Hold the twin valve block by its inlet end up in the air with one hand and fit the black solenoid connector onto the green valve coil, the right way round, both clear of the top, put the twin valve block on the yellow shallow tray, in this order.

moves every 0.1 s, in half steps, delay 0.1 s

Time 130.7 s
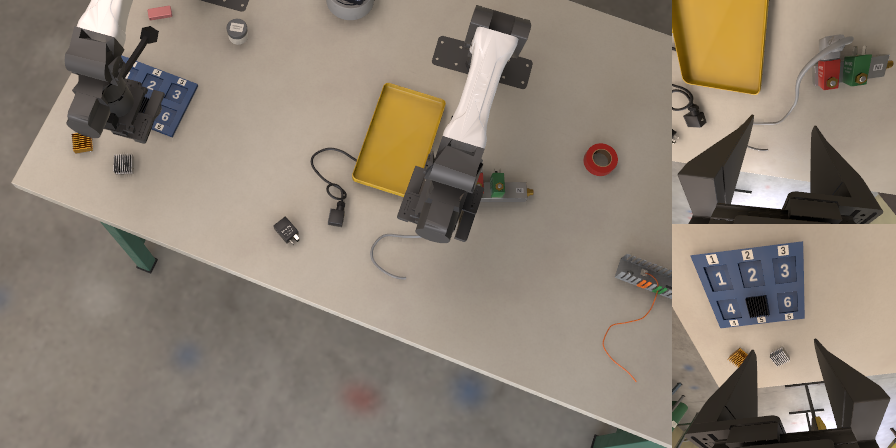C573 R411864422502600501595499470075 L551866380499600501596502471075

hold
L489498485489494502500
L473496465473488502500
L444496447454480504500
L413496436439474509460
L377490443423474514460
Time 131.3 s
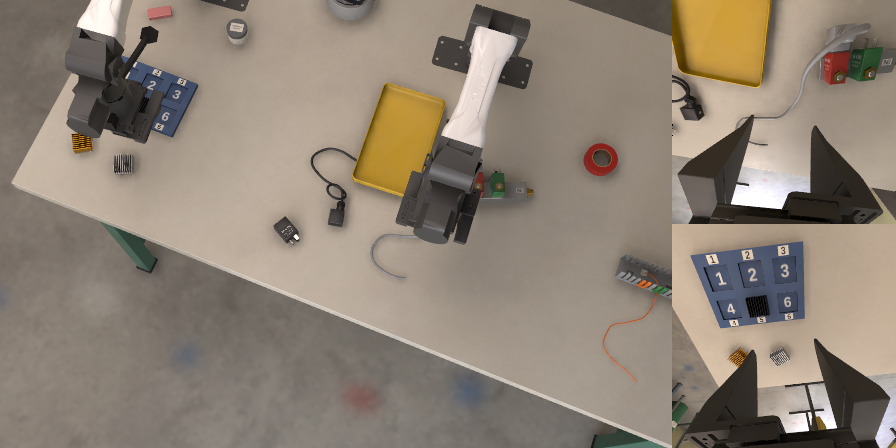C573 R411864422502600501595499470075 L548867377498600495597500475064

L347478449414474520479
L330478461411474526500
L323484474412476530500
L335512489425478527500
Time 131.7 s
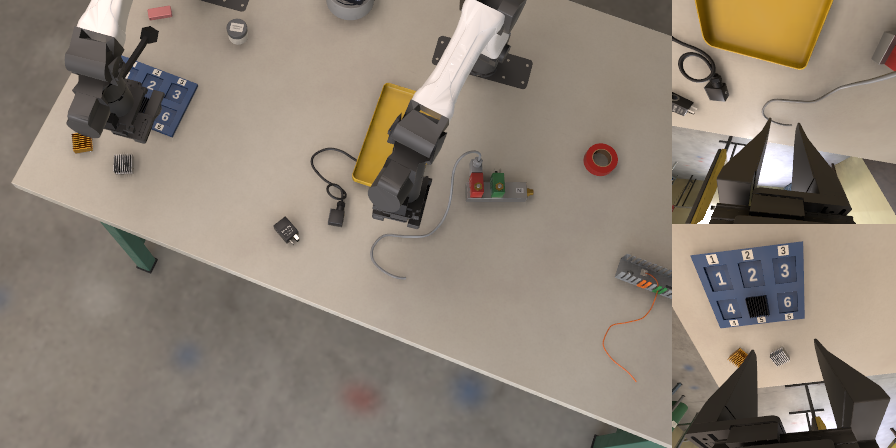C573 R411864422502600501595499470075 L528868375493593465598499479032

L358548504442482520500
L392562507460484514500
L427558507472486508500
L455546499
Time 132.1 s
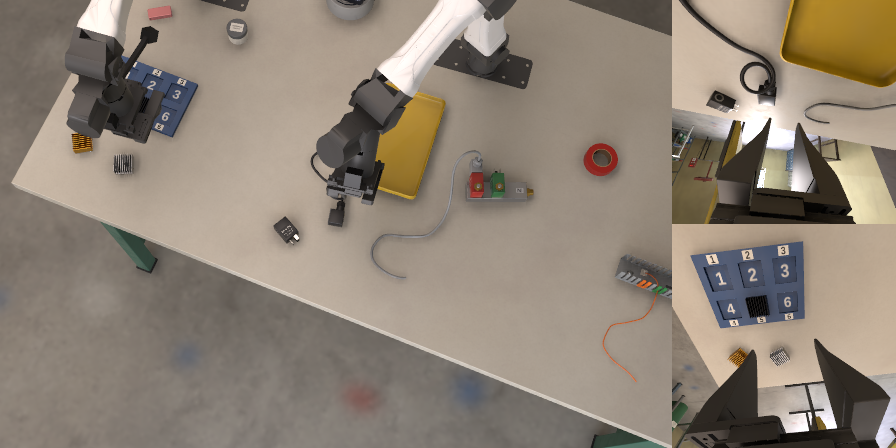C573 R411864422502600501595499470075 L508874380487582444598503481032

L477536493
hold
hold
L499516494
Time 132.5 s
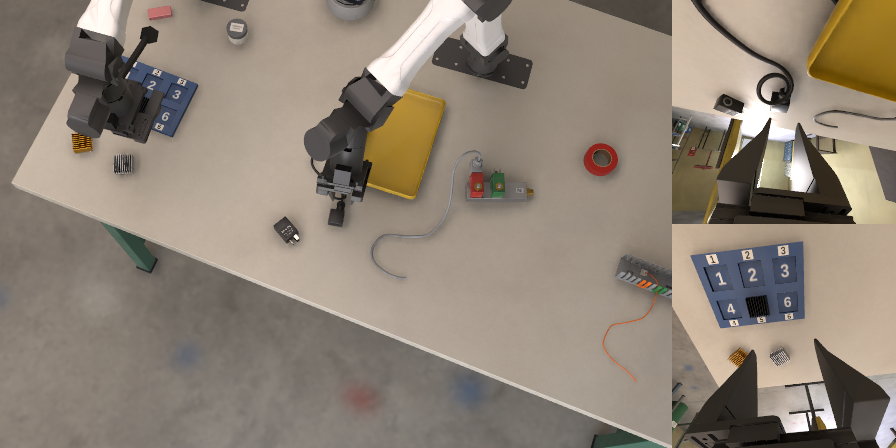C573 R411864422502600501595499470075 L504877380487579439599504484032

L495522493495496503500
L490532490493494505500
L489550494
L494566501
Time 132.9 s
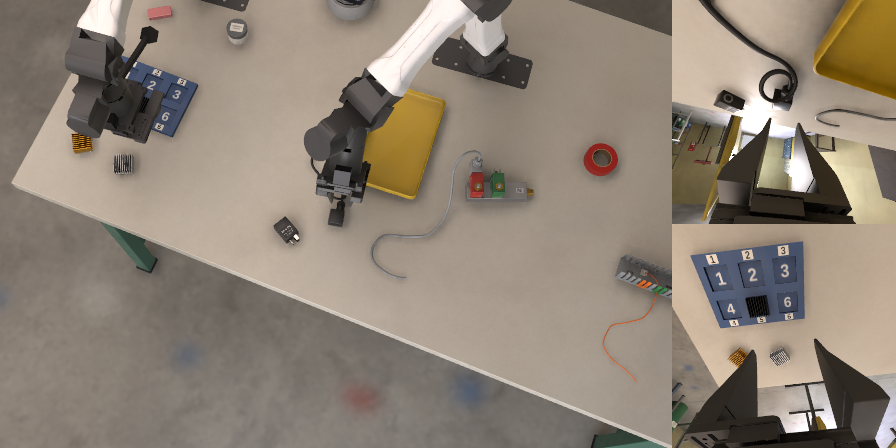C573 R411864422502600501595499470075 L503878379486577438599506485032

L498576508498496500500
L503576515501496496500
L505564515
L503548513501498496500
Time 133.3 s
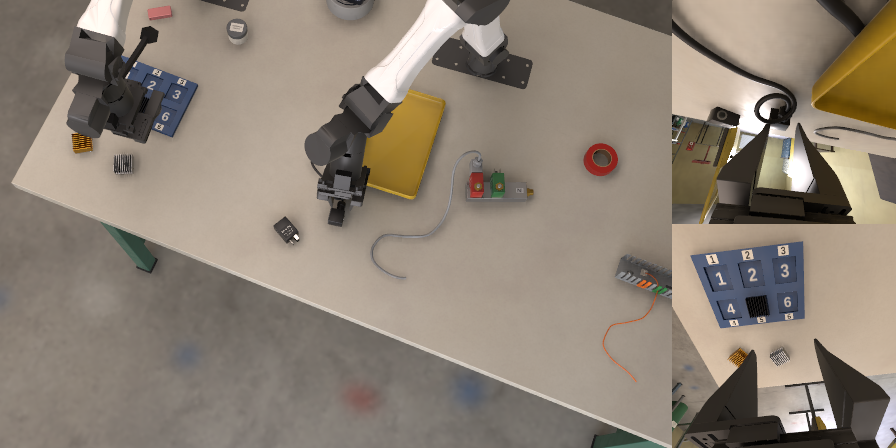C573 R411864422502600501595499470075 L503885379486576437599506486032

hold
hold
hold
L514544519508498491468
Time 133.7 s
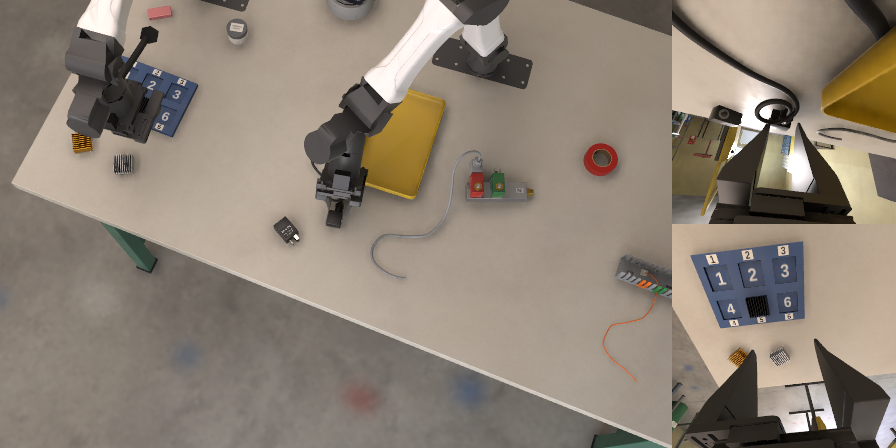C573 R411864422502600501595499470075 L502885379485574435599508486032

hold
hold
hold
hold
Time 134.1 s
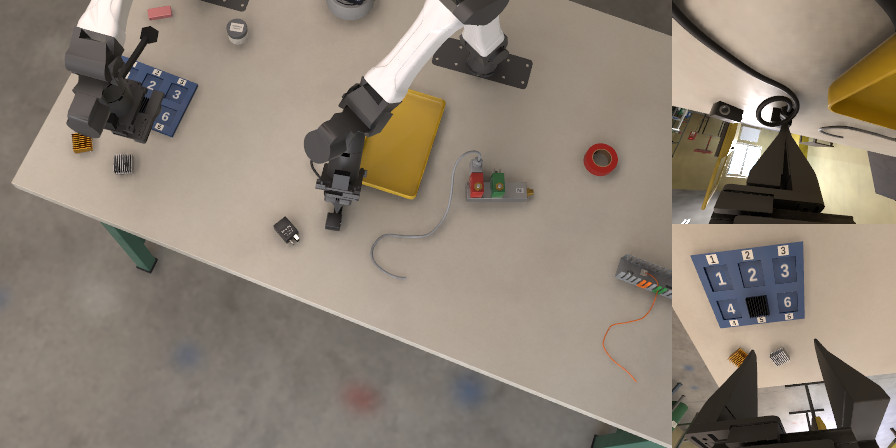C573 R411864422502600501595499470075 L501885378485573433599509487000

hold
L518550529513500488528
hold
hold
L519546527513500488500
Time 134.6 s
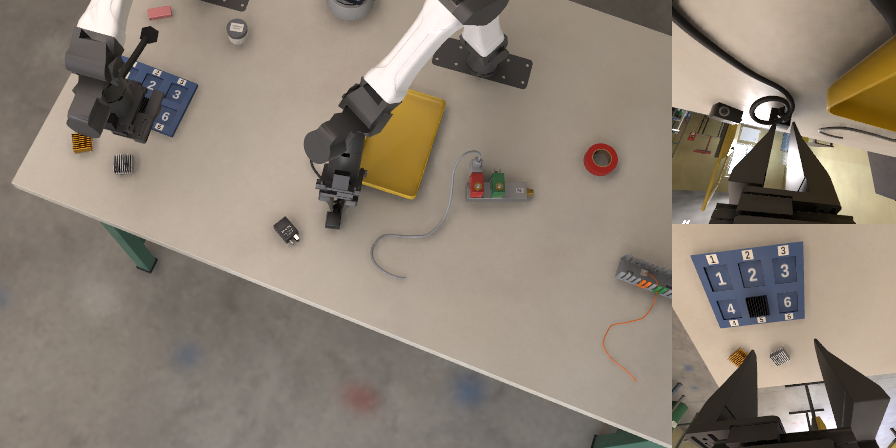C573 R411864422502600501595499470075 L502885378485573433599508487028

L512534519510498490500
L505514507505494495500
L500508502503492495500
L498514502504492493500
L497520503506492491500
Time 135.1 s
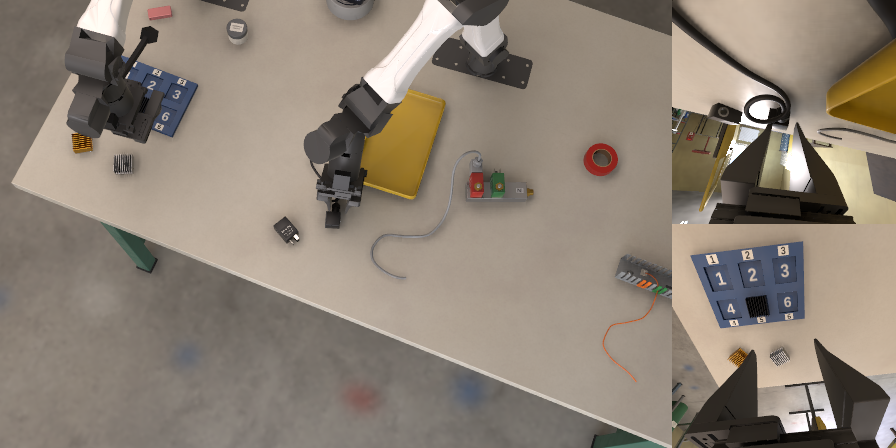C573 R411864422502600501595499470075 L502885378486573433599508488028

L497526505
L496528507506496491500
L500528510
hold
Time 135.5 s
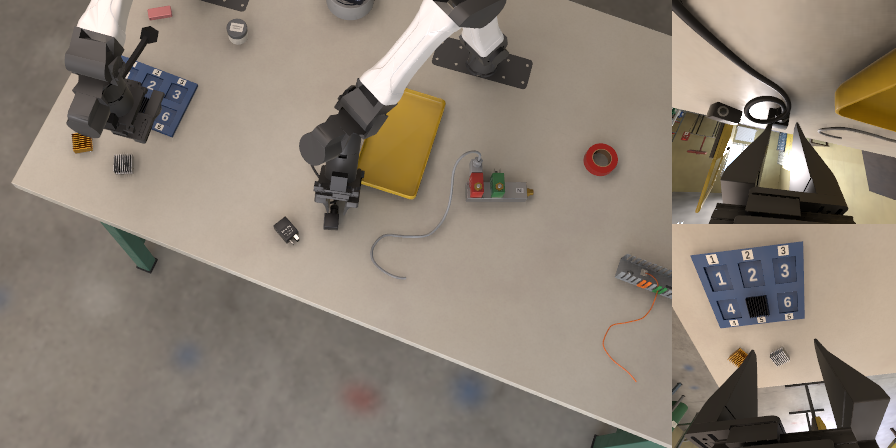C573 R411864422502600501595499470075 L501885377488573433599507490028

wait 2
L496498511502500498500
L488474508497502503500
L483468511497502505500
L481472512497504505500
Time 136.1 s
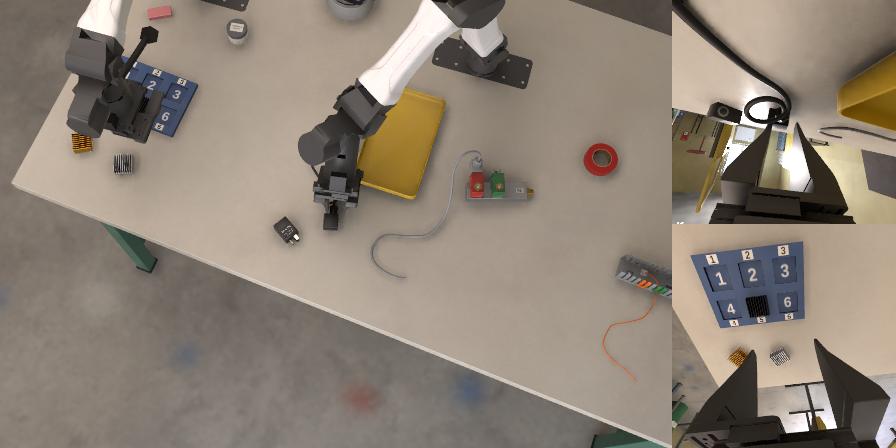C573 R411864422502600501595499470075 L501885377488573433599507490028

L484494515500504500500
L491518514505502495500
L497530512508500493500
L502536511508500491500
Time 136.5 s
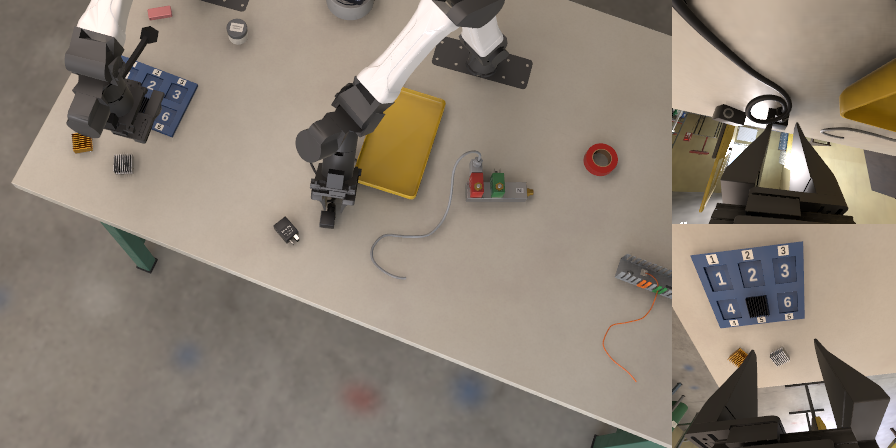C573 R411864422502600501595499470075 L499885378487573433599507489028

L502536511
hold
hold
L499502512507500497500
L497476512508502502500
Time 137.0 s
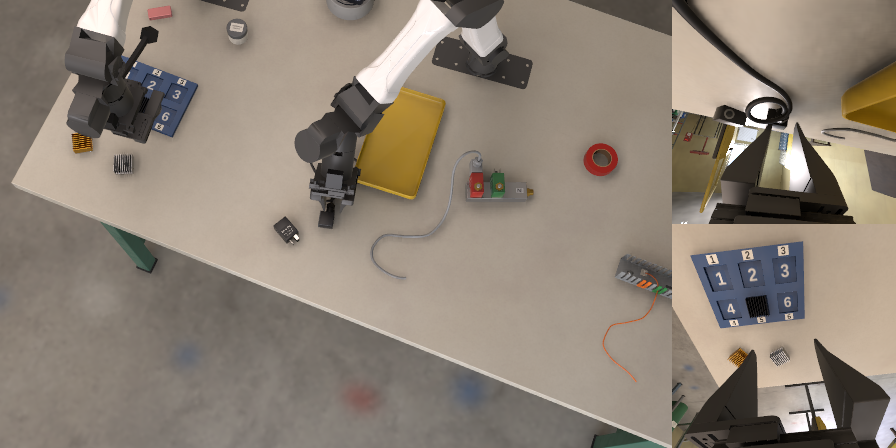C573 R411864422502600501595499470075 L499885378487573433599507489028

L501480513515500499500
L505490513521498496500
L498488508523496499500
L489488504522496501500
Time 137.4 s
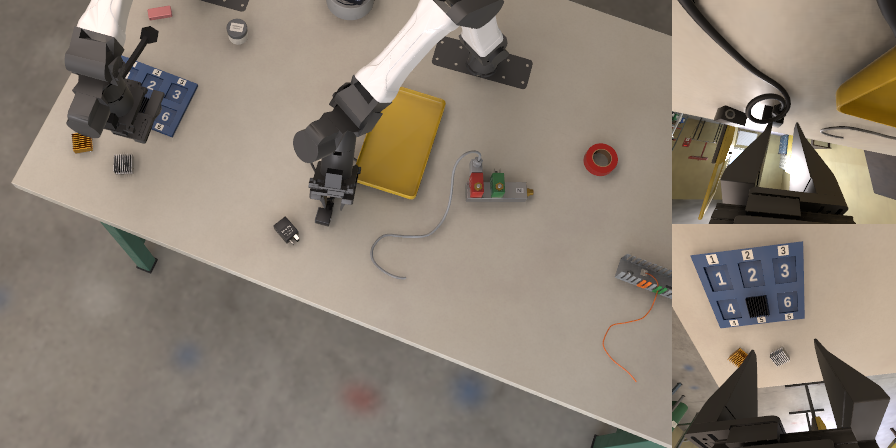C573 R411864422502600501595499470075 L500884379488576436599506489028

L488494499520496500500
L490502498
L496510501515496499500
hold
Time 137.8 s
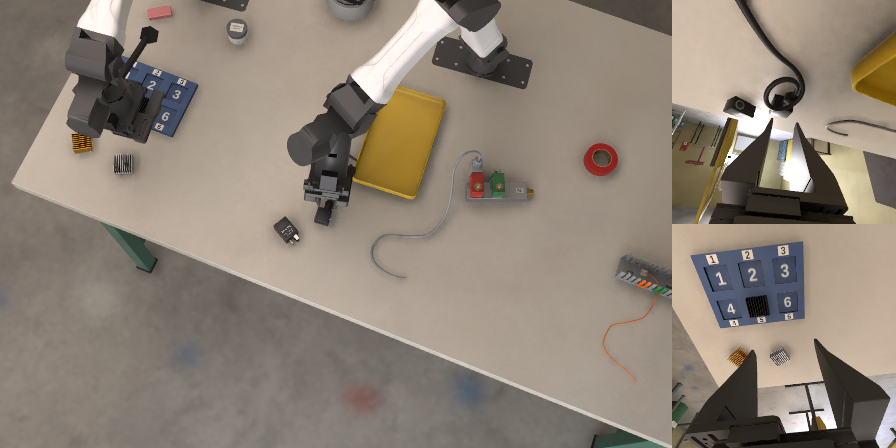C573 R411864422502600501595499470075 L497880378488579440599507490028

hold
hold
L501512506510498500500
L502514511513500499500
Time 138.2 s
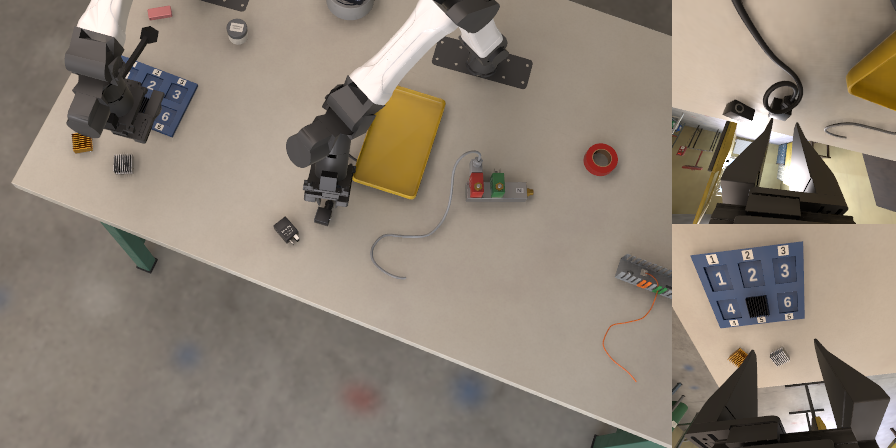C573 R411864422502600501595499470075 L498881379489580442599507490028

L503516515515500499500
L503516515515500499500
L505522513515500497500
L508532512513500497500
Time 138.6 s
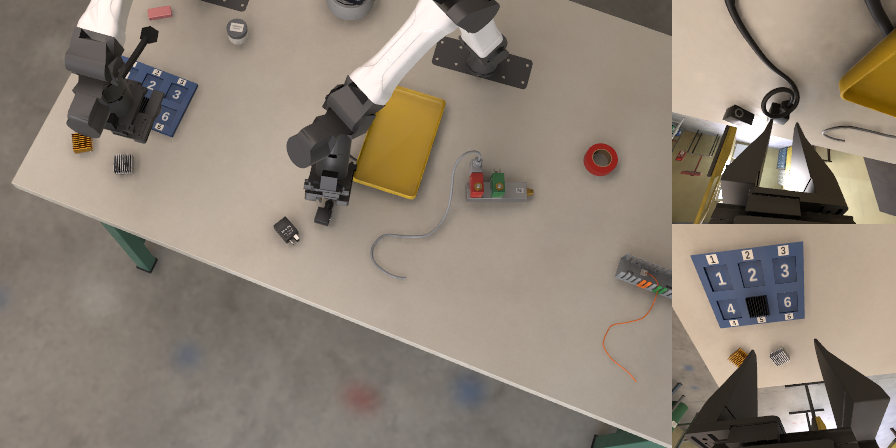C573 R411864422502600501595499470075 L498882381489583445599506489028

L512542513514498493500
L515552514514498491500
L519560516517498489500
L520562521517498487500
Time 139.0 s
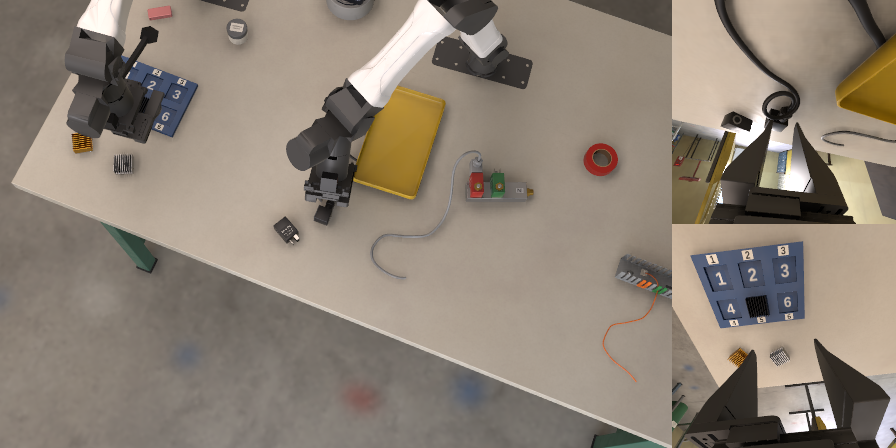C573 R411864422502600501595499470075 L498885382490584447599505489028

L520560521519498488500
L520558523
L520550521517498489500
hold
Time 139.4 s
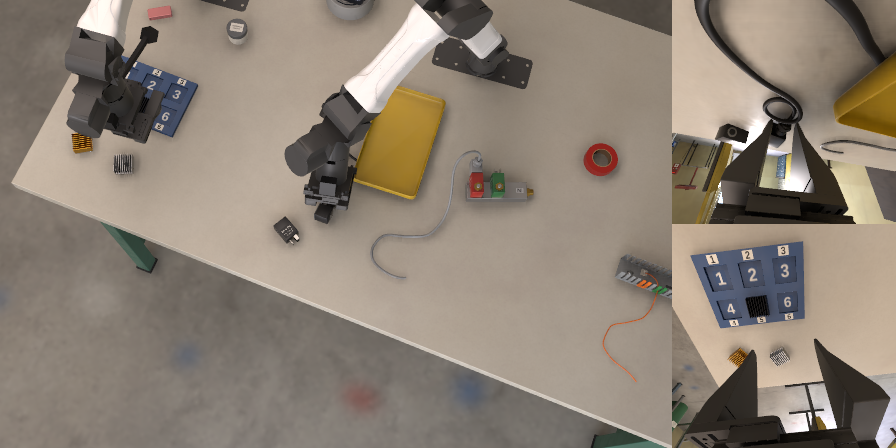C573 R411864422502600501595499470075 L499889383492586449599503489028

hold
L514536509510498494500
L510534502505496495500
L507532497503496495500
L506532493501496496500
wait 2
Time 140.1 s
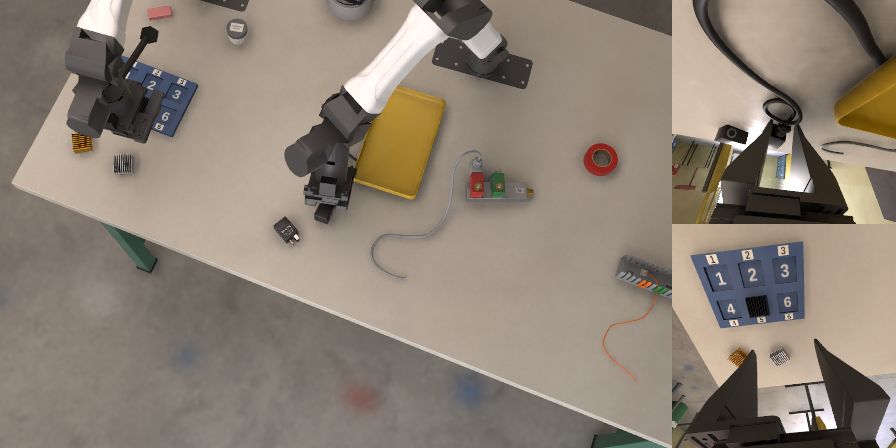C573 R411864422502600501595499470075 L499889382492586449599503489028

hold
L509532498
L509532498503496495472
hold
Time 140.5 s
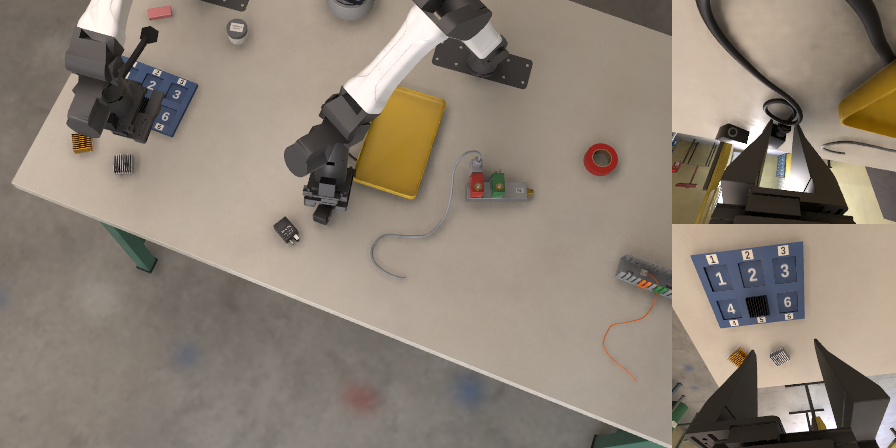C573 R411864422502600501595499470075 L498889382491585448599503489026

L510532500
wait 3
R500500500 L510496502503498497500
R503500497498500500500 L507462506500502498500
R512496490493496494500 L500440510498512498500
R526490483486492491500 L497424516499526496500
R549488474479486483500 L500412520496544491500
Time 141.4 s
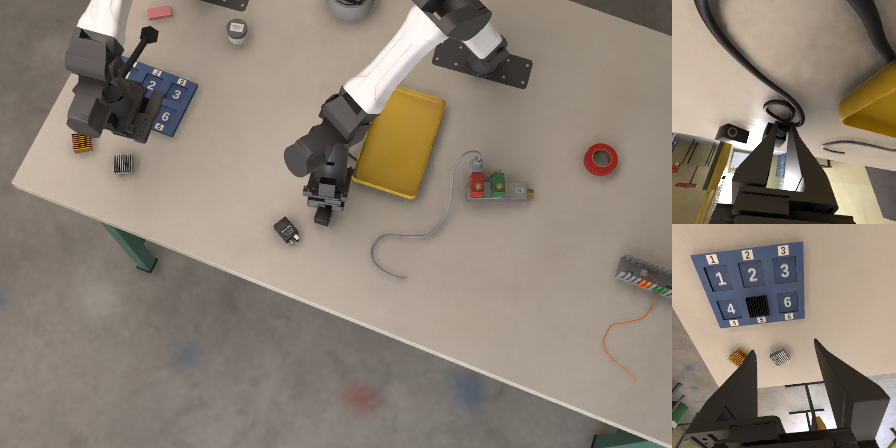C573 R411864422502600501595498470075 L499888382492585448599503489015

R575486465472480476500 L507408524490562488500
R612482465470470467500 L509406526483580486500
R644478468468462460500 L510406531475596484500
R665472474469456454500 L518418539472608480500
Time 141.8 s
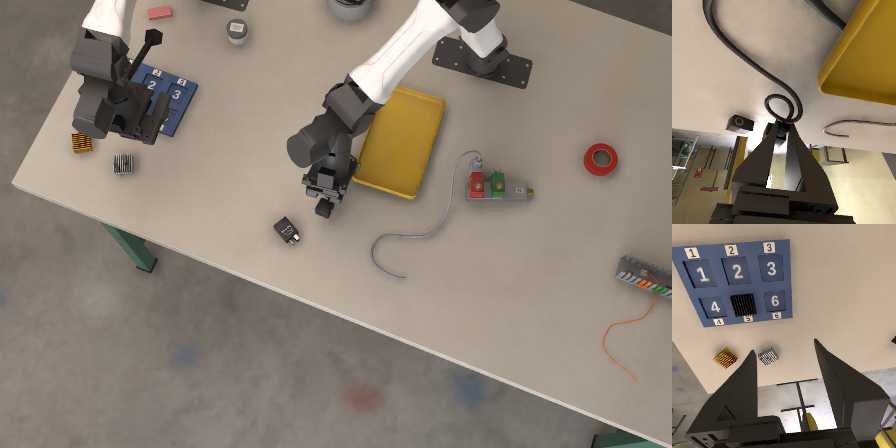C573 R417864419509600496596490475075 L500879384487585448596498472015

R678468481472452451463 L526432542469614475500
R678470481476450448500 L528442543467618472500
R678474481481450445500 L529448545465618472500
R674472488489450445500 L534452542465618472500
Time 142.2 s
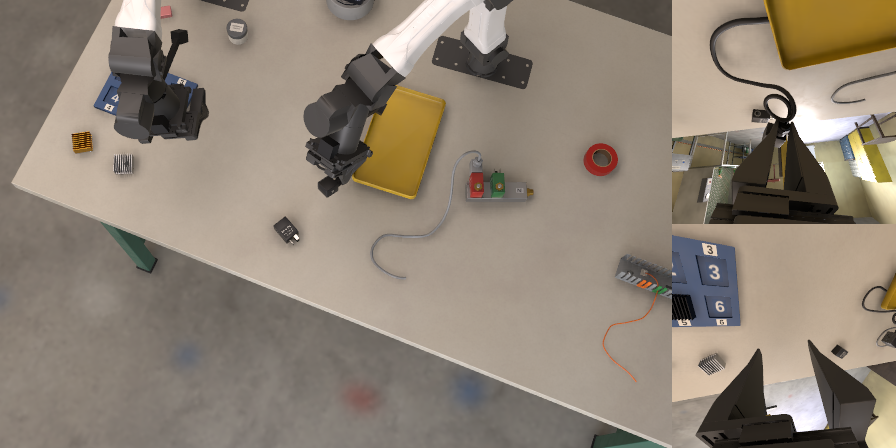C573 R439862416528595490596471496049 L504869389472581448575484435015

R672466498494450443500 L538454541465616474500
R671462496496450444500 L545462547465618472500
R671460496498450444500 L550472554467618471500
R670458500498450444500 L551478560466618468500
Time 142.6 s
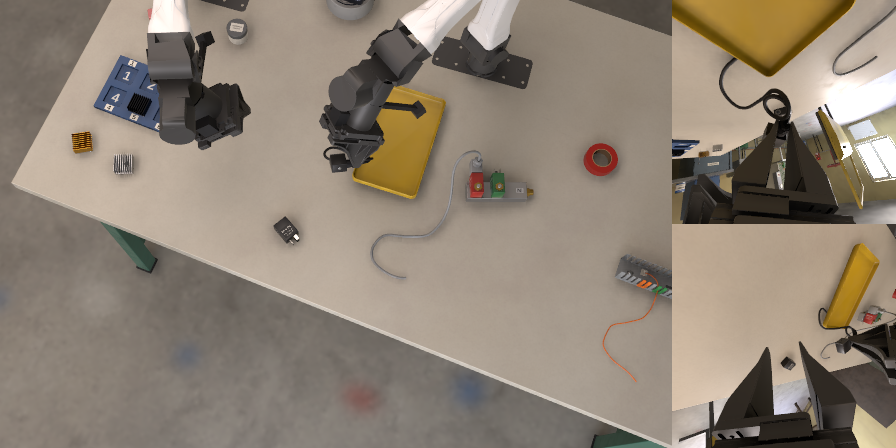C573 R461858415550586494586452519038 L510863395458578454535467412015

R670458500498450444500 L552482560466616470500
R667460505496452444500 L552486562465612472500
R662464508495452446500 L550490562464604476500
R650472506494456450500 L545492559465592480500
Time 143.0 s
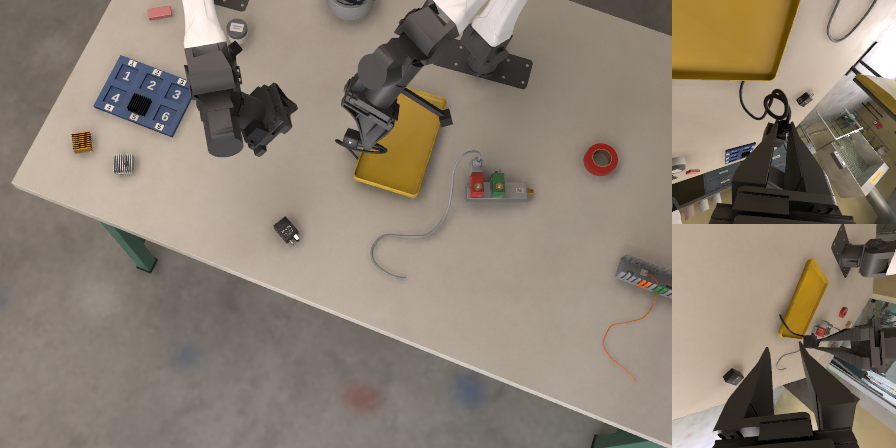C573 R483853414568573505567436538038 L517859402446576465487451414015

R635480498491462455500 L537494555468578485500
R607488498491470463500 L529498545476560489500
R578494500494478472500 L523502534483542492500
R549496498
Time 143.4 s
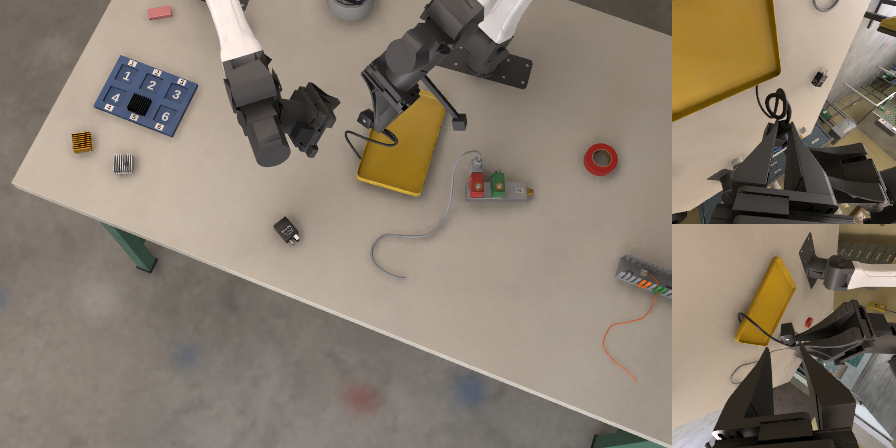C573 R502850414578560516546427551038 L522856409439575473456440433015

R530496494
hold
hold
R522510491501498494500
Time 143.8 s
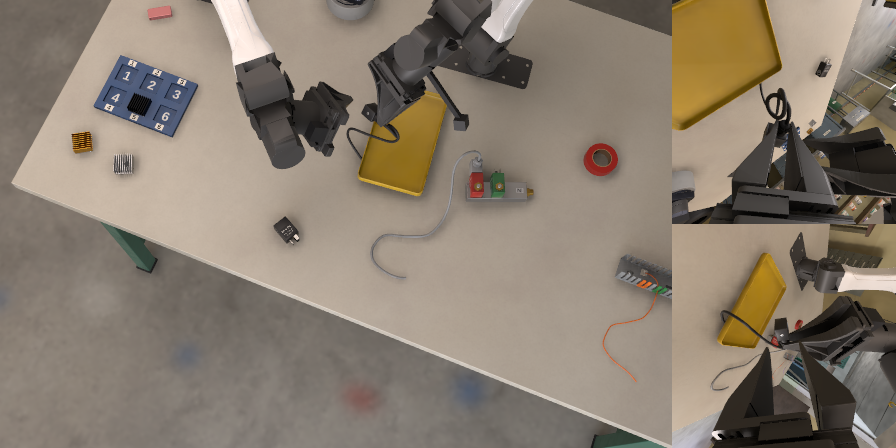C573 R507849415581556519539425553038 L523855411437574476449438440015

R531518490505500495500
R547532492509500496500
R560544498513498499500
R562560505514498503500
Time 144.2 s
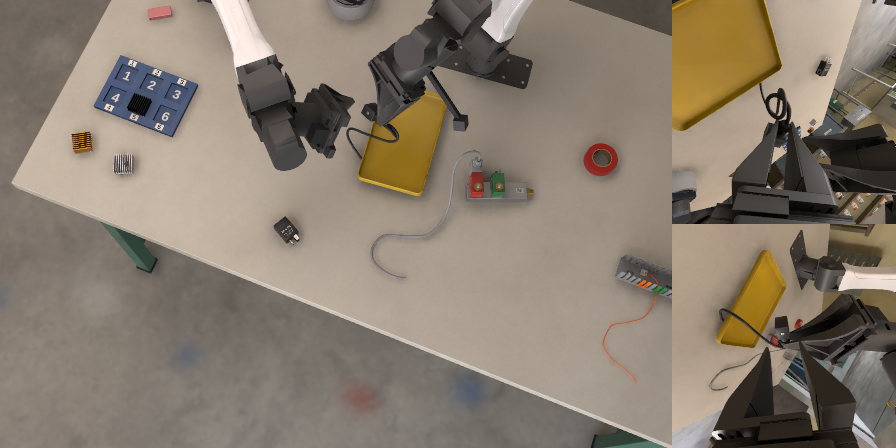C573 R508850414581555519539425553038 L523855411437574477449438441015

R559568513513498507500
R550538517505500505500
R537506518498500502500
R525496516
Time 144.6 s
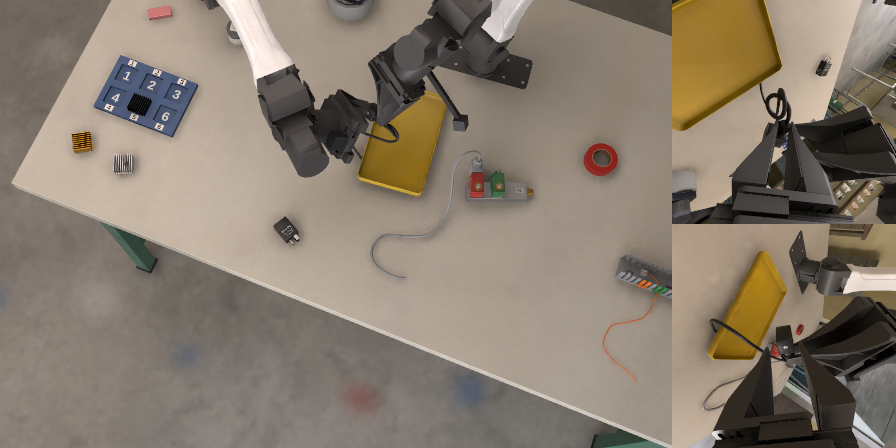C573 R516856416580555523539423550038 L523855411437574477449438441015

R518488512
R511482506
hold
hold
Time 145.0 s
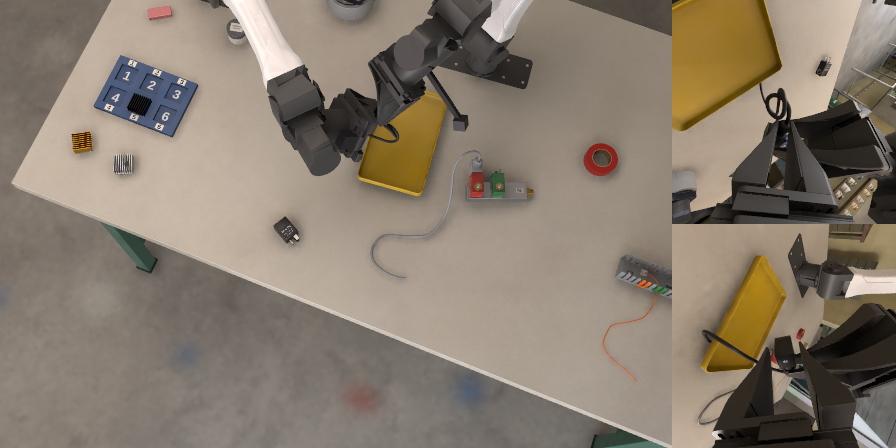C573 R519858418580555524539422549038 L523855411437574477449438441015

hold
R503480503493504503500
R503482503493504505500
hold
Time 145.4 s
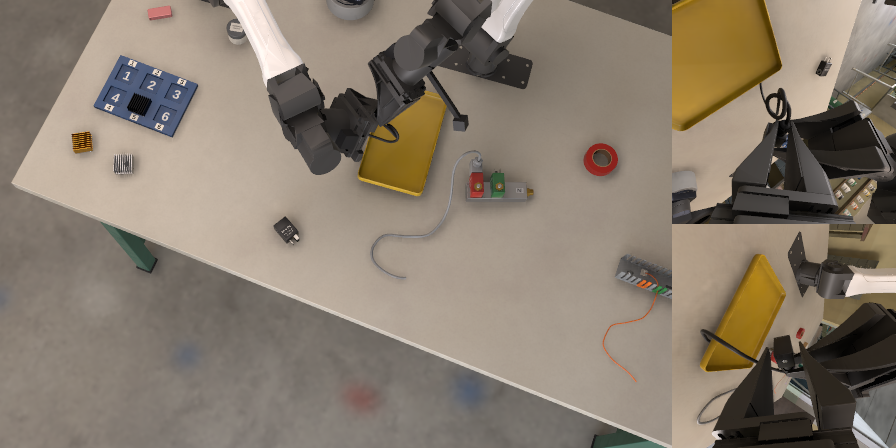C573 R519858417580555524539422549038 L523855411437574477449438441015

R505480505493504505500
R505480505
R505480505
hold
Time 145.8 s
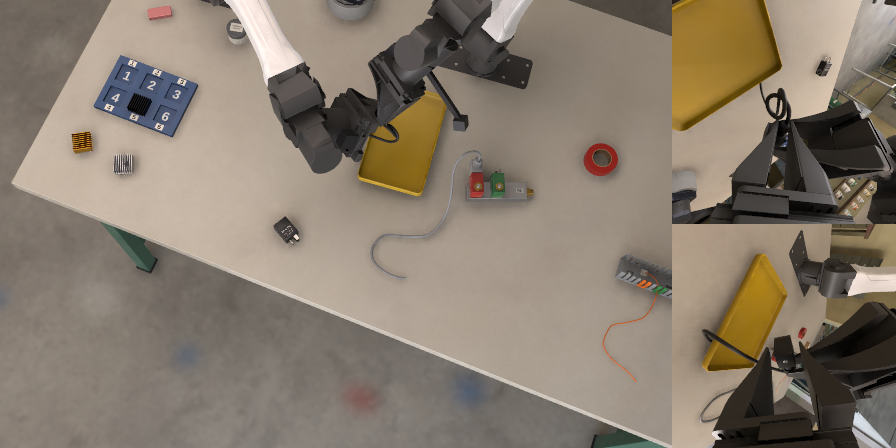C573 R519858417579557523541423549038 L523855411437574477449438441015

R505480505493502503462
hold
R505480505494500501500
hold
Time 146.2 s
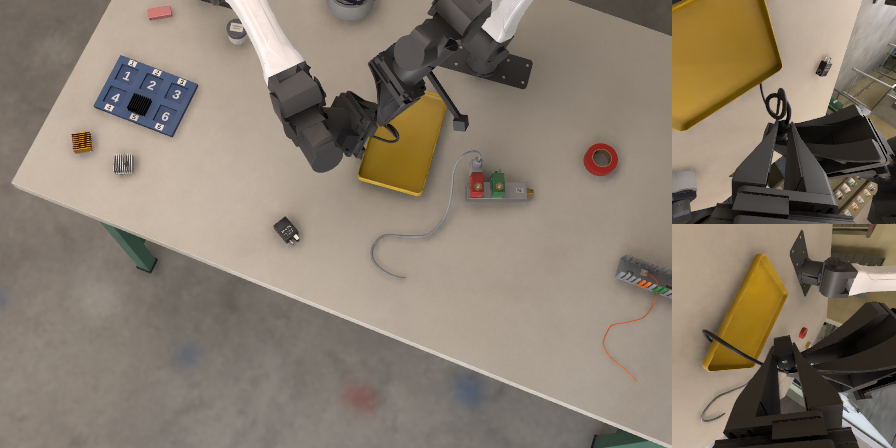C573 R519858418579557522542423549021 L523855411437574477449438441015

hold
hold
L509510504501502496515
hold
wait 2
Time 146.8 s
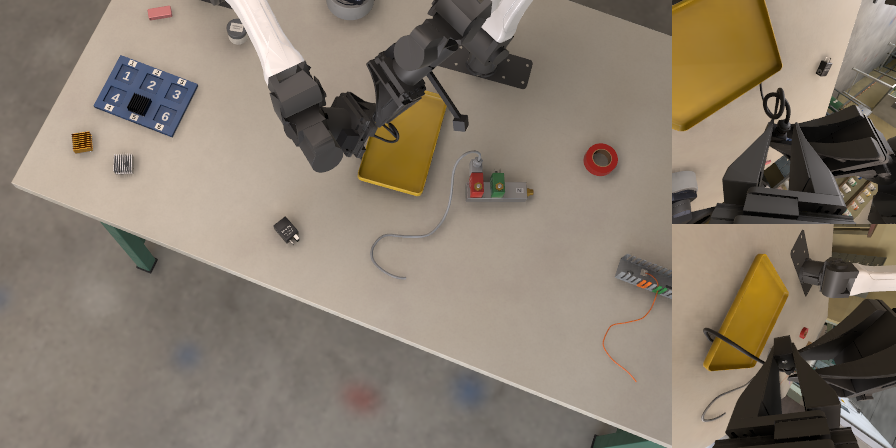C573 R519859417578558522543424549021 L523855411437574477448438441030

R505478505 L514504511503504497500
R503478505497500497500 L518494520505506495500
R495476505 L533486528510506494500
R481474504496500499500 L551476531512504490500
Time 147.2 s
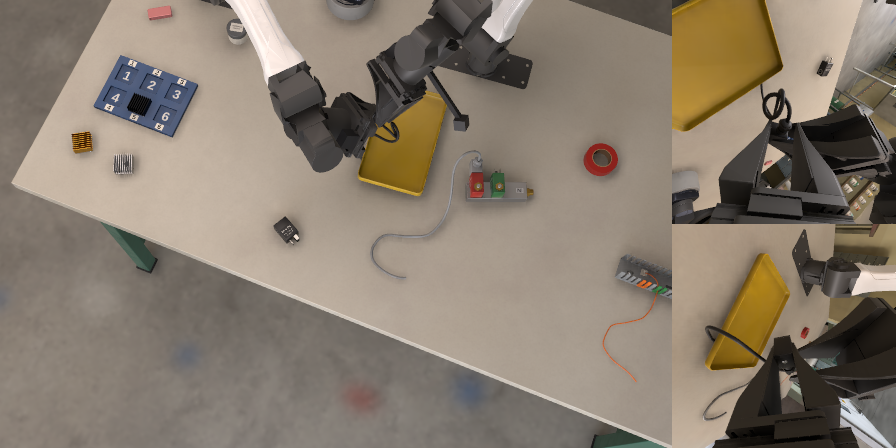C573 R519859417578559522543424549021 L523856411438575477447439441030

R467470503498502502500 L571470523517498487500
R450464504498504502500 L596470510522488482500
R433456500497508503500 L622480493529476478500
R413448496497512503500 L645488480536462473500
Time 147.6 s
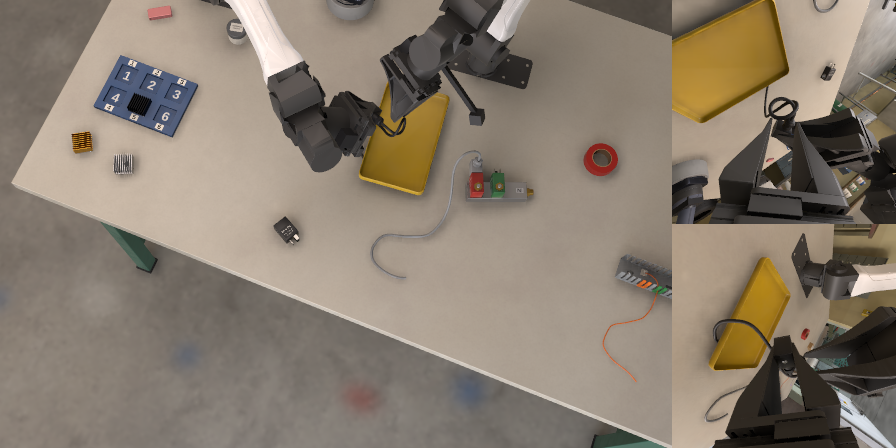C573 R517859417578559522544424548021 L532852412442579479447444436030

R403442495495516503500 L656498468542456474526
R398440499495516503500 L660508461545452479500
R399444503495516503500 L655520456548454488500
R401446505495516503500 L648534448548456496500
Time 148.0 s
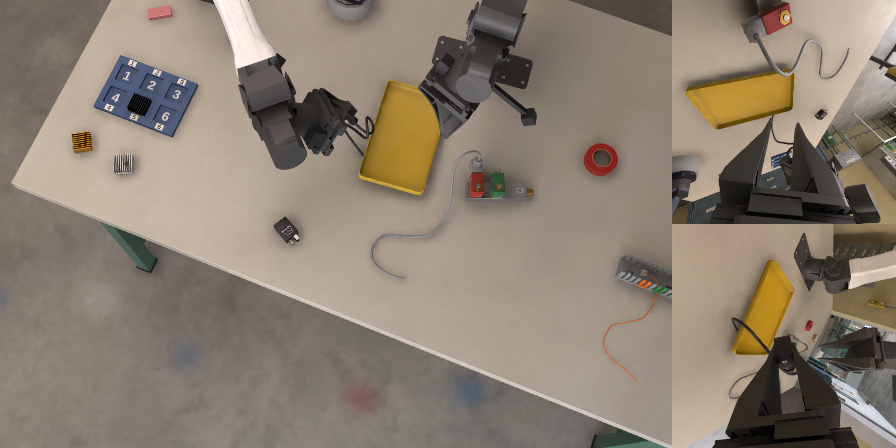C573 R504853416578560516549424543021 L555851403458588478463461416030

R403450506495516505500 L638554438544458505500
R407450507497516505500 L628576427540460513500
R413452504495516505500 L613594430535464518500
R423454506495514503500 L599600441532468521500
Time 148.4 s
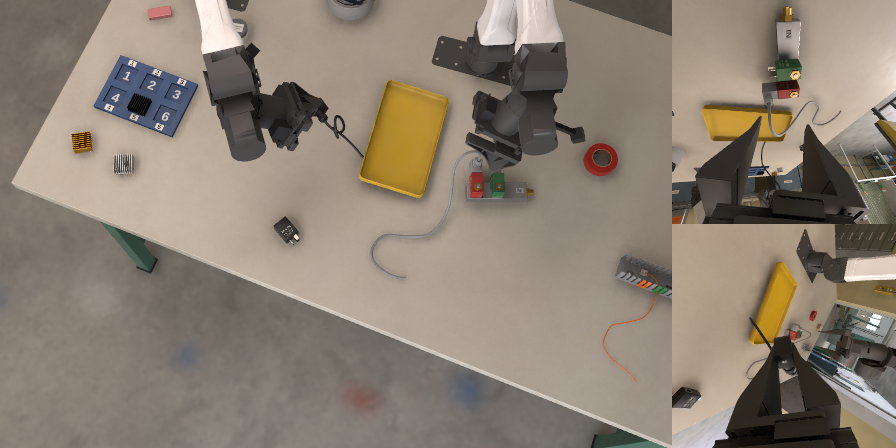C573 R492848415579561509554425539021 L577860393463592489487483402056

R435460507495512503500 L578592453524474520500
R449466508495508503500 L555572465515480516500
R463474509495506503500 L535546473506488511500
hold
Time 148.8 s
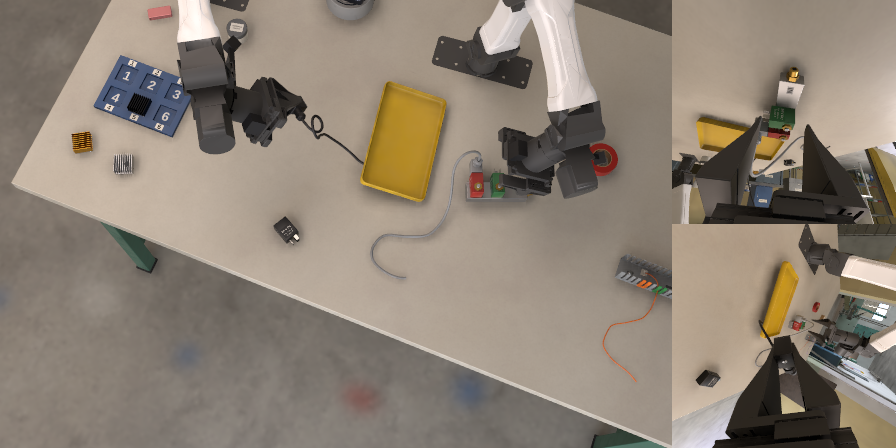C573 R484844414579562504557426535021 L589874390457590499502500400056

hold
L505498478493500505500
hold
R490482508494500501500
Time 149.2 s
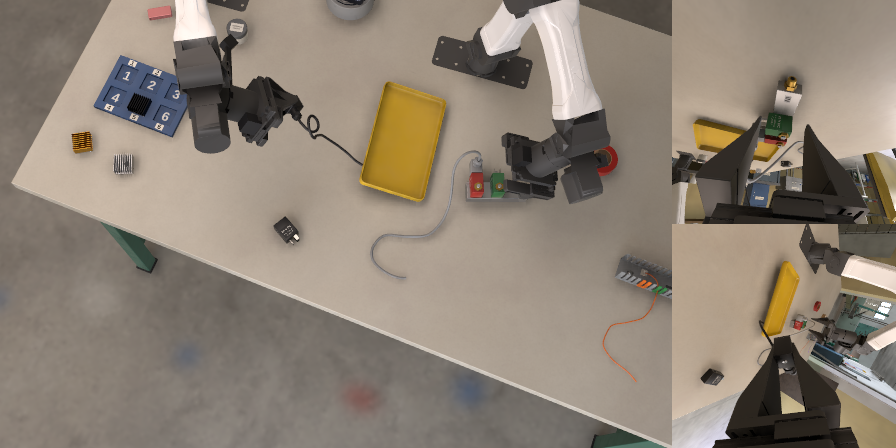C573 R482844414578562503557426535021 L590876389456590499504501400056

R485480511495502503500 L503506484
R476478517496506507500 L503520486
R458470526497512512500 L503538488495500505500
R435458537495518515500 L504554491
R416448549492526519500 L504570499500498508500
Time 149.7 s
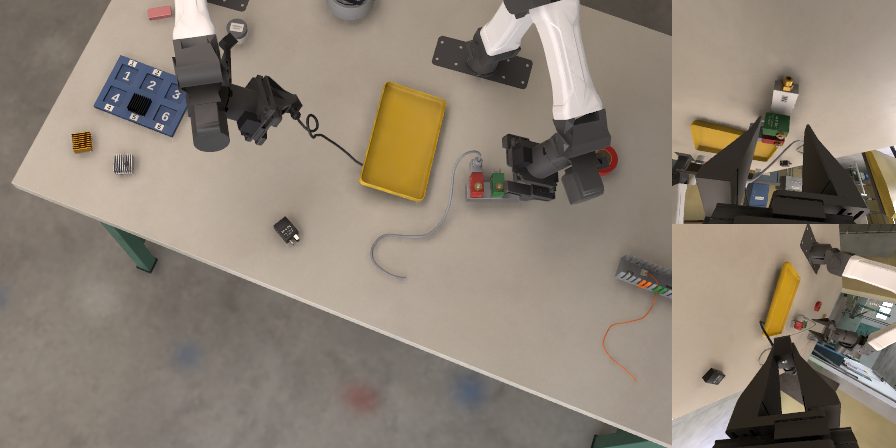C573 R482844415577564504558428537021 L591876388456590498504499400056

R401442561490530520500 L503574503
R399442568488532520500 L502568502503498507500
R407448572490530518500 L498558502
R424460568492526517500 L496546501501500506500
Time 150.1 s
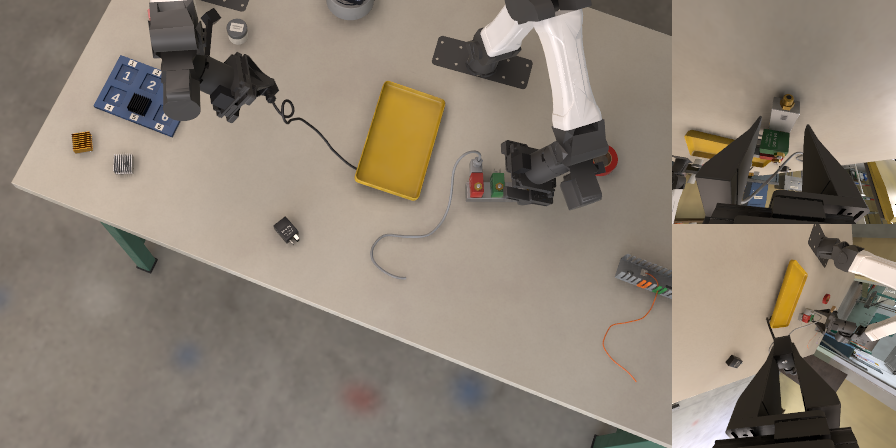C573 R470838421573568491567432531021 L591884389455589499505501400056

R443476555497520514500 L496538501
R463488541500514510500
R476498528503510507500 L496522501
hold
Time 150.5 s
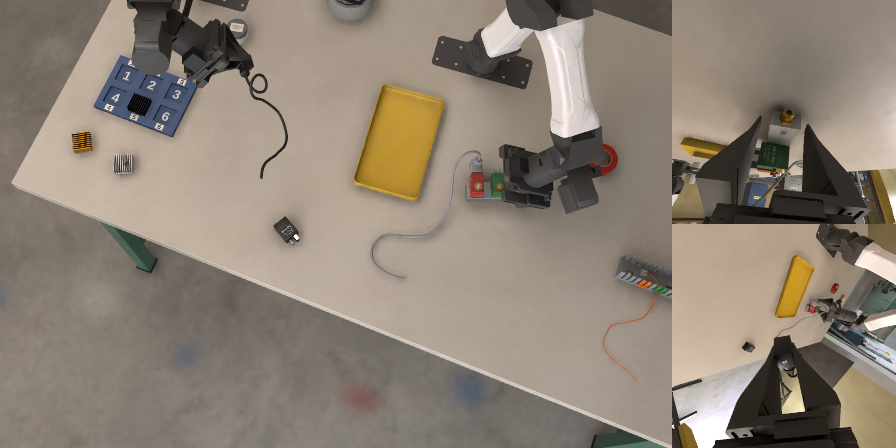C573 R461832428568571480573438528021 L591889389454589499505502400056

hold
R492500510 L495514503501500504460
L495514503501500504460
L495514505501500504460
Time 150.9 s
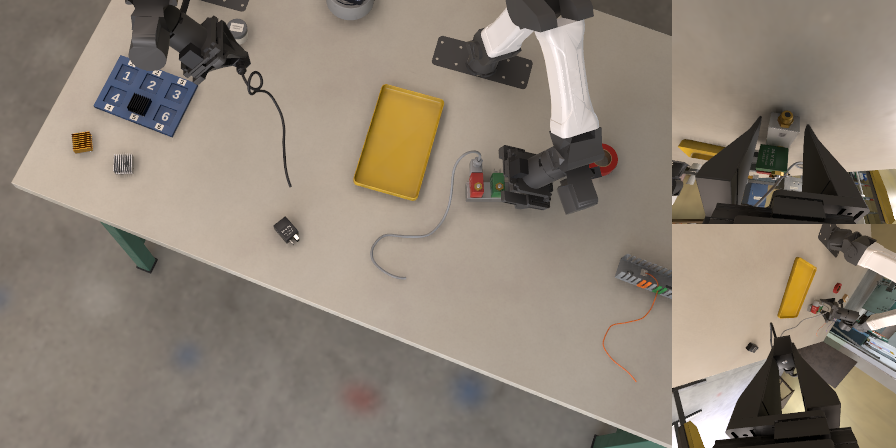C573 R460832429567572479574438526021 L591889389454589499505501400050

L495514503501500504466
hold
hold
hold
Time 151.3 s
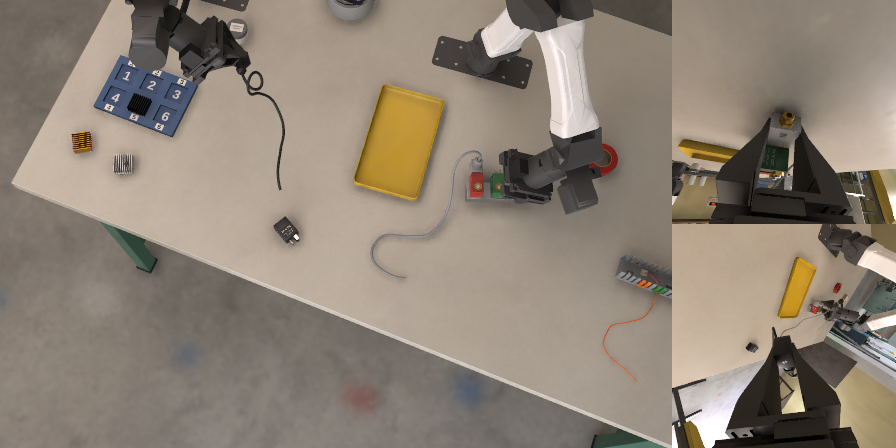C573 R460832429567572479574438526021 L591889389454589499505501400034

hold
hold
hold
hold
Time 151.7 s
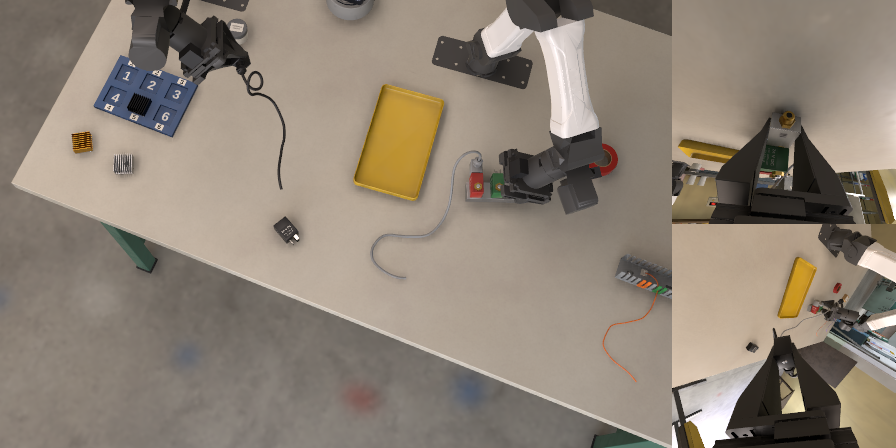C573 R460832429567572479574438526021 L591889389454589499505501400034

hold
hold
hold
hold
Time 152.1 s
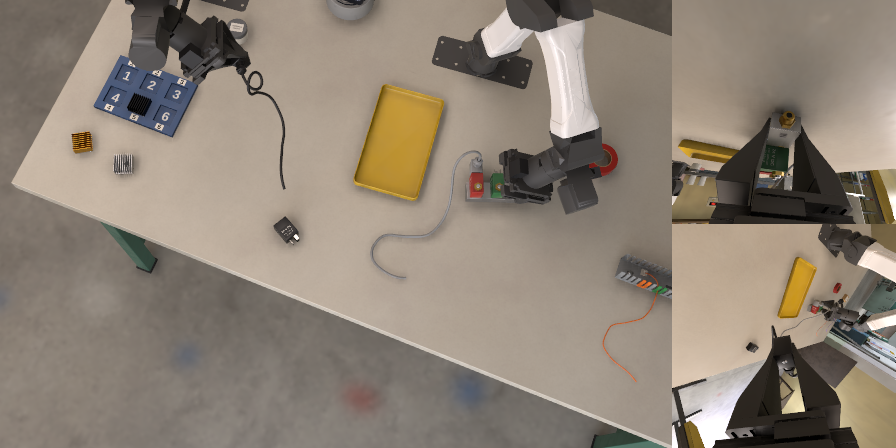C573 R460832429567572479574438526021 L591889389454589499505501400034

hold
hold
hold
hold
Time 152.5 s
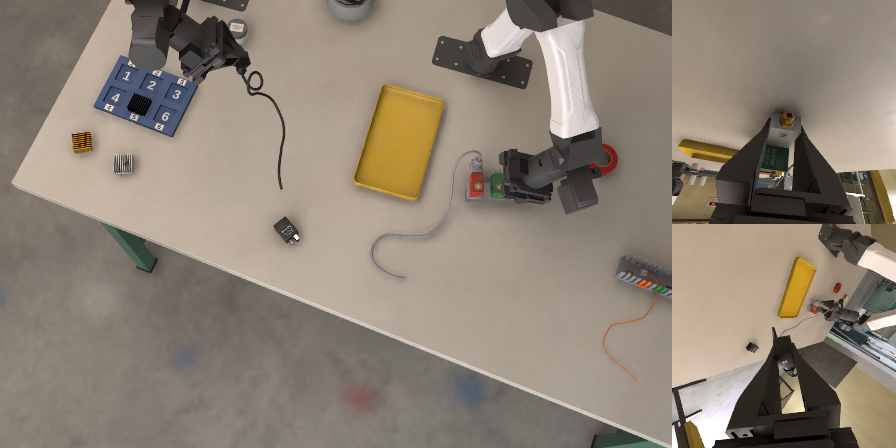C573 R460832429567572479574438526021 L591889389454589499505501400034

hold
L495514505503500505511
hold
hold
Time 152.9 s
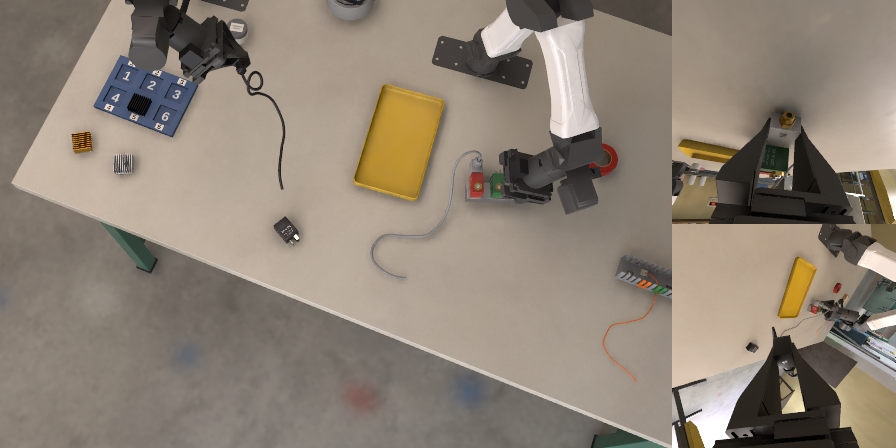C573 R460832429567572479574438526021 L591889389454589499505501400040

L496514507503500505500
L494508507502500509500
L491500504501502515500
L489494502502502521500
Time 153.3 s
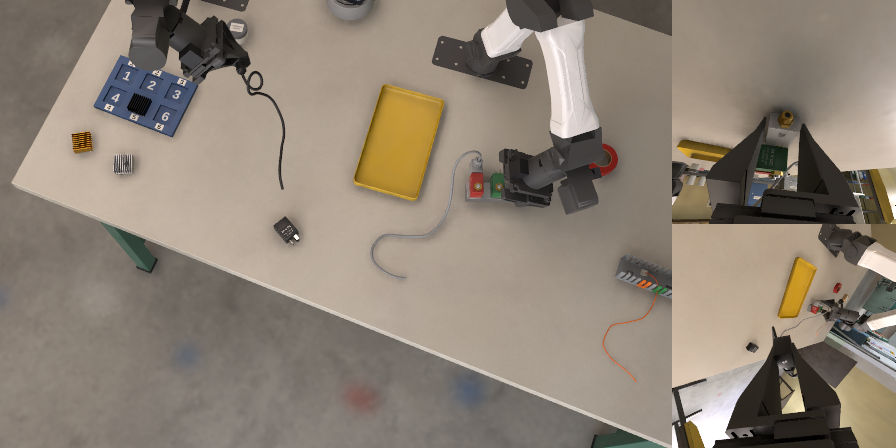C573 R460832429567572479574438526021 L591889388454589498505501400045

L494494501503500525500
L500496498503498525500
L505496495501498523500
L505498495500498518500
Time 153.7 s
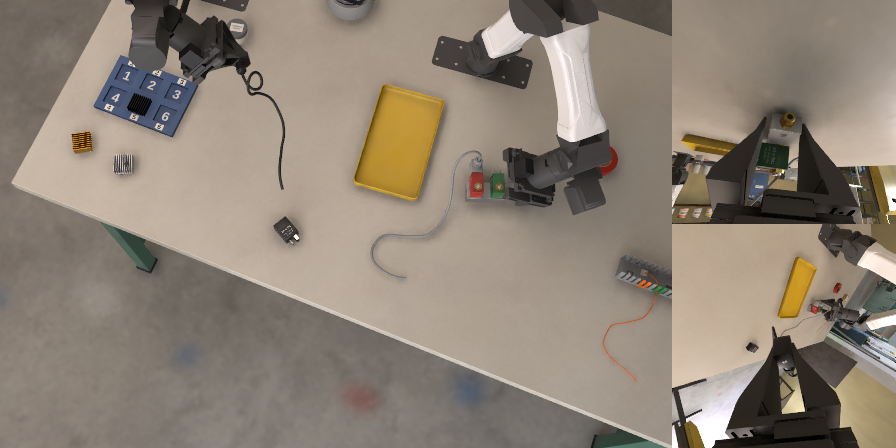C573 R460832429567572479574438526021 L591889389448585499506503400045

hold
hold
hold
L497498495499500506460
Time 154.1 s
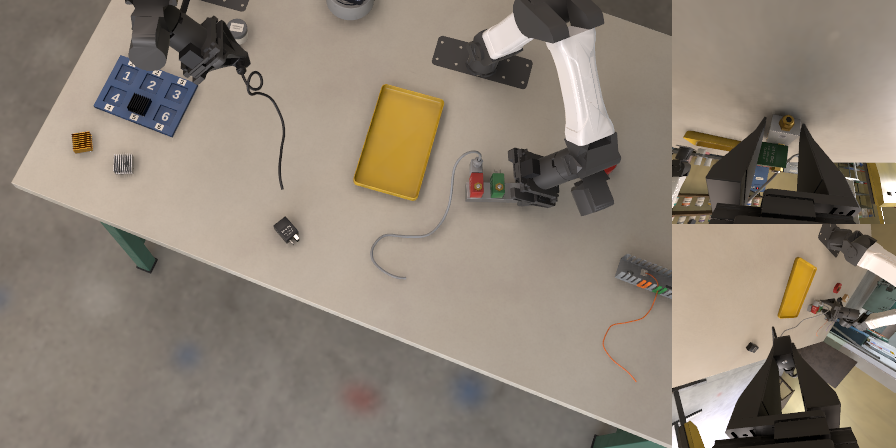C573 R460832429567572479574438526021 L592889389444583499506503400045

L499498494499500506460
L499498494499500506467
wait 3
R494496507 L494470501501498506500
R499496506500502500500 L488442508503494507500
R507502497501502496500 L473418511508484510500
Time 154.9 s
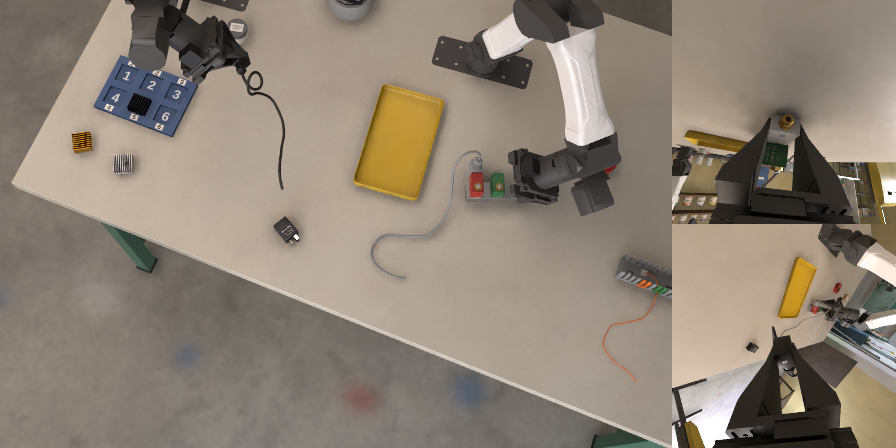C573 R460832429567572479574438526021 L592889389444583499506503400034

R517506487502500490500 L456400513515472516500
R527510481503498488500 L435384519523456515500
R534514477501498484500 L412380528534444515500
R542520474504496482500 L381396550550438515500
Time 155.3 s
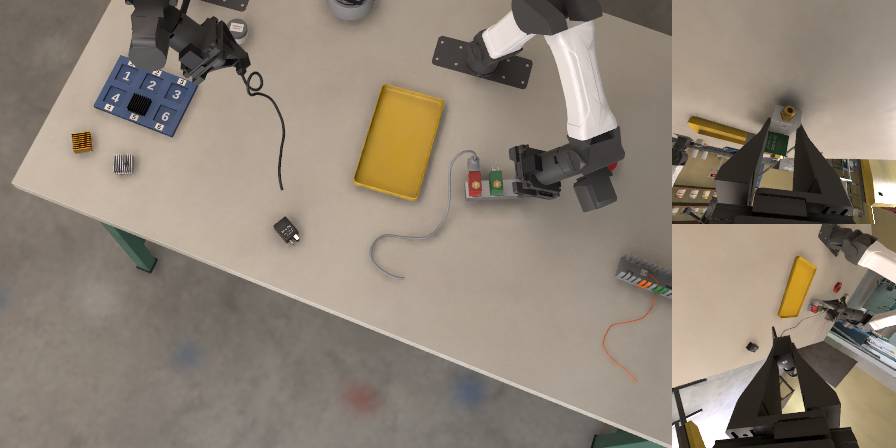C573 R461832429567571479574438527021 L590882390442581499513508401035

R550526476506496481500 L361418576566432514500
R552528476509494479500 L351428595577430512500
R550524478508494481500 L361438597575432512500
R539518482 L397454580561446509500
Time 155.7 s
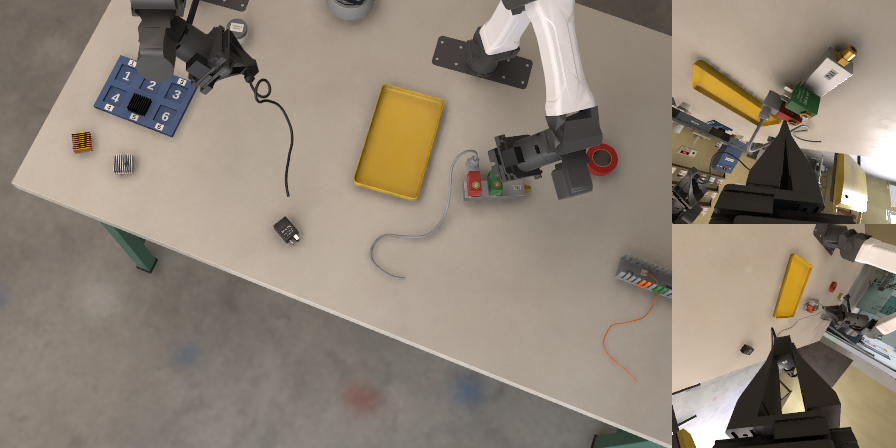C573 R465835426571568481570434527021 L574870396439579501533527410000

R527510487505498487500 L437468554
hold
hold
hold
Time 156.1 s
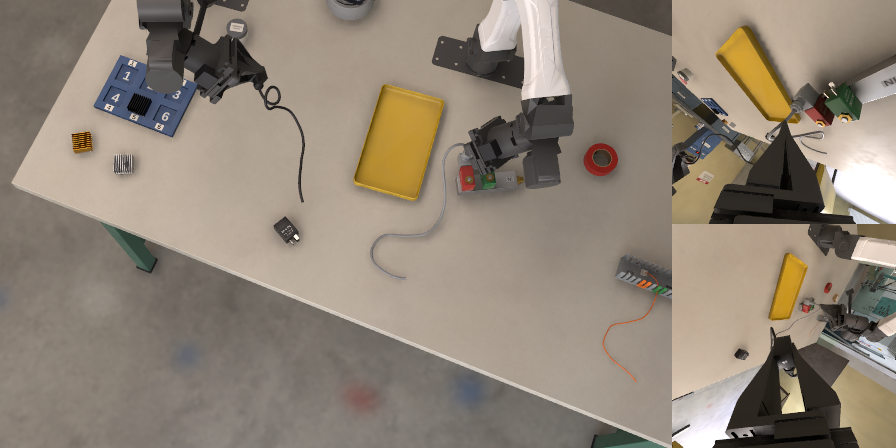C573 R468837424573566483568432527021 L564865404438578506549545425000

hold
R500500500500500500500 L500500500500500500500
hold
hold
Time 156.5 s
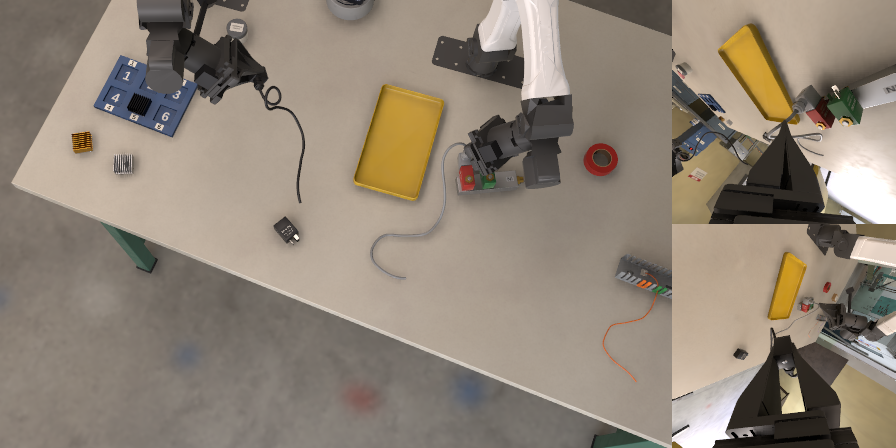C573 R468836424574565483567431527021 L563865404438578506551547428000

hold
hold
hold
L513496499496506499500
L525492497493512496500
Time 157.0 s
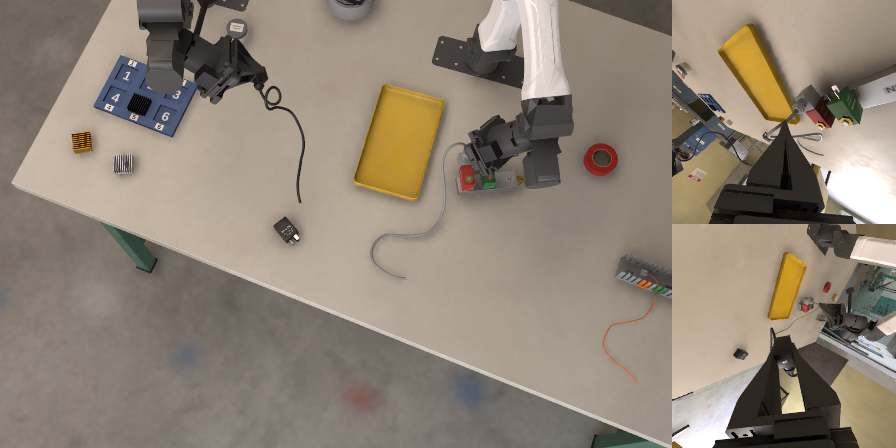C573 R468836424574565483567431527021 L563865404438578506552547428000

L539494498481520494500
L554496497469526491500
L573508485454536486500
L586518471438544483540
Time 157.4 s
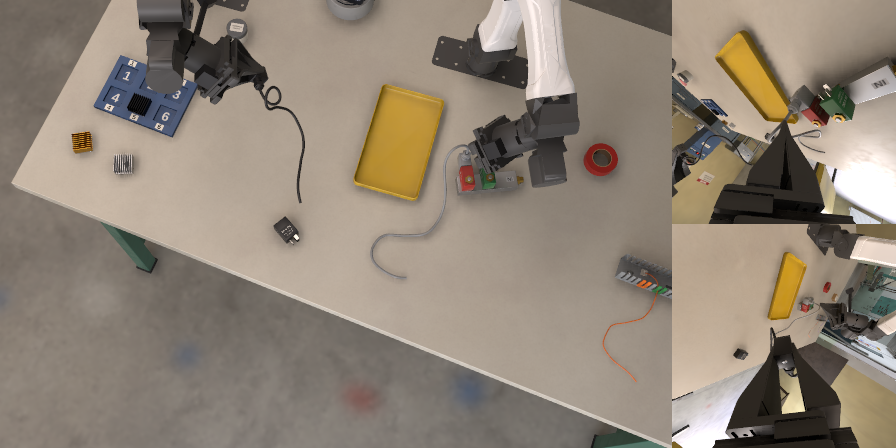C573 R468836424574565483567431527021 L567865403439579504548541422000

L591536468436552482540
L591554466442556483540
L587554457448554483526
L580546450456548484500
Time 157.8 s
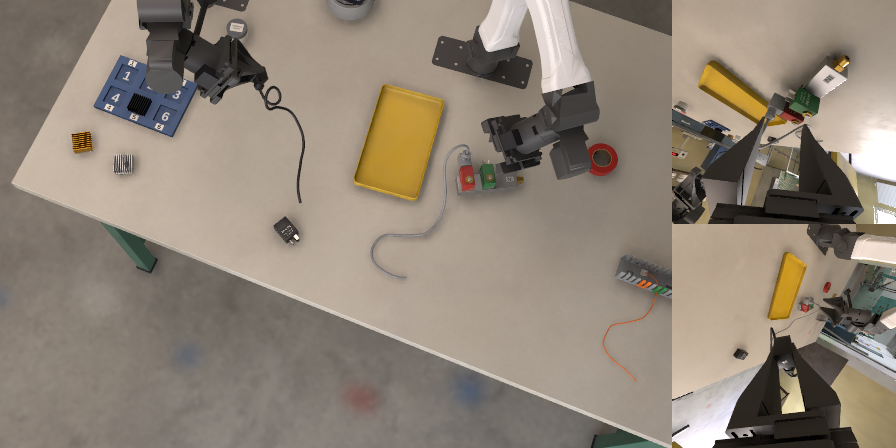C573 R468836424574565483567431527021 L578868400443582495535518408056

L561548466472538488500
L540552486485530493500
L525542499
hold
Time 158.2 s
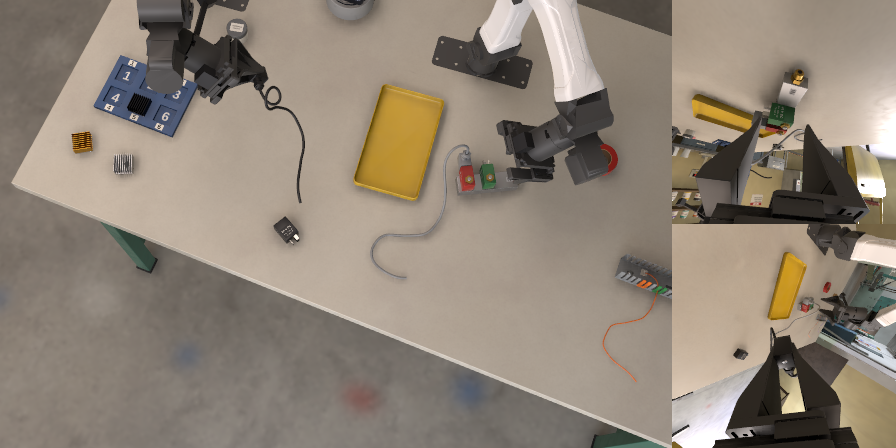C573 R468836424574565483567431527021 L586874395445583492520504402056

L510524508500508498500
hold
L508516502
L504520491496504501500
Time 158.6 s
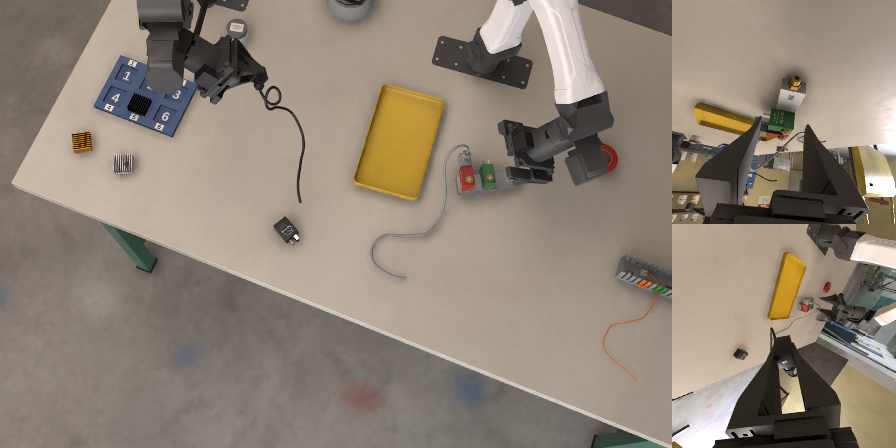C573 R468836424574565483567431527021 L586875396445583493517503401056

L501528478491504502500
L499542475489504504500
L498558479491504504500
L494568489495504505500
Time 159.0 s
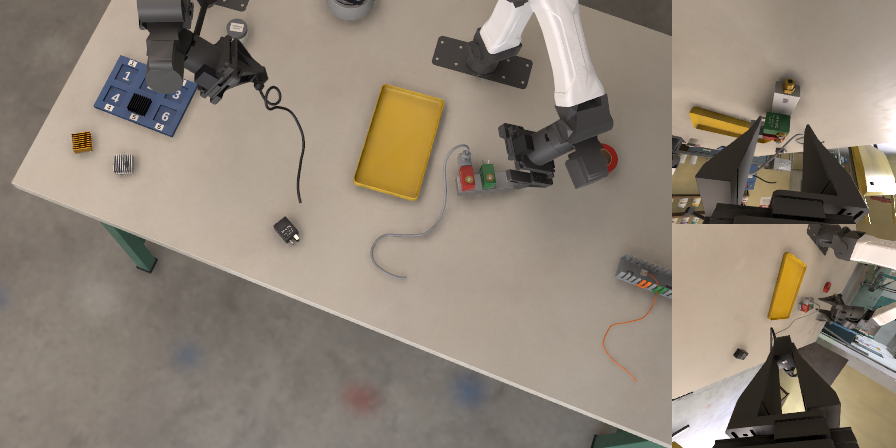C573 R468836424574565483567431527021 L587878394445583491516500401056

L493570494499504506500
L493562496
L492552498499502506500
L492540498499502506500
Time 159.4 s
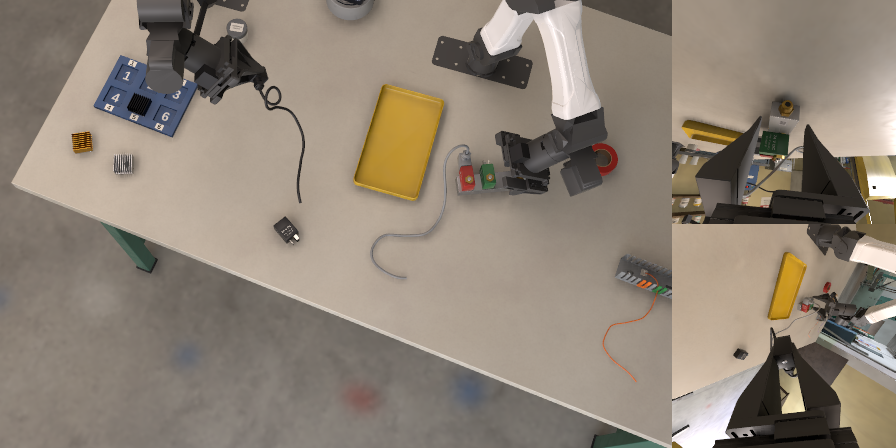C573 R468836424574565483567431527021 L587886394444583493515501401056

L492530500
L492522500
L492518500
hold
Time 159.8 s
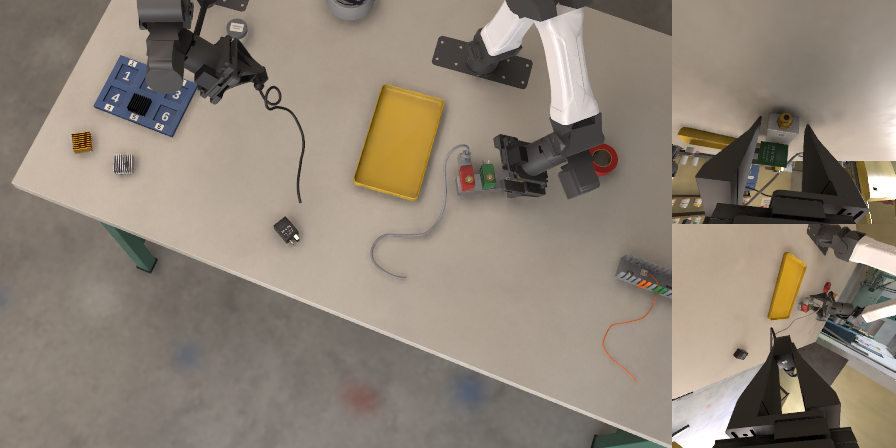C573 R468836424574565483567431527021 L586889394444583493515501401056

L491514502501502506460
L491514502501502506460
L493512496499502506460
L493512496499502504490
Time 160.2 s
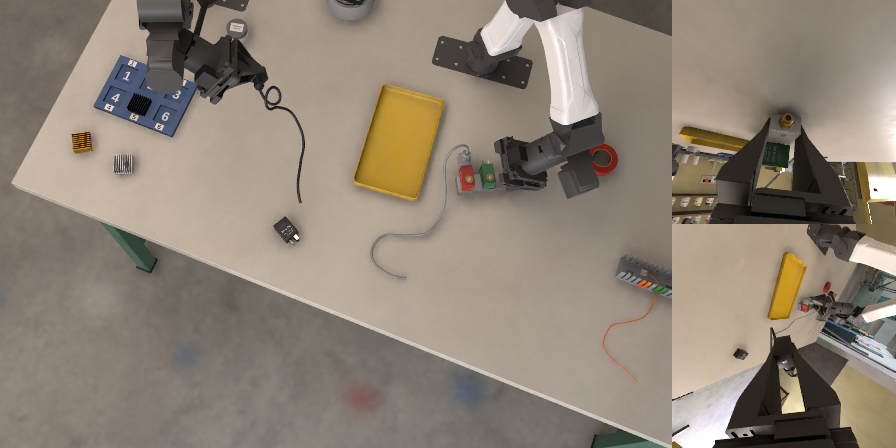C573 R468836424574565483567431527021 L586889395444582493515502401034

L493512496499502504490
L493512496499502504490
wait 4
L492484498497500505500
L488456499499498506500
R505496497501498496500 L481438502505494507500
R510492494501496494500 L472420506510486508500
R514492493502494492500 L453400508518474512500
R521492490502490490500 L430388514525462516500
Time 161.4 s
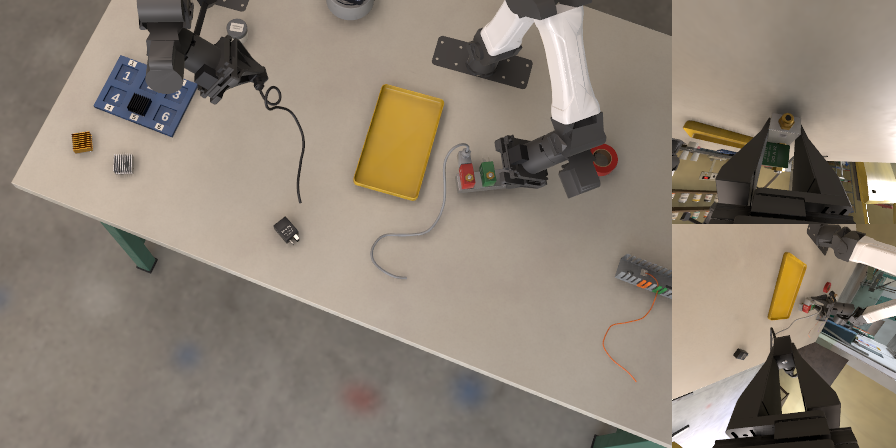C573 R468836424574565483567431527021 L585886395443582495516506401034

R527494487503488488500 L404386528539450519500
R535498487503486488500 L384390545551442521500
R544500487507486487500 L364392561560436523500
R546500485509488486500 L354392571567434523500
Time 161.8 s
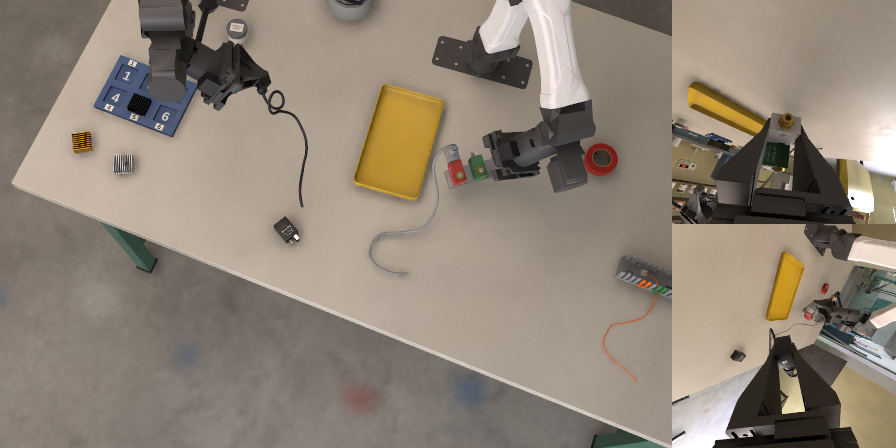C573 R470837422575564486565430528021 L576875398443582498531520407034

R549502482511490486500 L346390577571432523500
R547504481511490486500 L345386581573432522500
R547504481511490486500 L345386581575432520500
R549504482511490486500 L347386584578434519500
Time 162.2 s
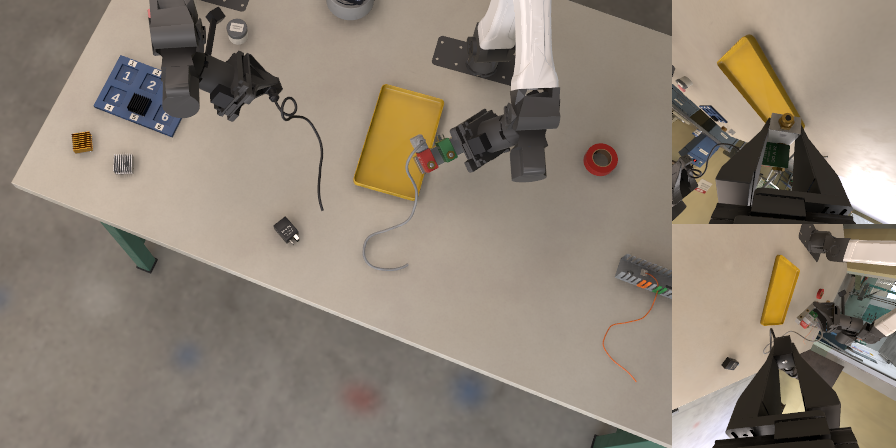C573 R475839420578562492562427528021 L559866409440580508550545426034

R549502482509490486500 L351386585580436517500
R548502484510490484500 L354388581583438516500
R550498488508486483500 L356392569585442514500
R551494491504484480500 L359398558585444512500
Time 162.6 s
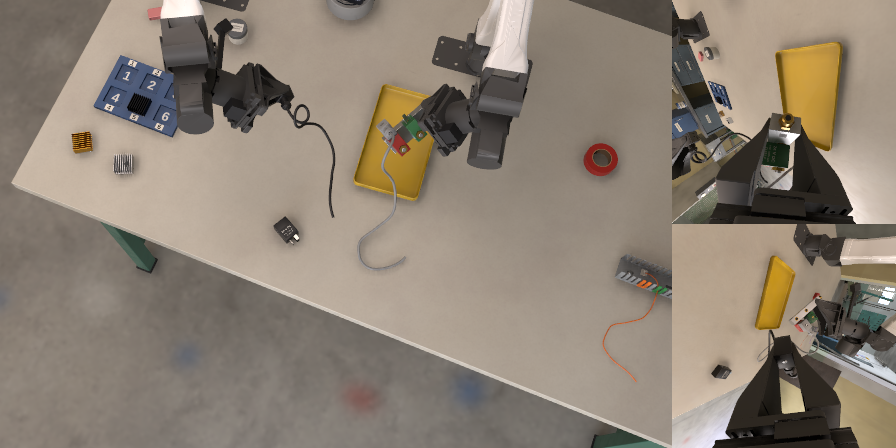C573 R480841417580560497558424529021 L542857420437575520564564458034

R553488493503482478500 L363400548588448509500
R551484499503482478500 L368400545589450505500
R554482497501482478500 L371406540588454500500
R554480497499484477500 L374412534584460498500
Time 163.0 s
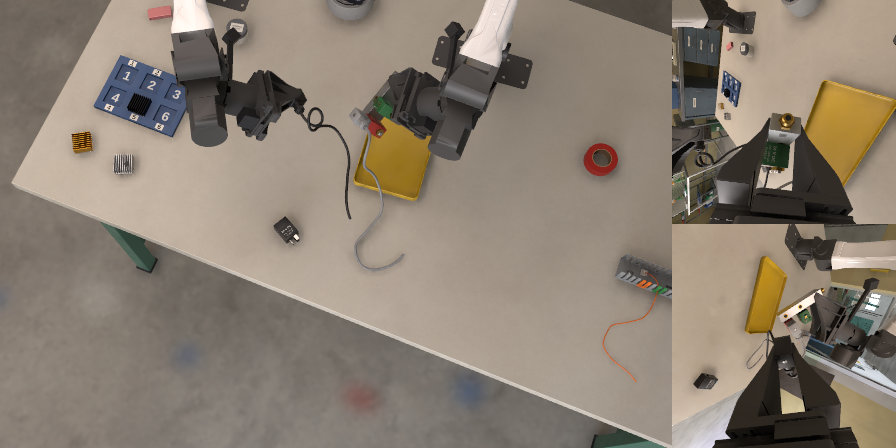C573 R486841415583555503552420531021 L527849429435569533572570496034

R554474505496488479500 L385422529576468498500
R550470513494490482500 L397428521566474500500
R545480518492494488500 L417438513553480503500
R537492518495498493500 L437444507539486508500
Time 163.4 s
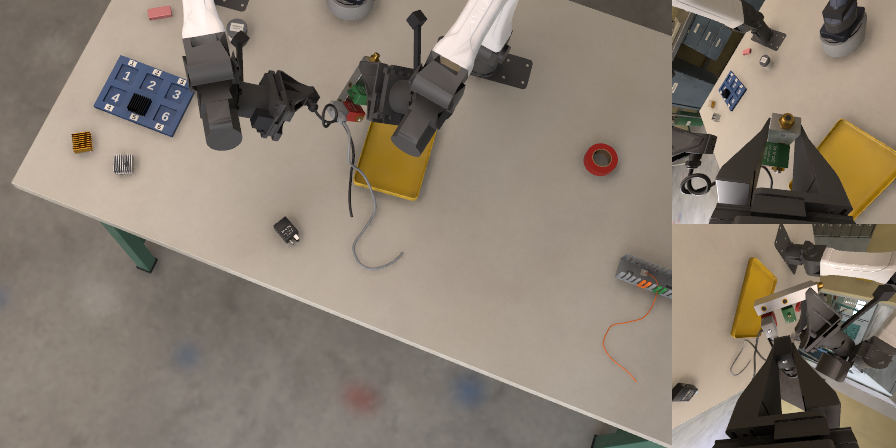C573 R491839416586550507545418535021 L514844434437563545577559525034

R528498522499498496500 L454448502526490512500
R521492519
R516484512
R512482509495500497500
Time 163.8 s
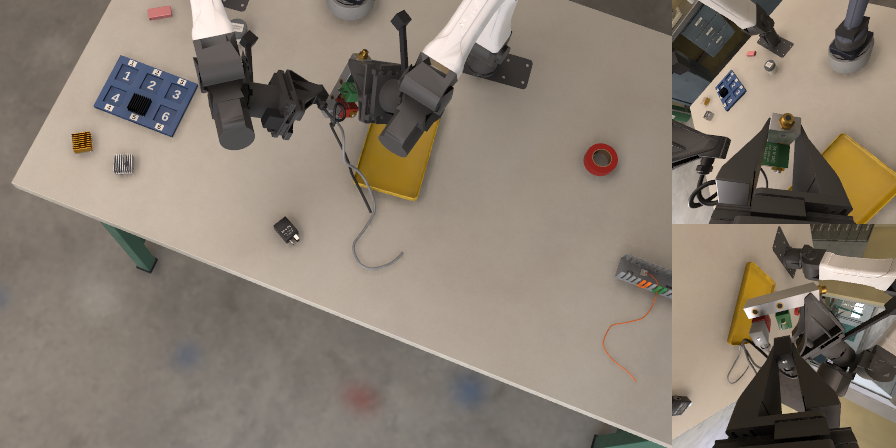C573 R495842418586550508545417534021 L510843435437561548578553535034

hold
hold
R512478509493500494500
R517476508494500490500
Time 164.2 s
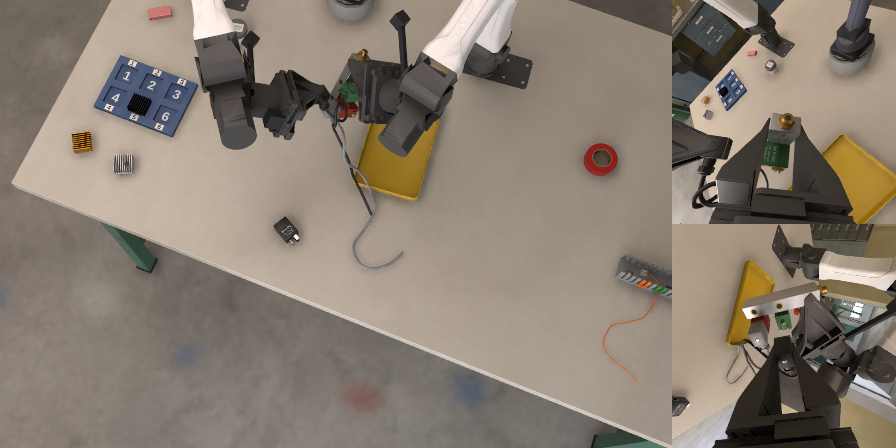C573 R495842418586550508544417534021 L510843435437561548578552536034

R525478509492498490500
R530482513492498488500
R535486516
R536490522
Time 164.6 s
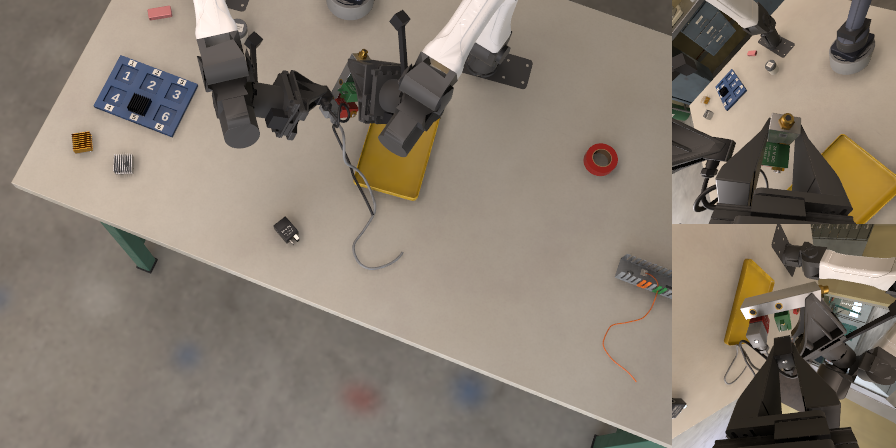C573 R497842418587549507544417535020 L510842435437561548578552536034

R536488522496496489500
R534488522496496491500
R527490516495498495500
R522492513496500499500
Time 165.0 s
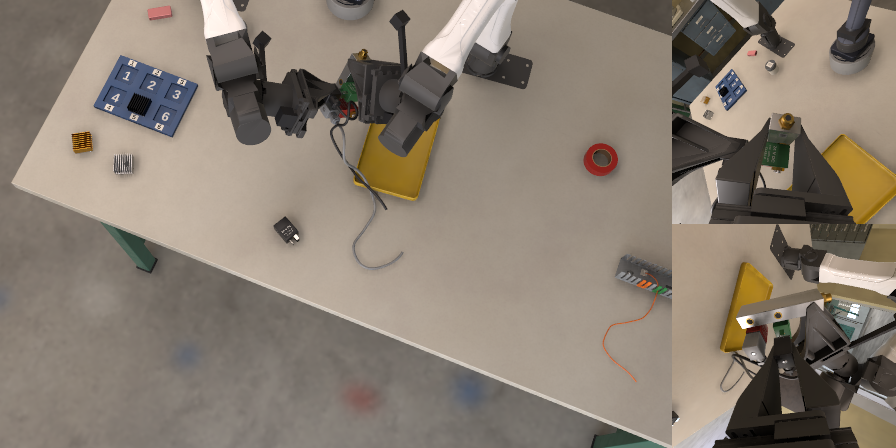C573 R501845420587548508542417536020 L510842435437561548578552536034

R516490512
R512490511
hold
hold
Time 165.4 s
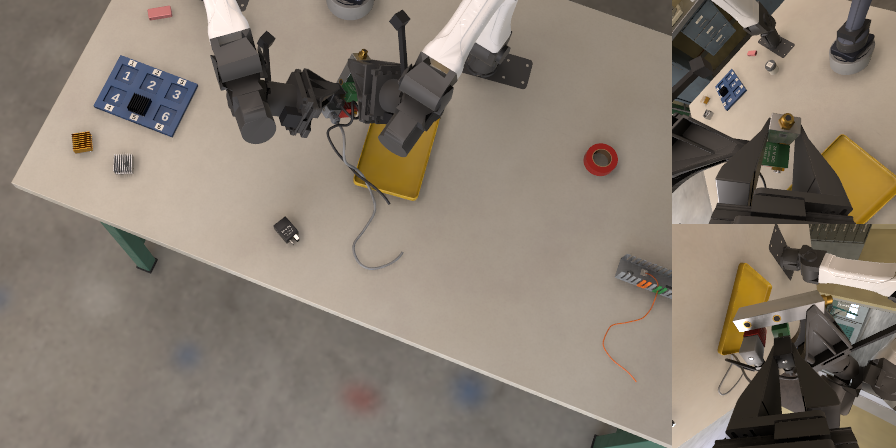C573 R502845420588548508542417536021 L510842435437561548578552536034

R505492515499500504500 L483466503505500513500
R502496521503500507500 L491474504502502509500
L493476505503502507500
L491474504502502509500
R502494521503500505500 L482466500503502517500
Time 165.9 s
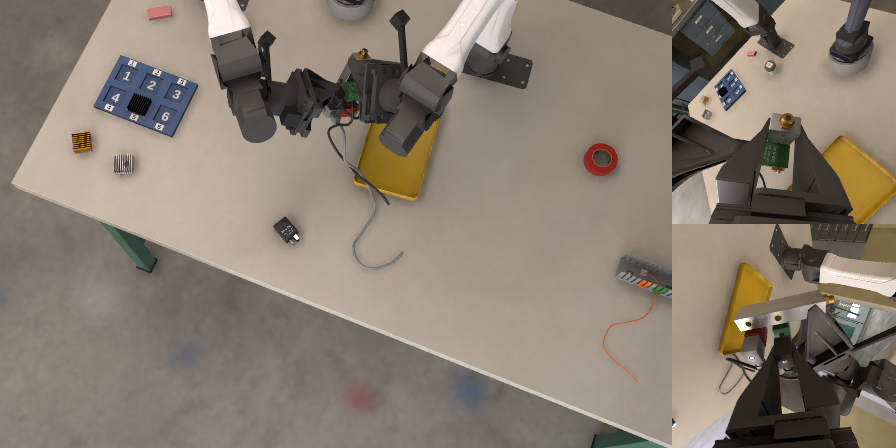C573 R502846421587548508543417536021 L510842435438561549578551536034

R502492519503500503500 L474458496501500525500
L472456496500500527500
hold
L474456496
hold
L476458497
R502490519505500503500 L484466501503502517500
R502490521507502504500 L491474504502502509500
L491474504503502507500
hold
L484466501503500517500
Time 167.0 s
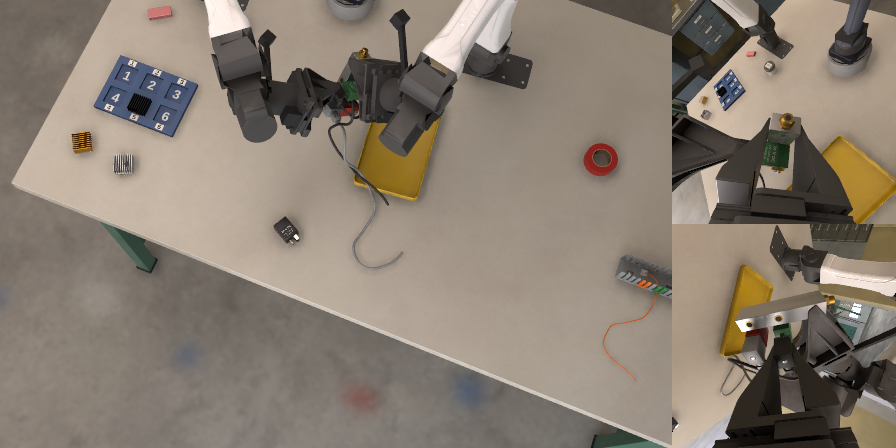C573 R502846421587549508544417534020 L511842436438561549578550537034

R503490517502500502500 L476458499503500525500
L474456496502500527500
hold
L476456499
hold
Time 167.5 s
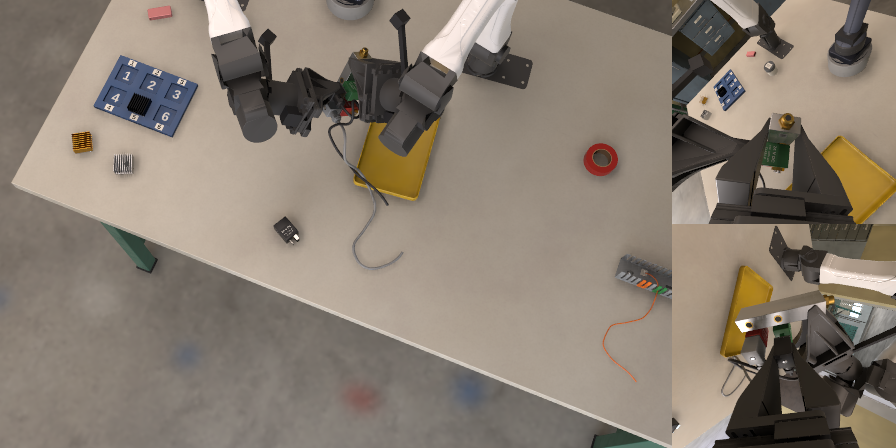C573 R502846421587549508544417533020 L510842435438561549578551536034

R503492517 L476456499503500525500
R508496522504498501500 L472448498499502533500
R515502528506494499500 L466438495497502540500
R522506531509492498500 L463430492494502548500
R529510535509490498500 L461422490491502553500
R535514536511488496500 L458414487487504559500
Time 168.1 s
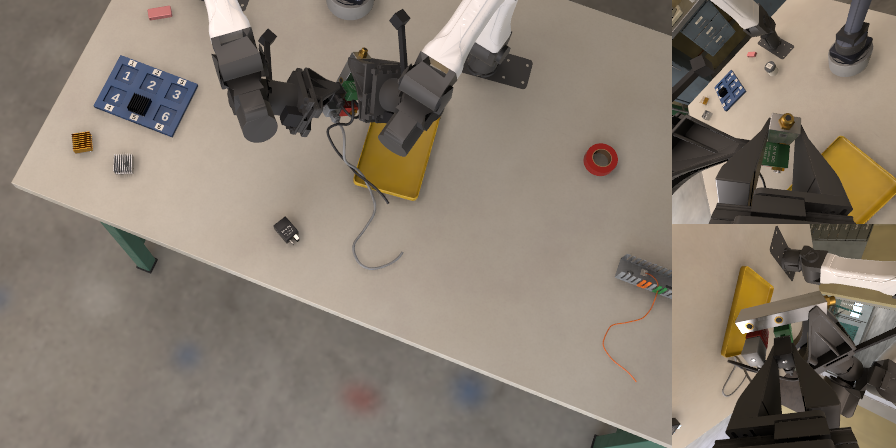C573 R502846421587549508544417533020 L510842435437560549578552536034

R539518539511486496500 L456408484487504563500
R537518539513486497500 L454408484486504565500
hold
hold
R535516538
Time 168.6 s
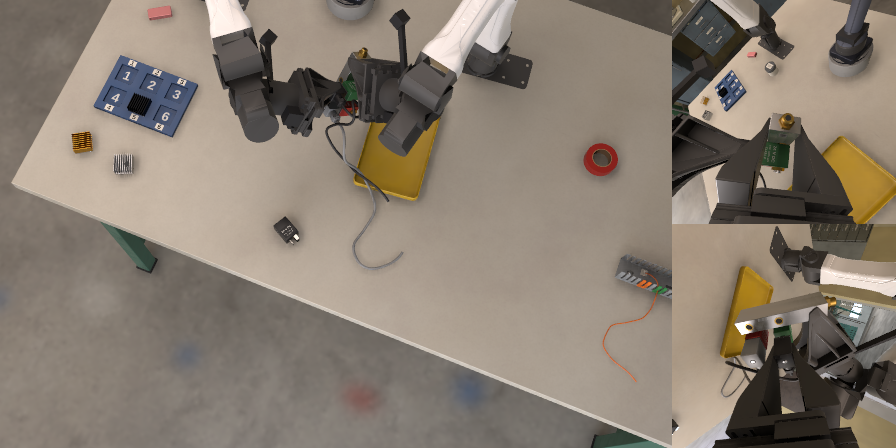C573 R503846422587549509544417534020 L510842435437560549577552536034

R537518539 L454406484484504566500
R543524548517484497500 L449392481482506576500
R549532558521482498500 L441374479477510589500
R557540569527478500500 L436354476470512602500
R562550581531474500500 L430332475465516617500
R568558592536472502500 L426312474460520630500
R574564604540468503500 L426294474454526646500
R576570612544466503500 L426278474450530657500
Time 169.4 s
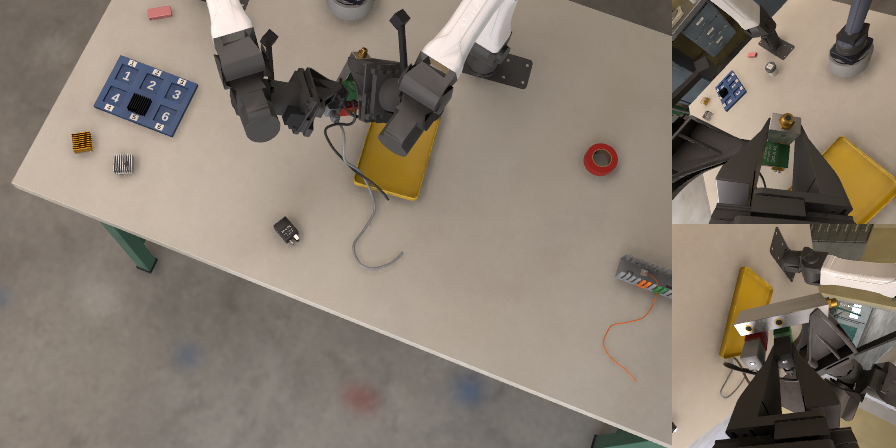C573 R504847422587549510543417534020 L510841435436559549577553536034

R581574620548466506500 L425264476446532666500
R579574619548466506500 L426262474448532667500
L427262476448532665500
hold
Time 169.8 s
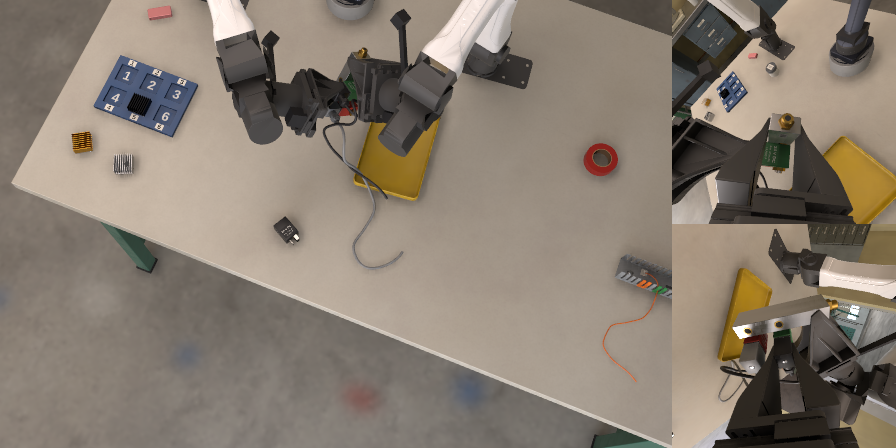C573 R505847423587548512542416534021 L509841435435558549576555535034

hold
R560552593536474504500 L431306477459522634500
R546536569528480502500 L437348480469514604500
R534520544519486498500 L452390486480508573500
R520504521509492496500 L468430495491504543500
R504486501502498492500 L494464509503502513500
R492472482494504490500 L517490524513500488500
R483462474488506489500 L534504534518502473500
R482458470486506489500 L539508537519502469500
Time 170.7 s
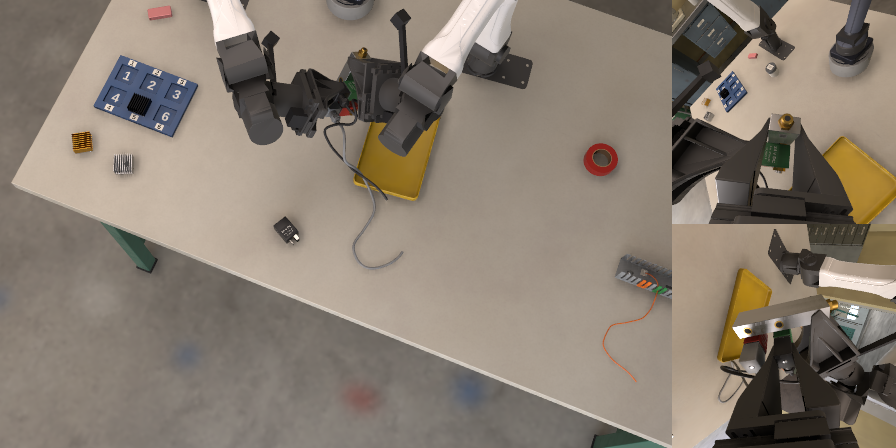C573 R504847422587548510542416533020 L510842436437560549577552536034

R493470484491502492500 L520492523510502490500
R508482500497498493500 L500474510502502511500
R511484504499496494500 L494470507501502516500
L492470507
L494470507
L494470507
R506484501499498494511
hold
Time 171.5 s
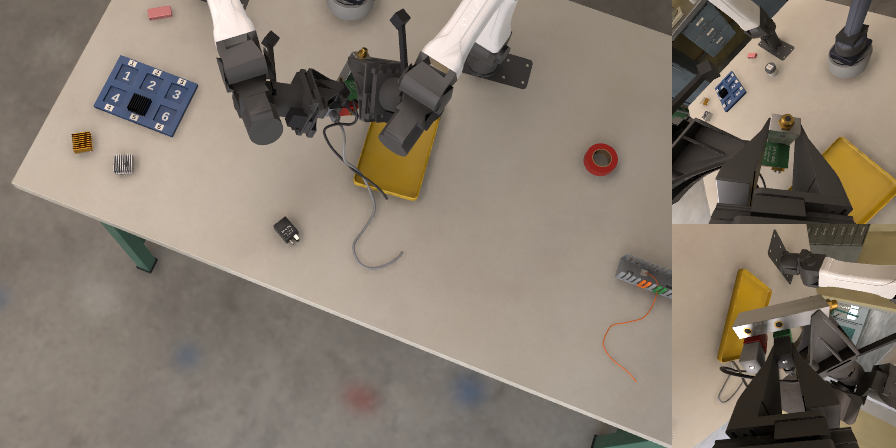C573 R504847422587548510542416534020 L510842436437560549578551537034

hold
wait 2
R498488502503496495500
R489490502505496497500
R478486499
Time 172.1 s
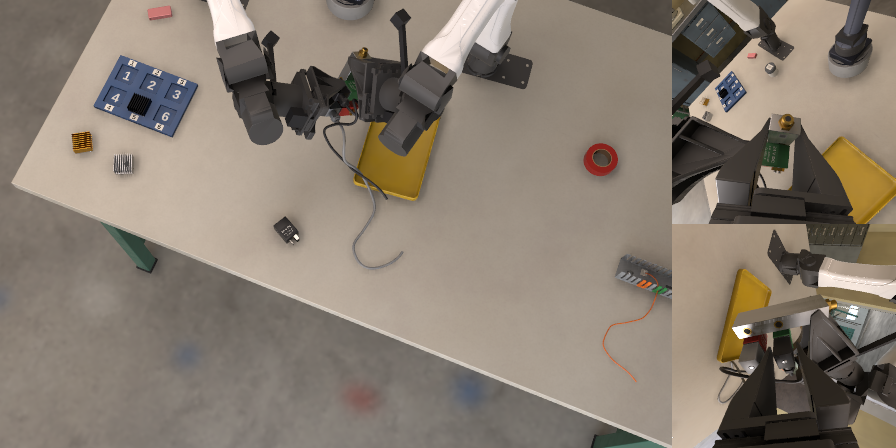C573 R504847422587547510542415533031 L511842436437560549578551536034

R466480497505496497500
R454476486 L495474505499502512500
R444470476503502497500 L495478503496502509500
R440456475494506499500 L502492500489500504500
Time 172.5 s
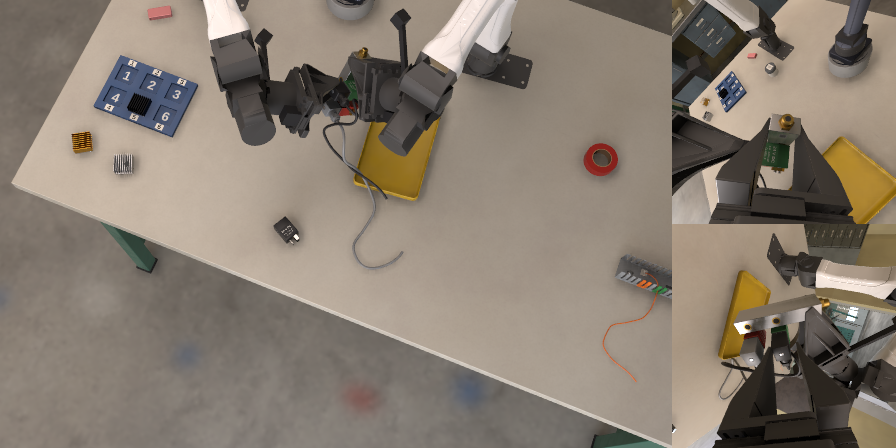C573 R500844421587548511542416533031 L511842436437560549578551536034

R436448482487510501500 L509508498478500495500
R438460493491512504500 L517524489464498488500
R438472503494512507500 L525536481449498481500
R440472505492514507500 L535542473434496476500
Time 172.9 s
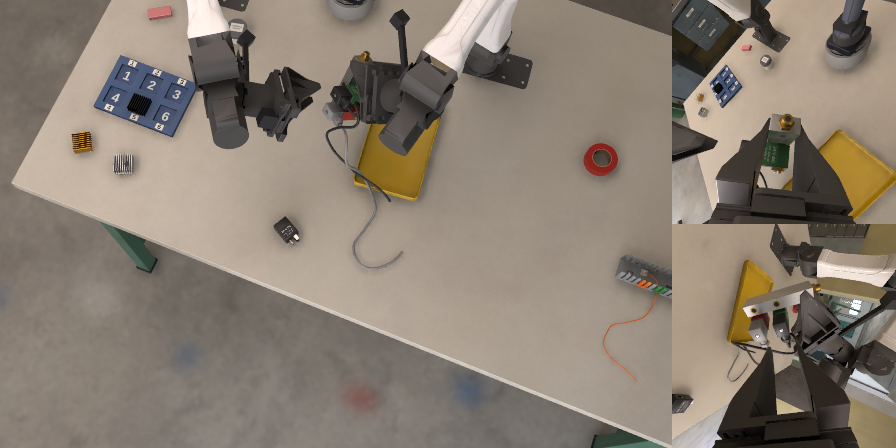C573 R492841417587548506544416532031 L512845435440567545580550532034

R438472505492516509500 L541542464424496473500
R438476505492516509500 L543540454414494471500
R438480503494518509500 L543536444408490470500
R438482501498520510500 L539532433404488471500
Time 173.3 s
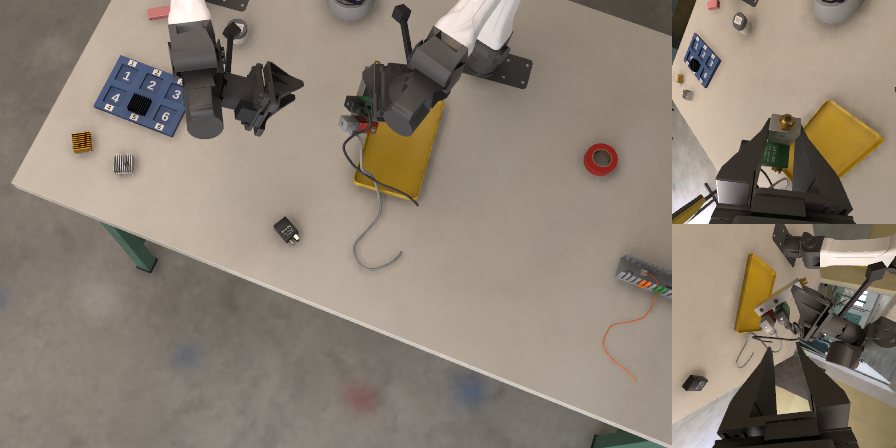C573 R484837416587550498548418531031 L518852432451584522587546518034

R440482502500522510500 L537528424400486472500
R439480499500522510500 L533528415397484474500
R438478501498522510500 L528530408397482474500
R440478502498522508500 L525542411401482475500
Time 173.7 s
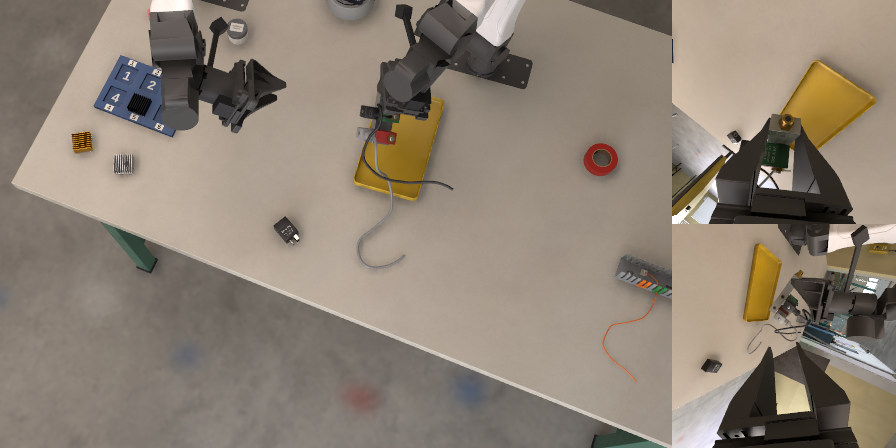C573 R477835415585552490552420528031 L525858428465593487594535503034

R444480502498520508500 L524552419407484476500
R454482506501518506500 L523562433417488476500
R463486509 L522562447428492481500
R476490509503510505500 L516548456442492485500
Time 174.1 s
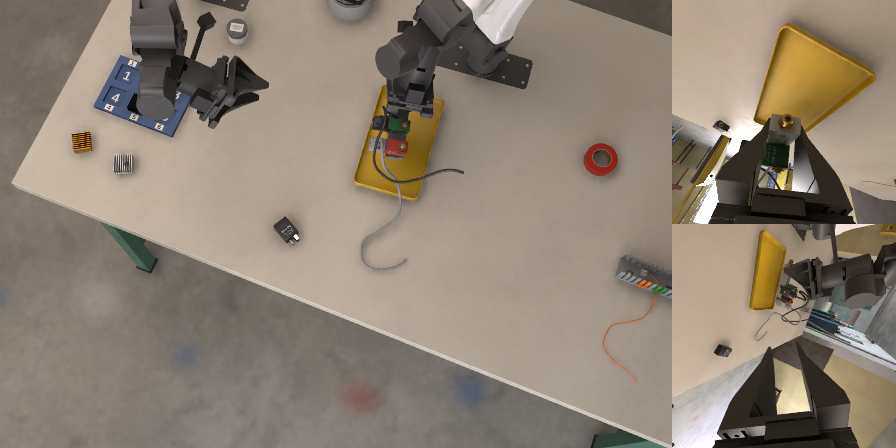C573 R470833413583553481556421526031 L532871425482589459598517494034

L509528459452494494500
L497502458460492504500
hold
hold
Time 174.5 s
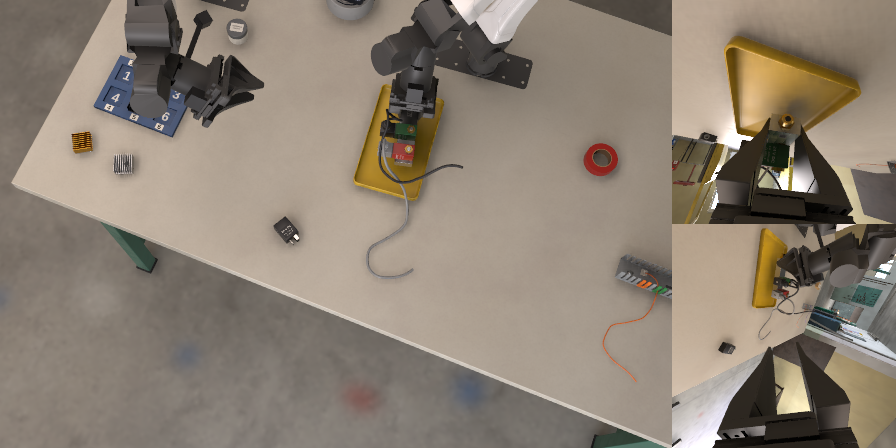C573 R468832413582553480557421524031 L537880425491585449599505490034

hold
hold
hold
hold
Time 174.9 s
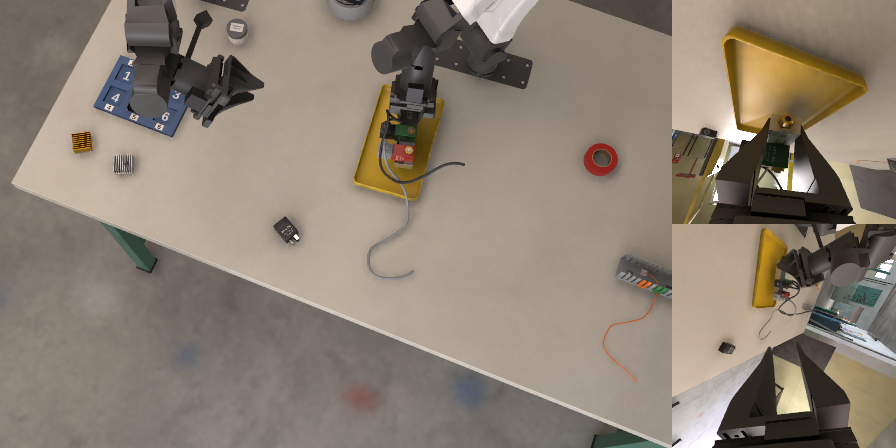C573 R468832413582553480557421524031 L536880423490583446599506491034

L478486469
L474498468
L477512466481492510500
L480520467482492508500
L482524468
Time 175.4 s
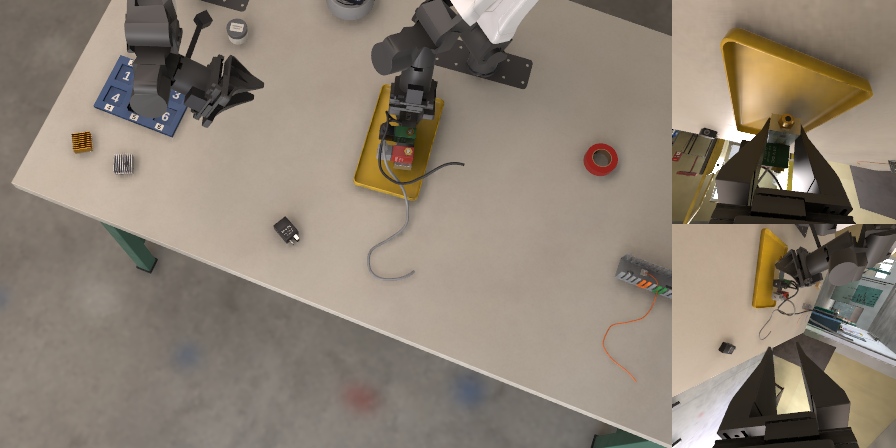C573 R468832413582553480557421524031 L536882423490583445599506491034

L484520470482492508500
L484512468482492508500
L484506468482492508500
L484500468
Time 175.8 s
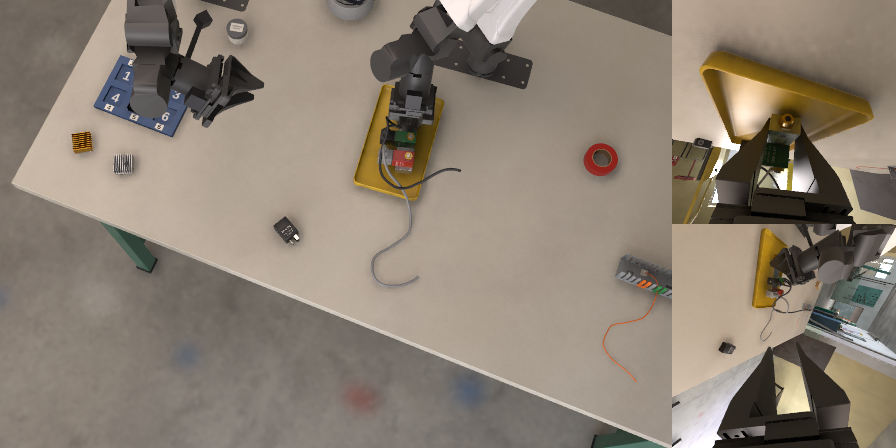C573 R468832413582553480557421524031 L536888423491584446600505491034

L488500471484494507500
L491500476
hold
hold
L497502485491496502500
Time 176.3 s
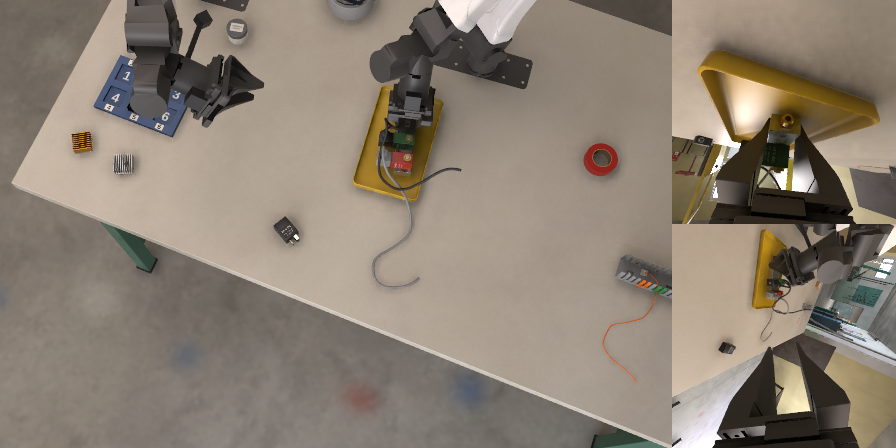C573 R468832413582553480557421524031 L536888422491582444599506492034

L502504492496498499514
L503504495
hold
hold
L505504497
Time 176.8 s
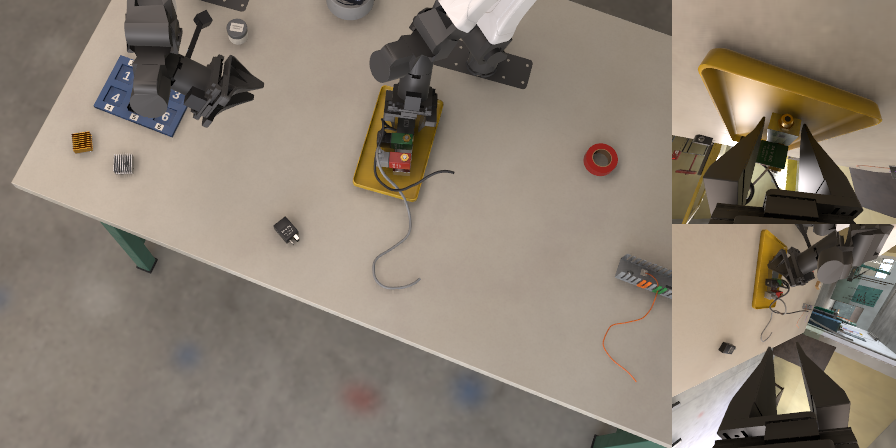C573 R468832413582553480557421524031 L536888422490582444599506492048

L514492503499494496500
L524476511499492494500
L529460525500490492500
L531440535500492490500
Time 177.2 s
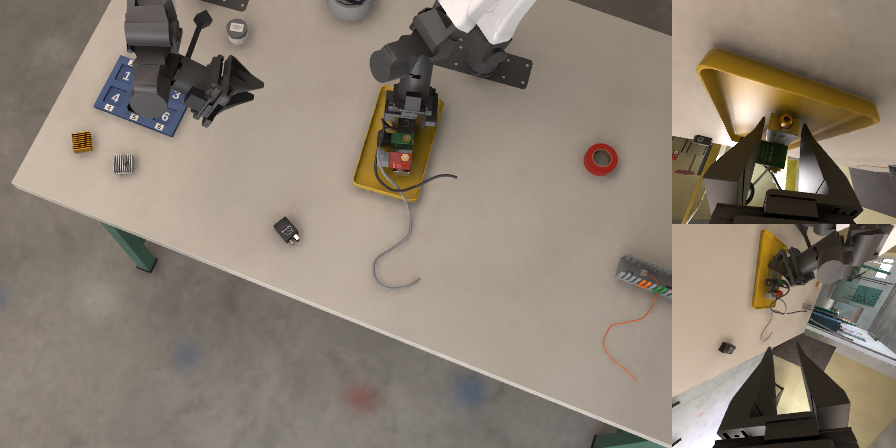C573 R468832413582553480557421524031 L536888422491582444600505492048

L527420538
L525406538497496493500
L520394533497496497500
L511388527496498501500
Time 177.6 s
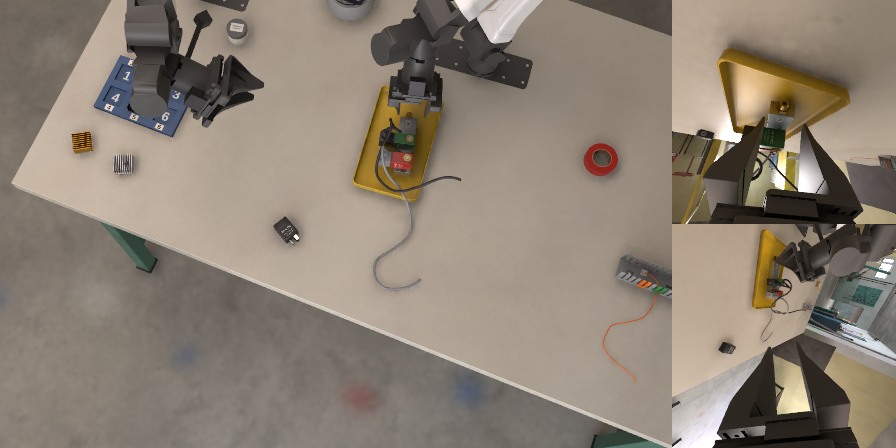C573 R468832414582553480557421524031 L538879427493583444600504492048

L500396518495498503500
L497416512495498503500
L502446509
L507470506
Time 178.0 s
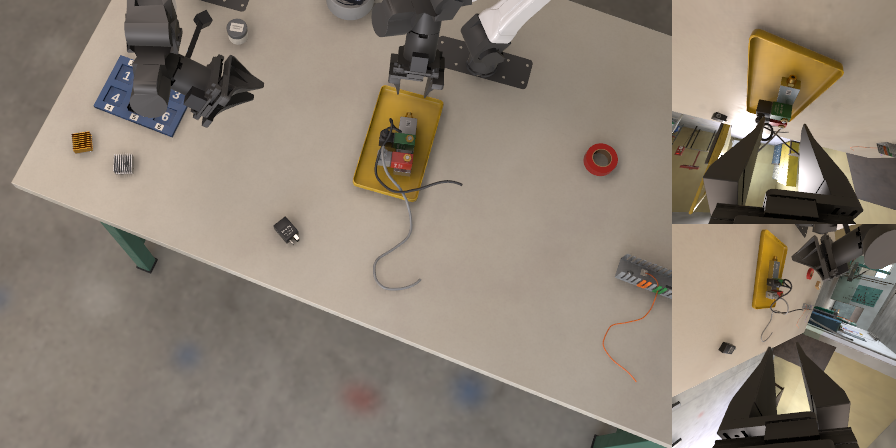C573 R468832414582553480557421524031 L536865431489582443599507491048

hold
hold
hold
hold
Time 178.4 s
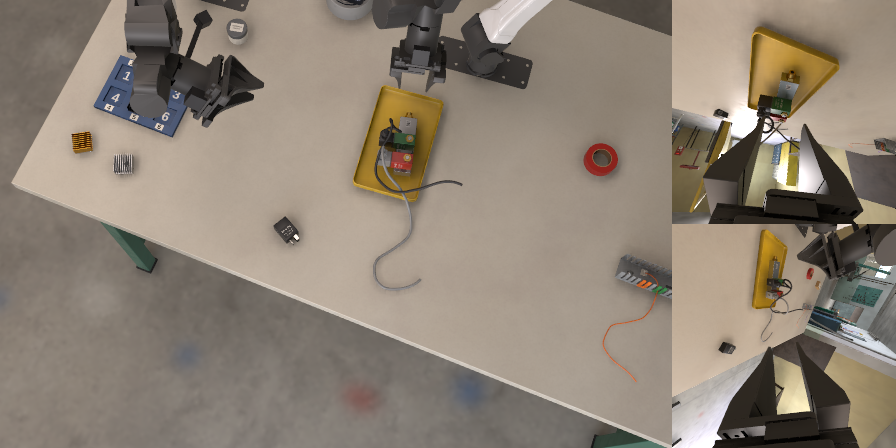C573 R468832414582553480557421524031 L537863432490582444599506491048

hold
hold
hold
hold
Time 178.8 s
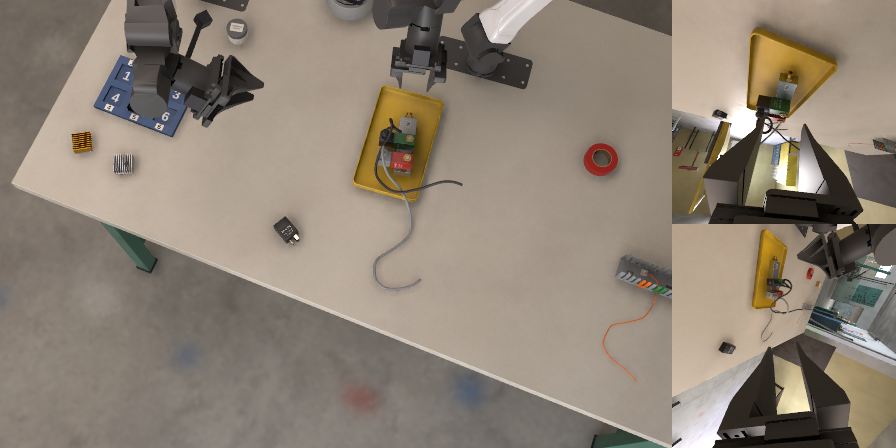C573 R468832414582553480557421524031 L537863432491582444599506491048

hold
hold
hold
hold
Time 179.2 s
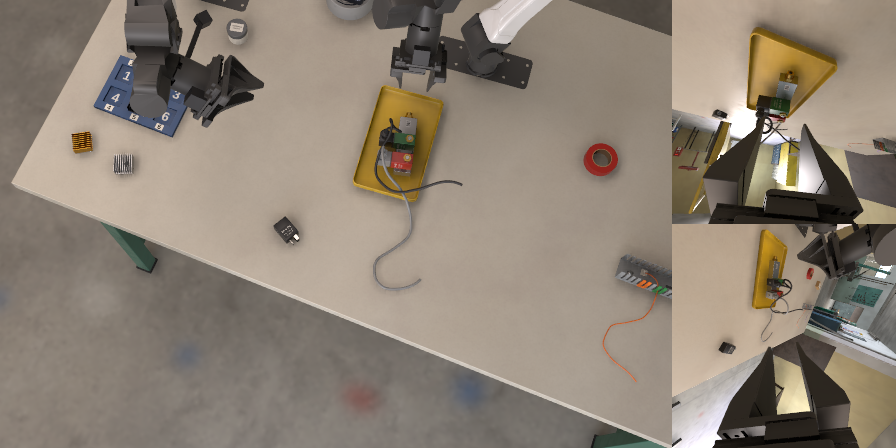C573 R468832414582553480557421524031 L537863432491582444599506492048

done
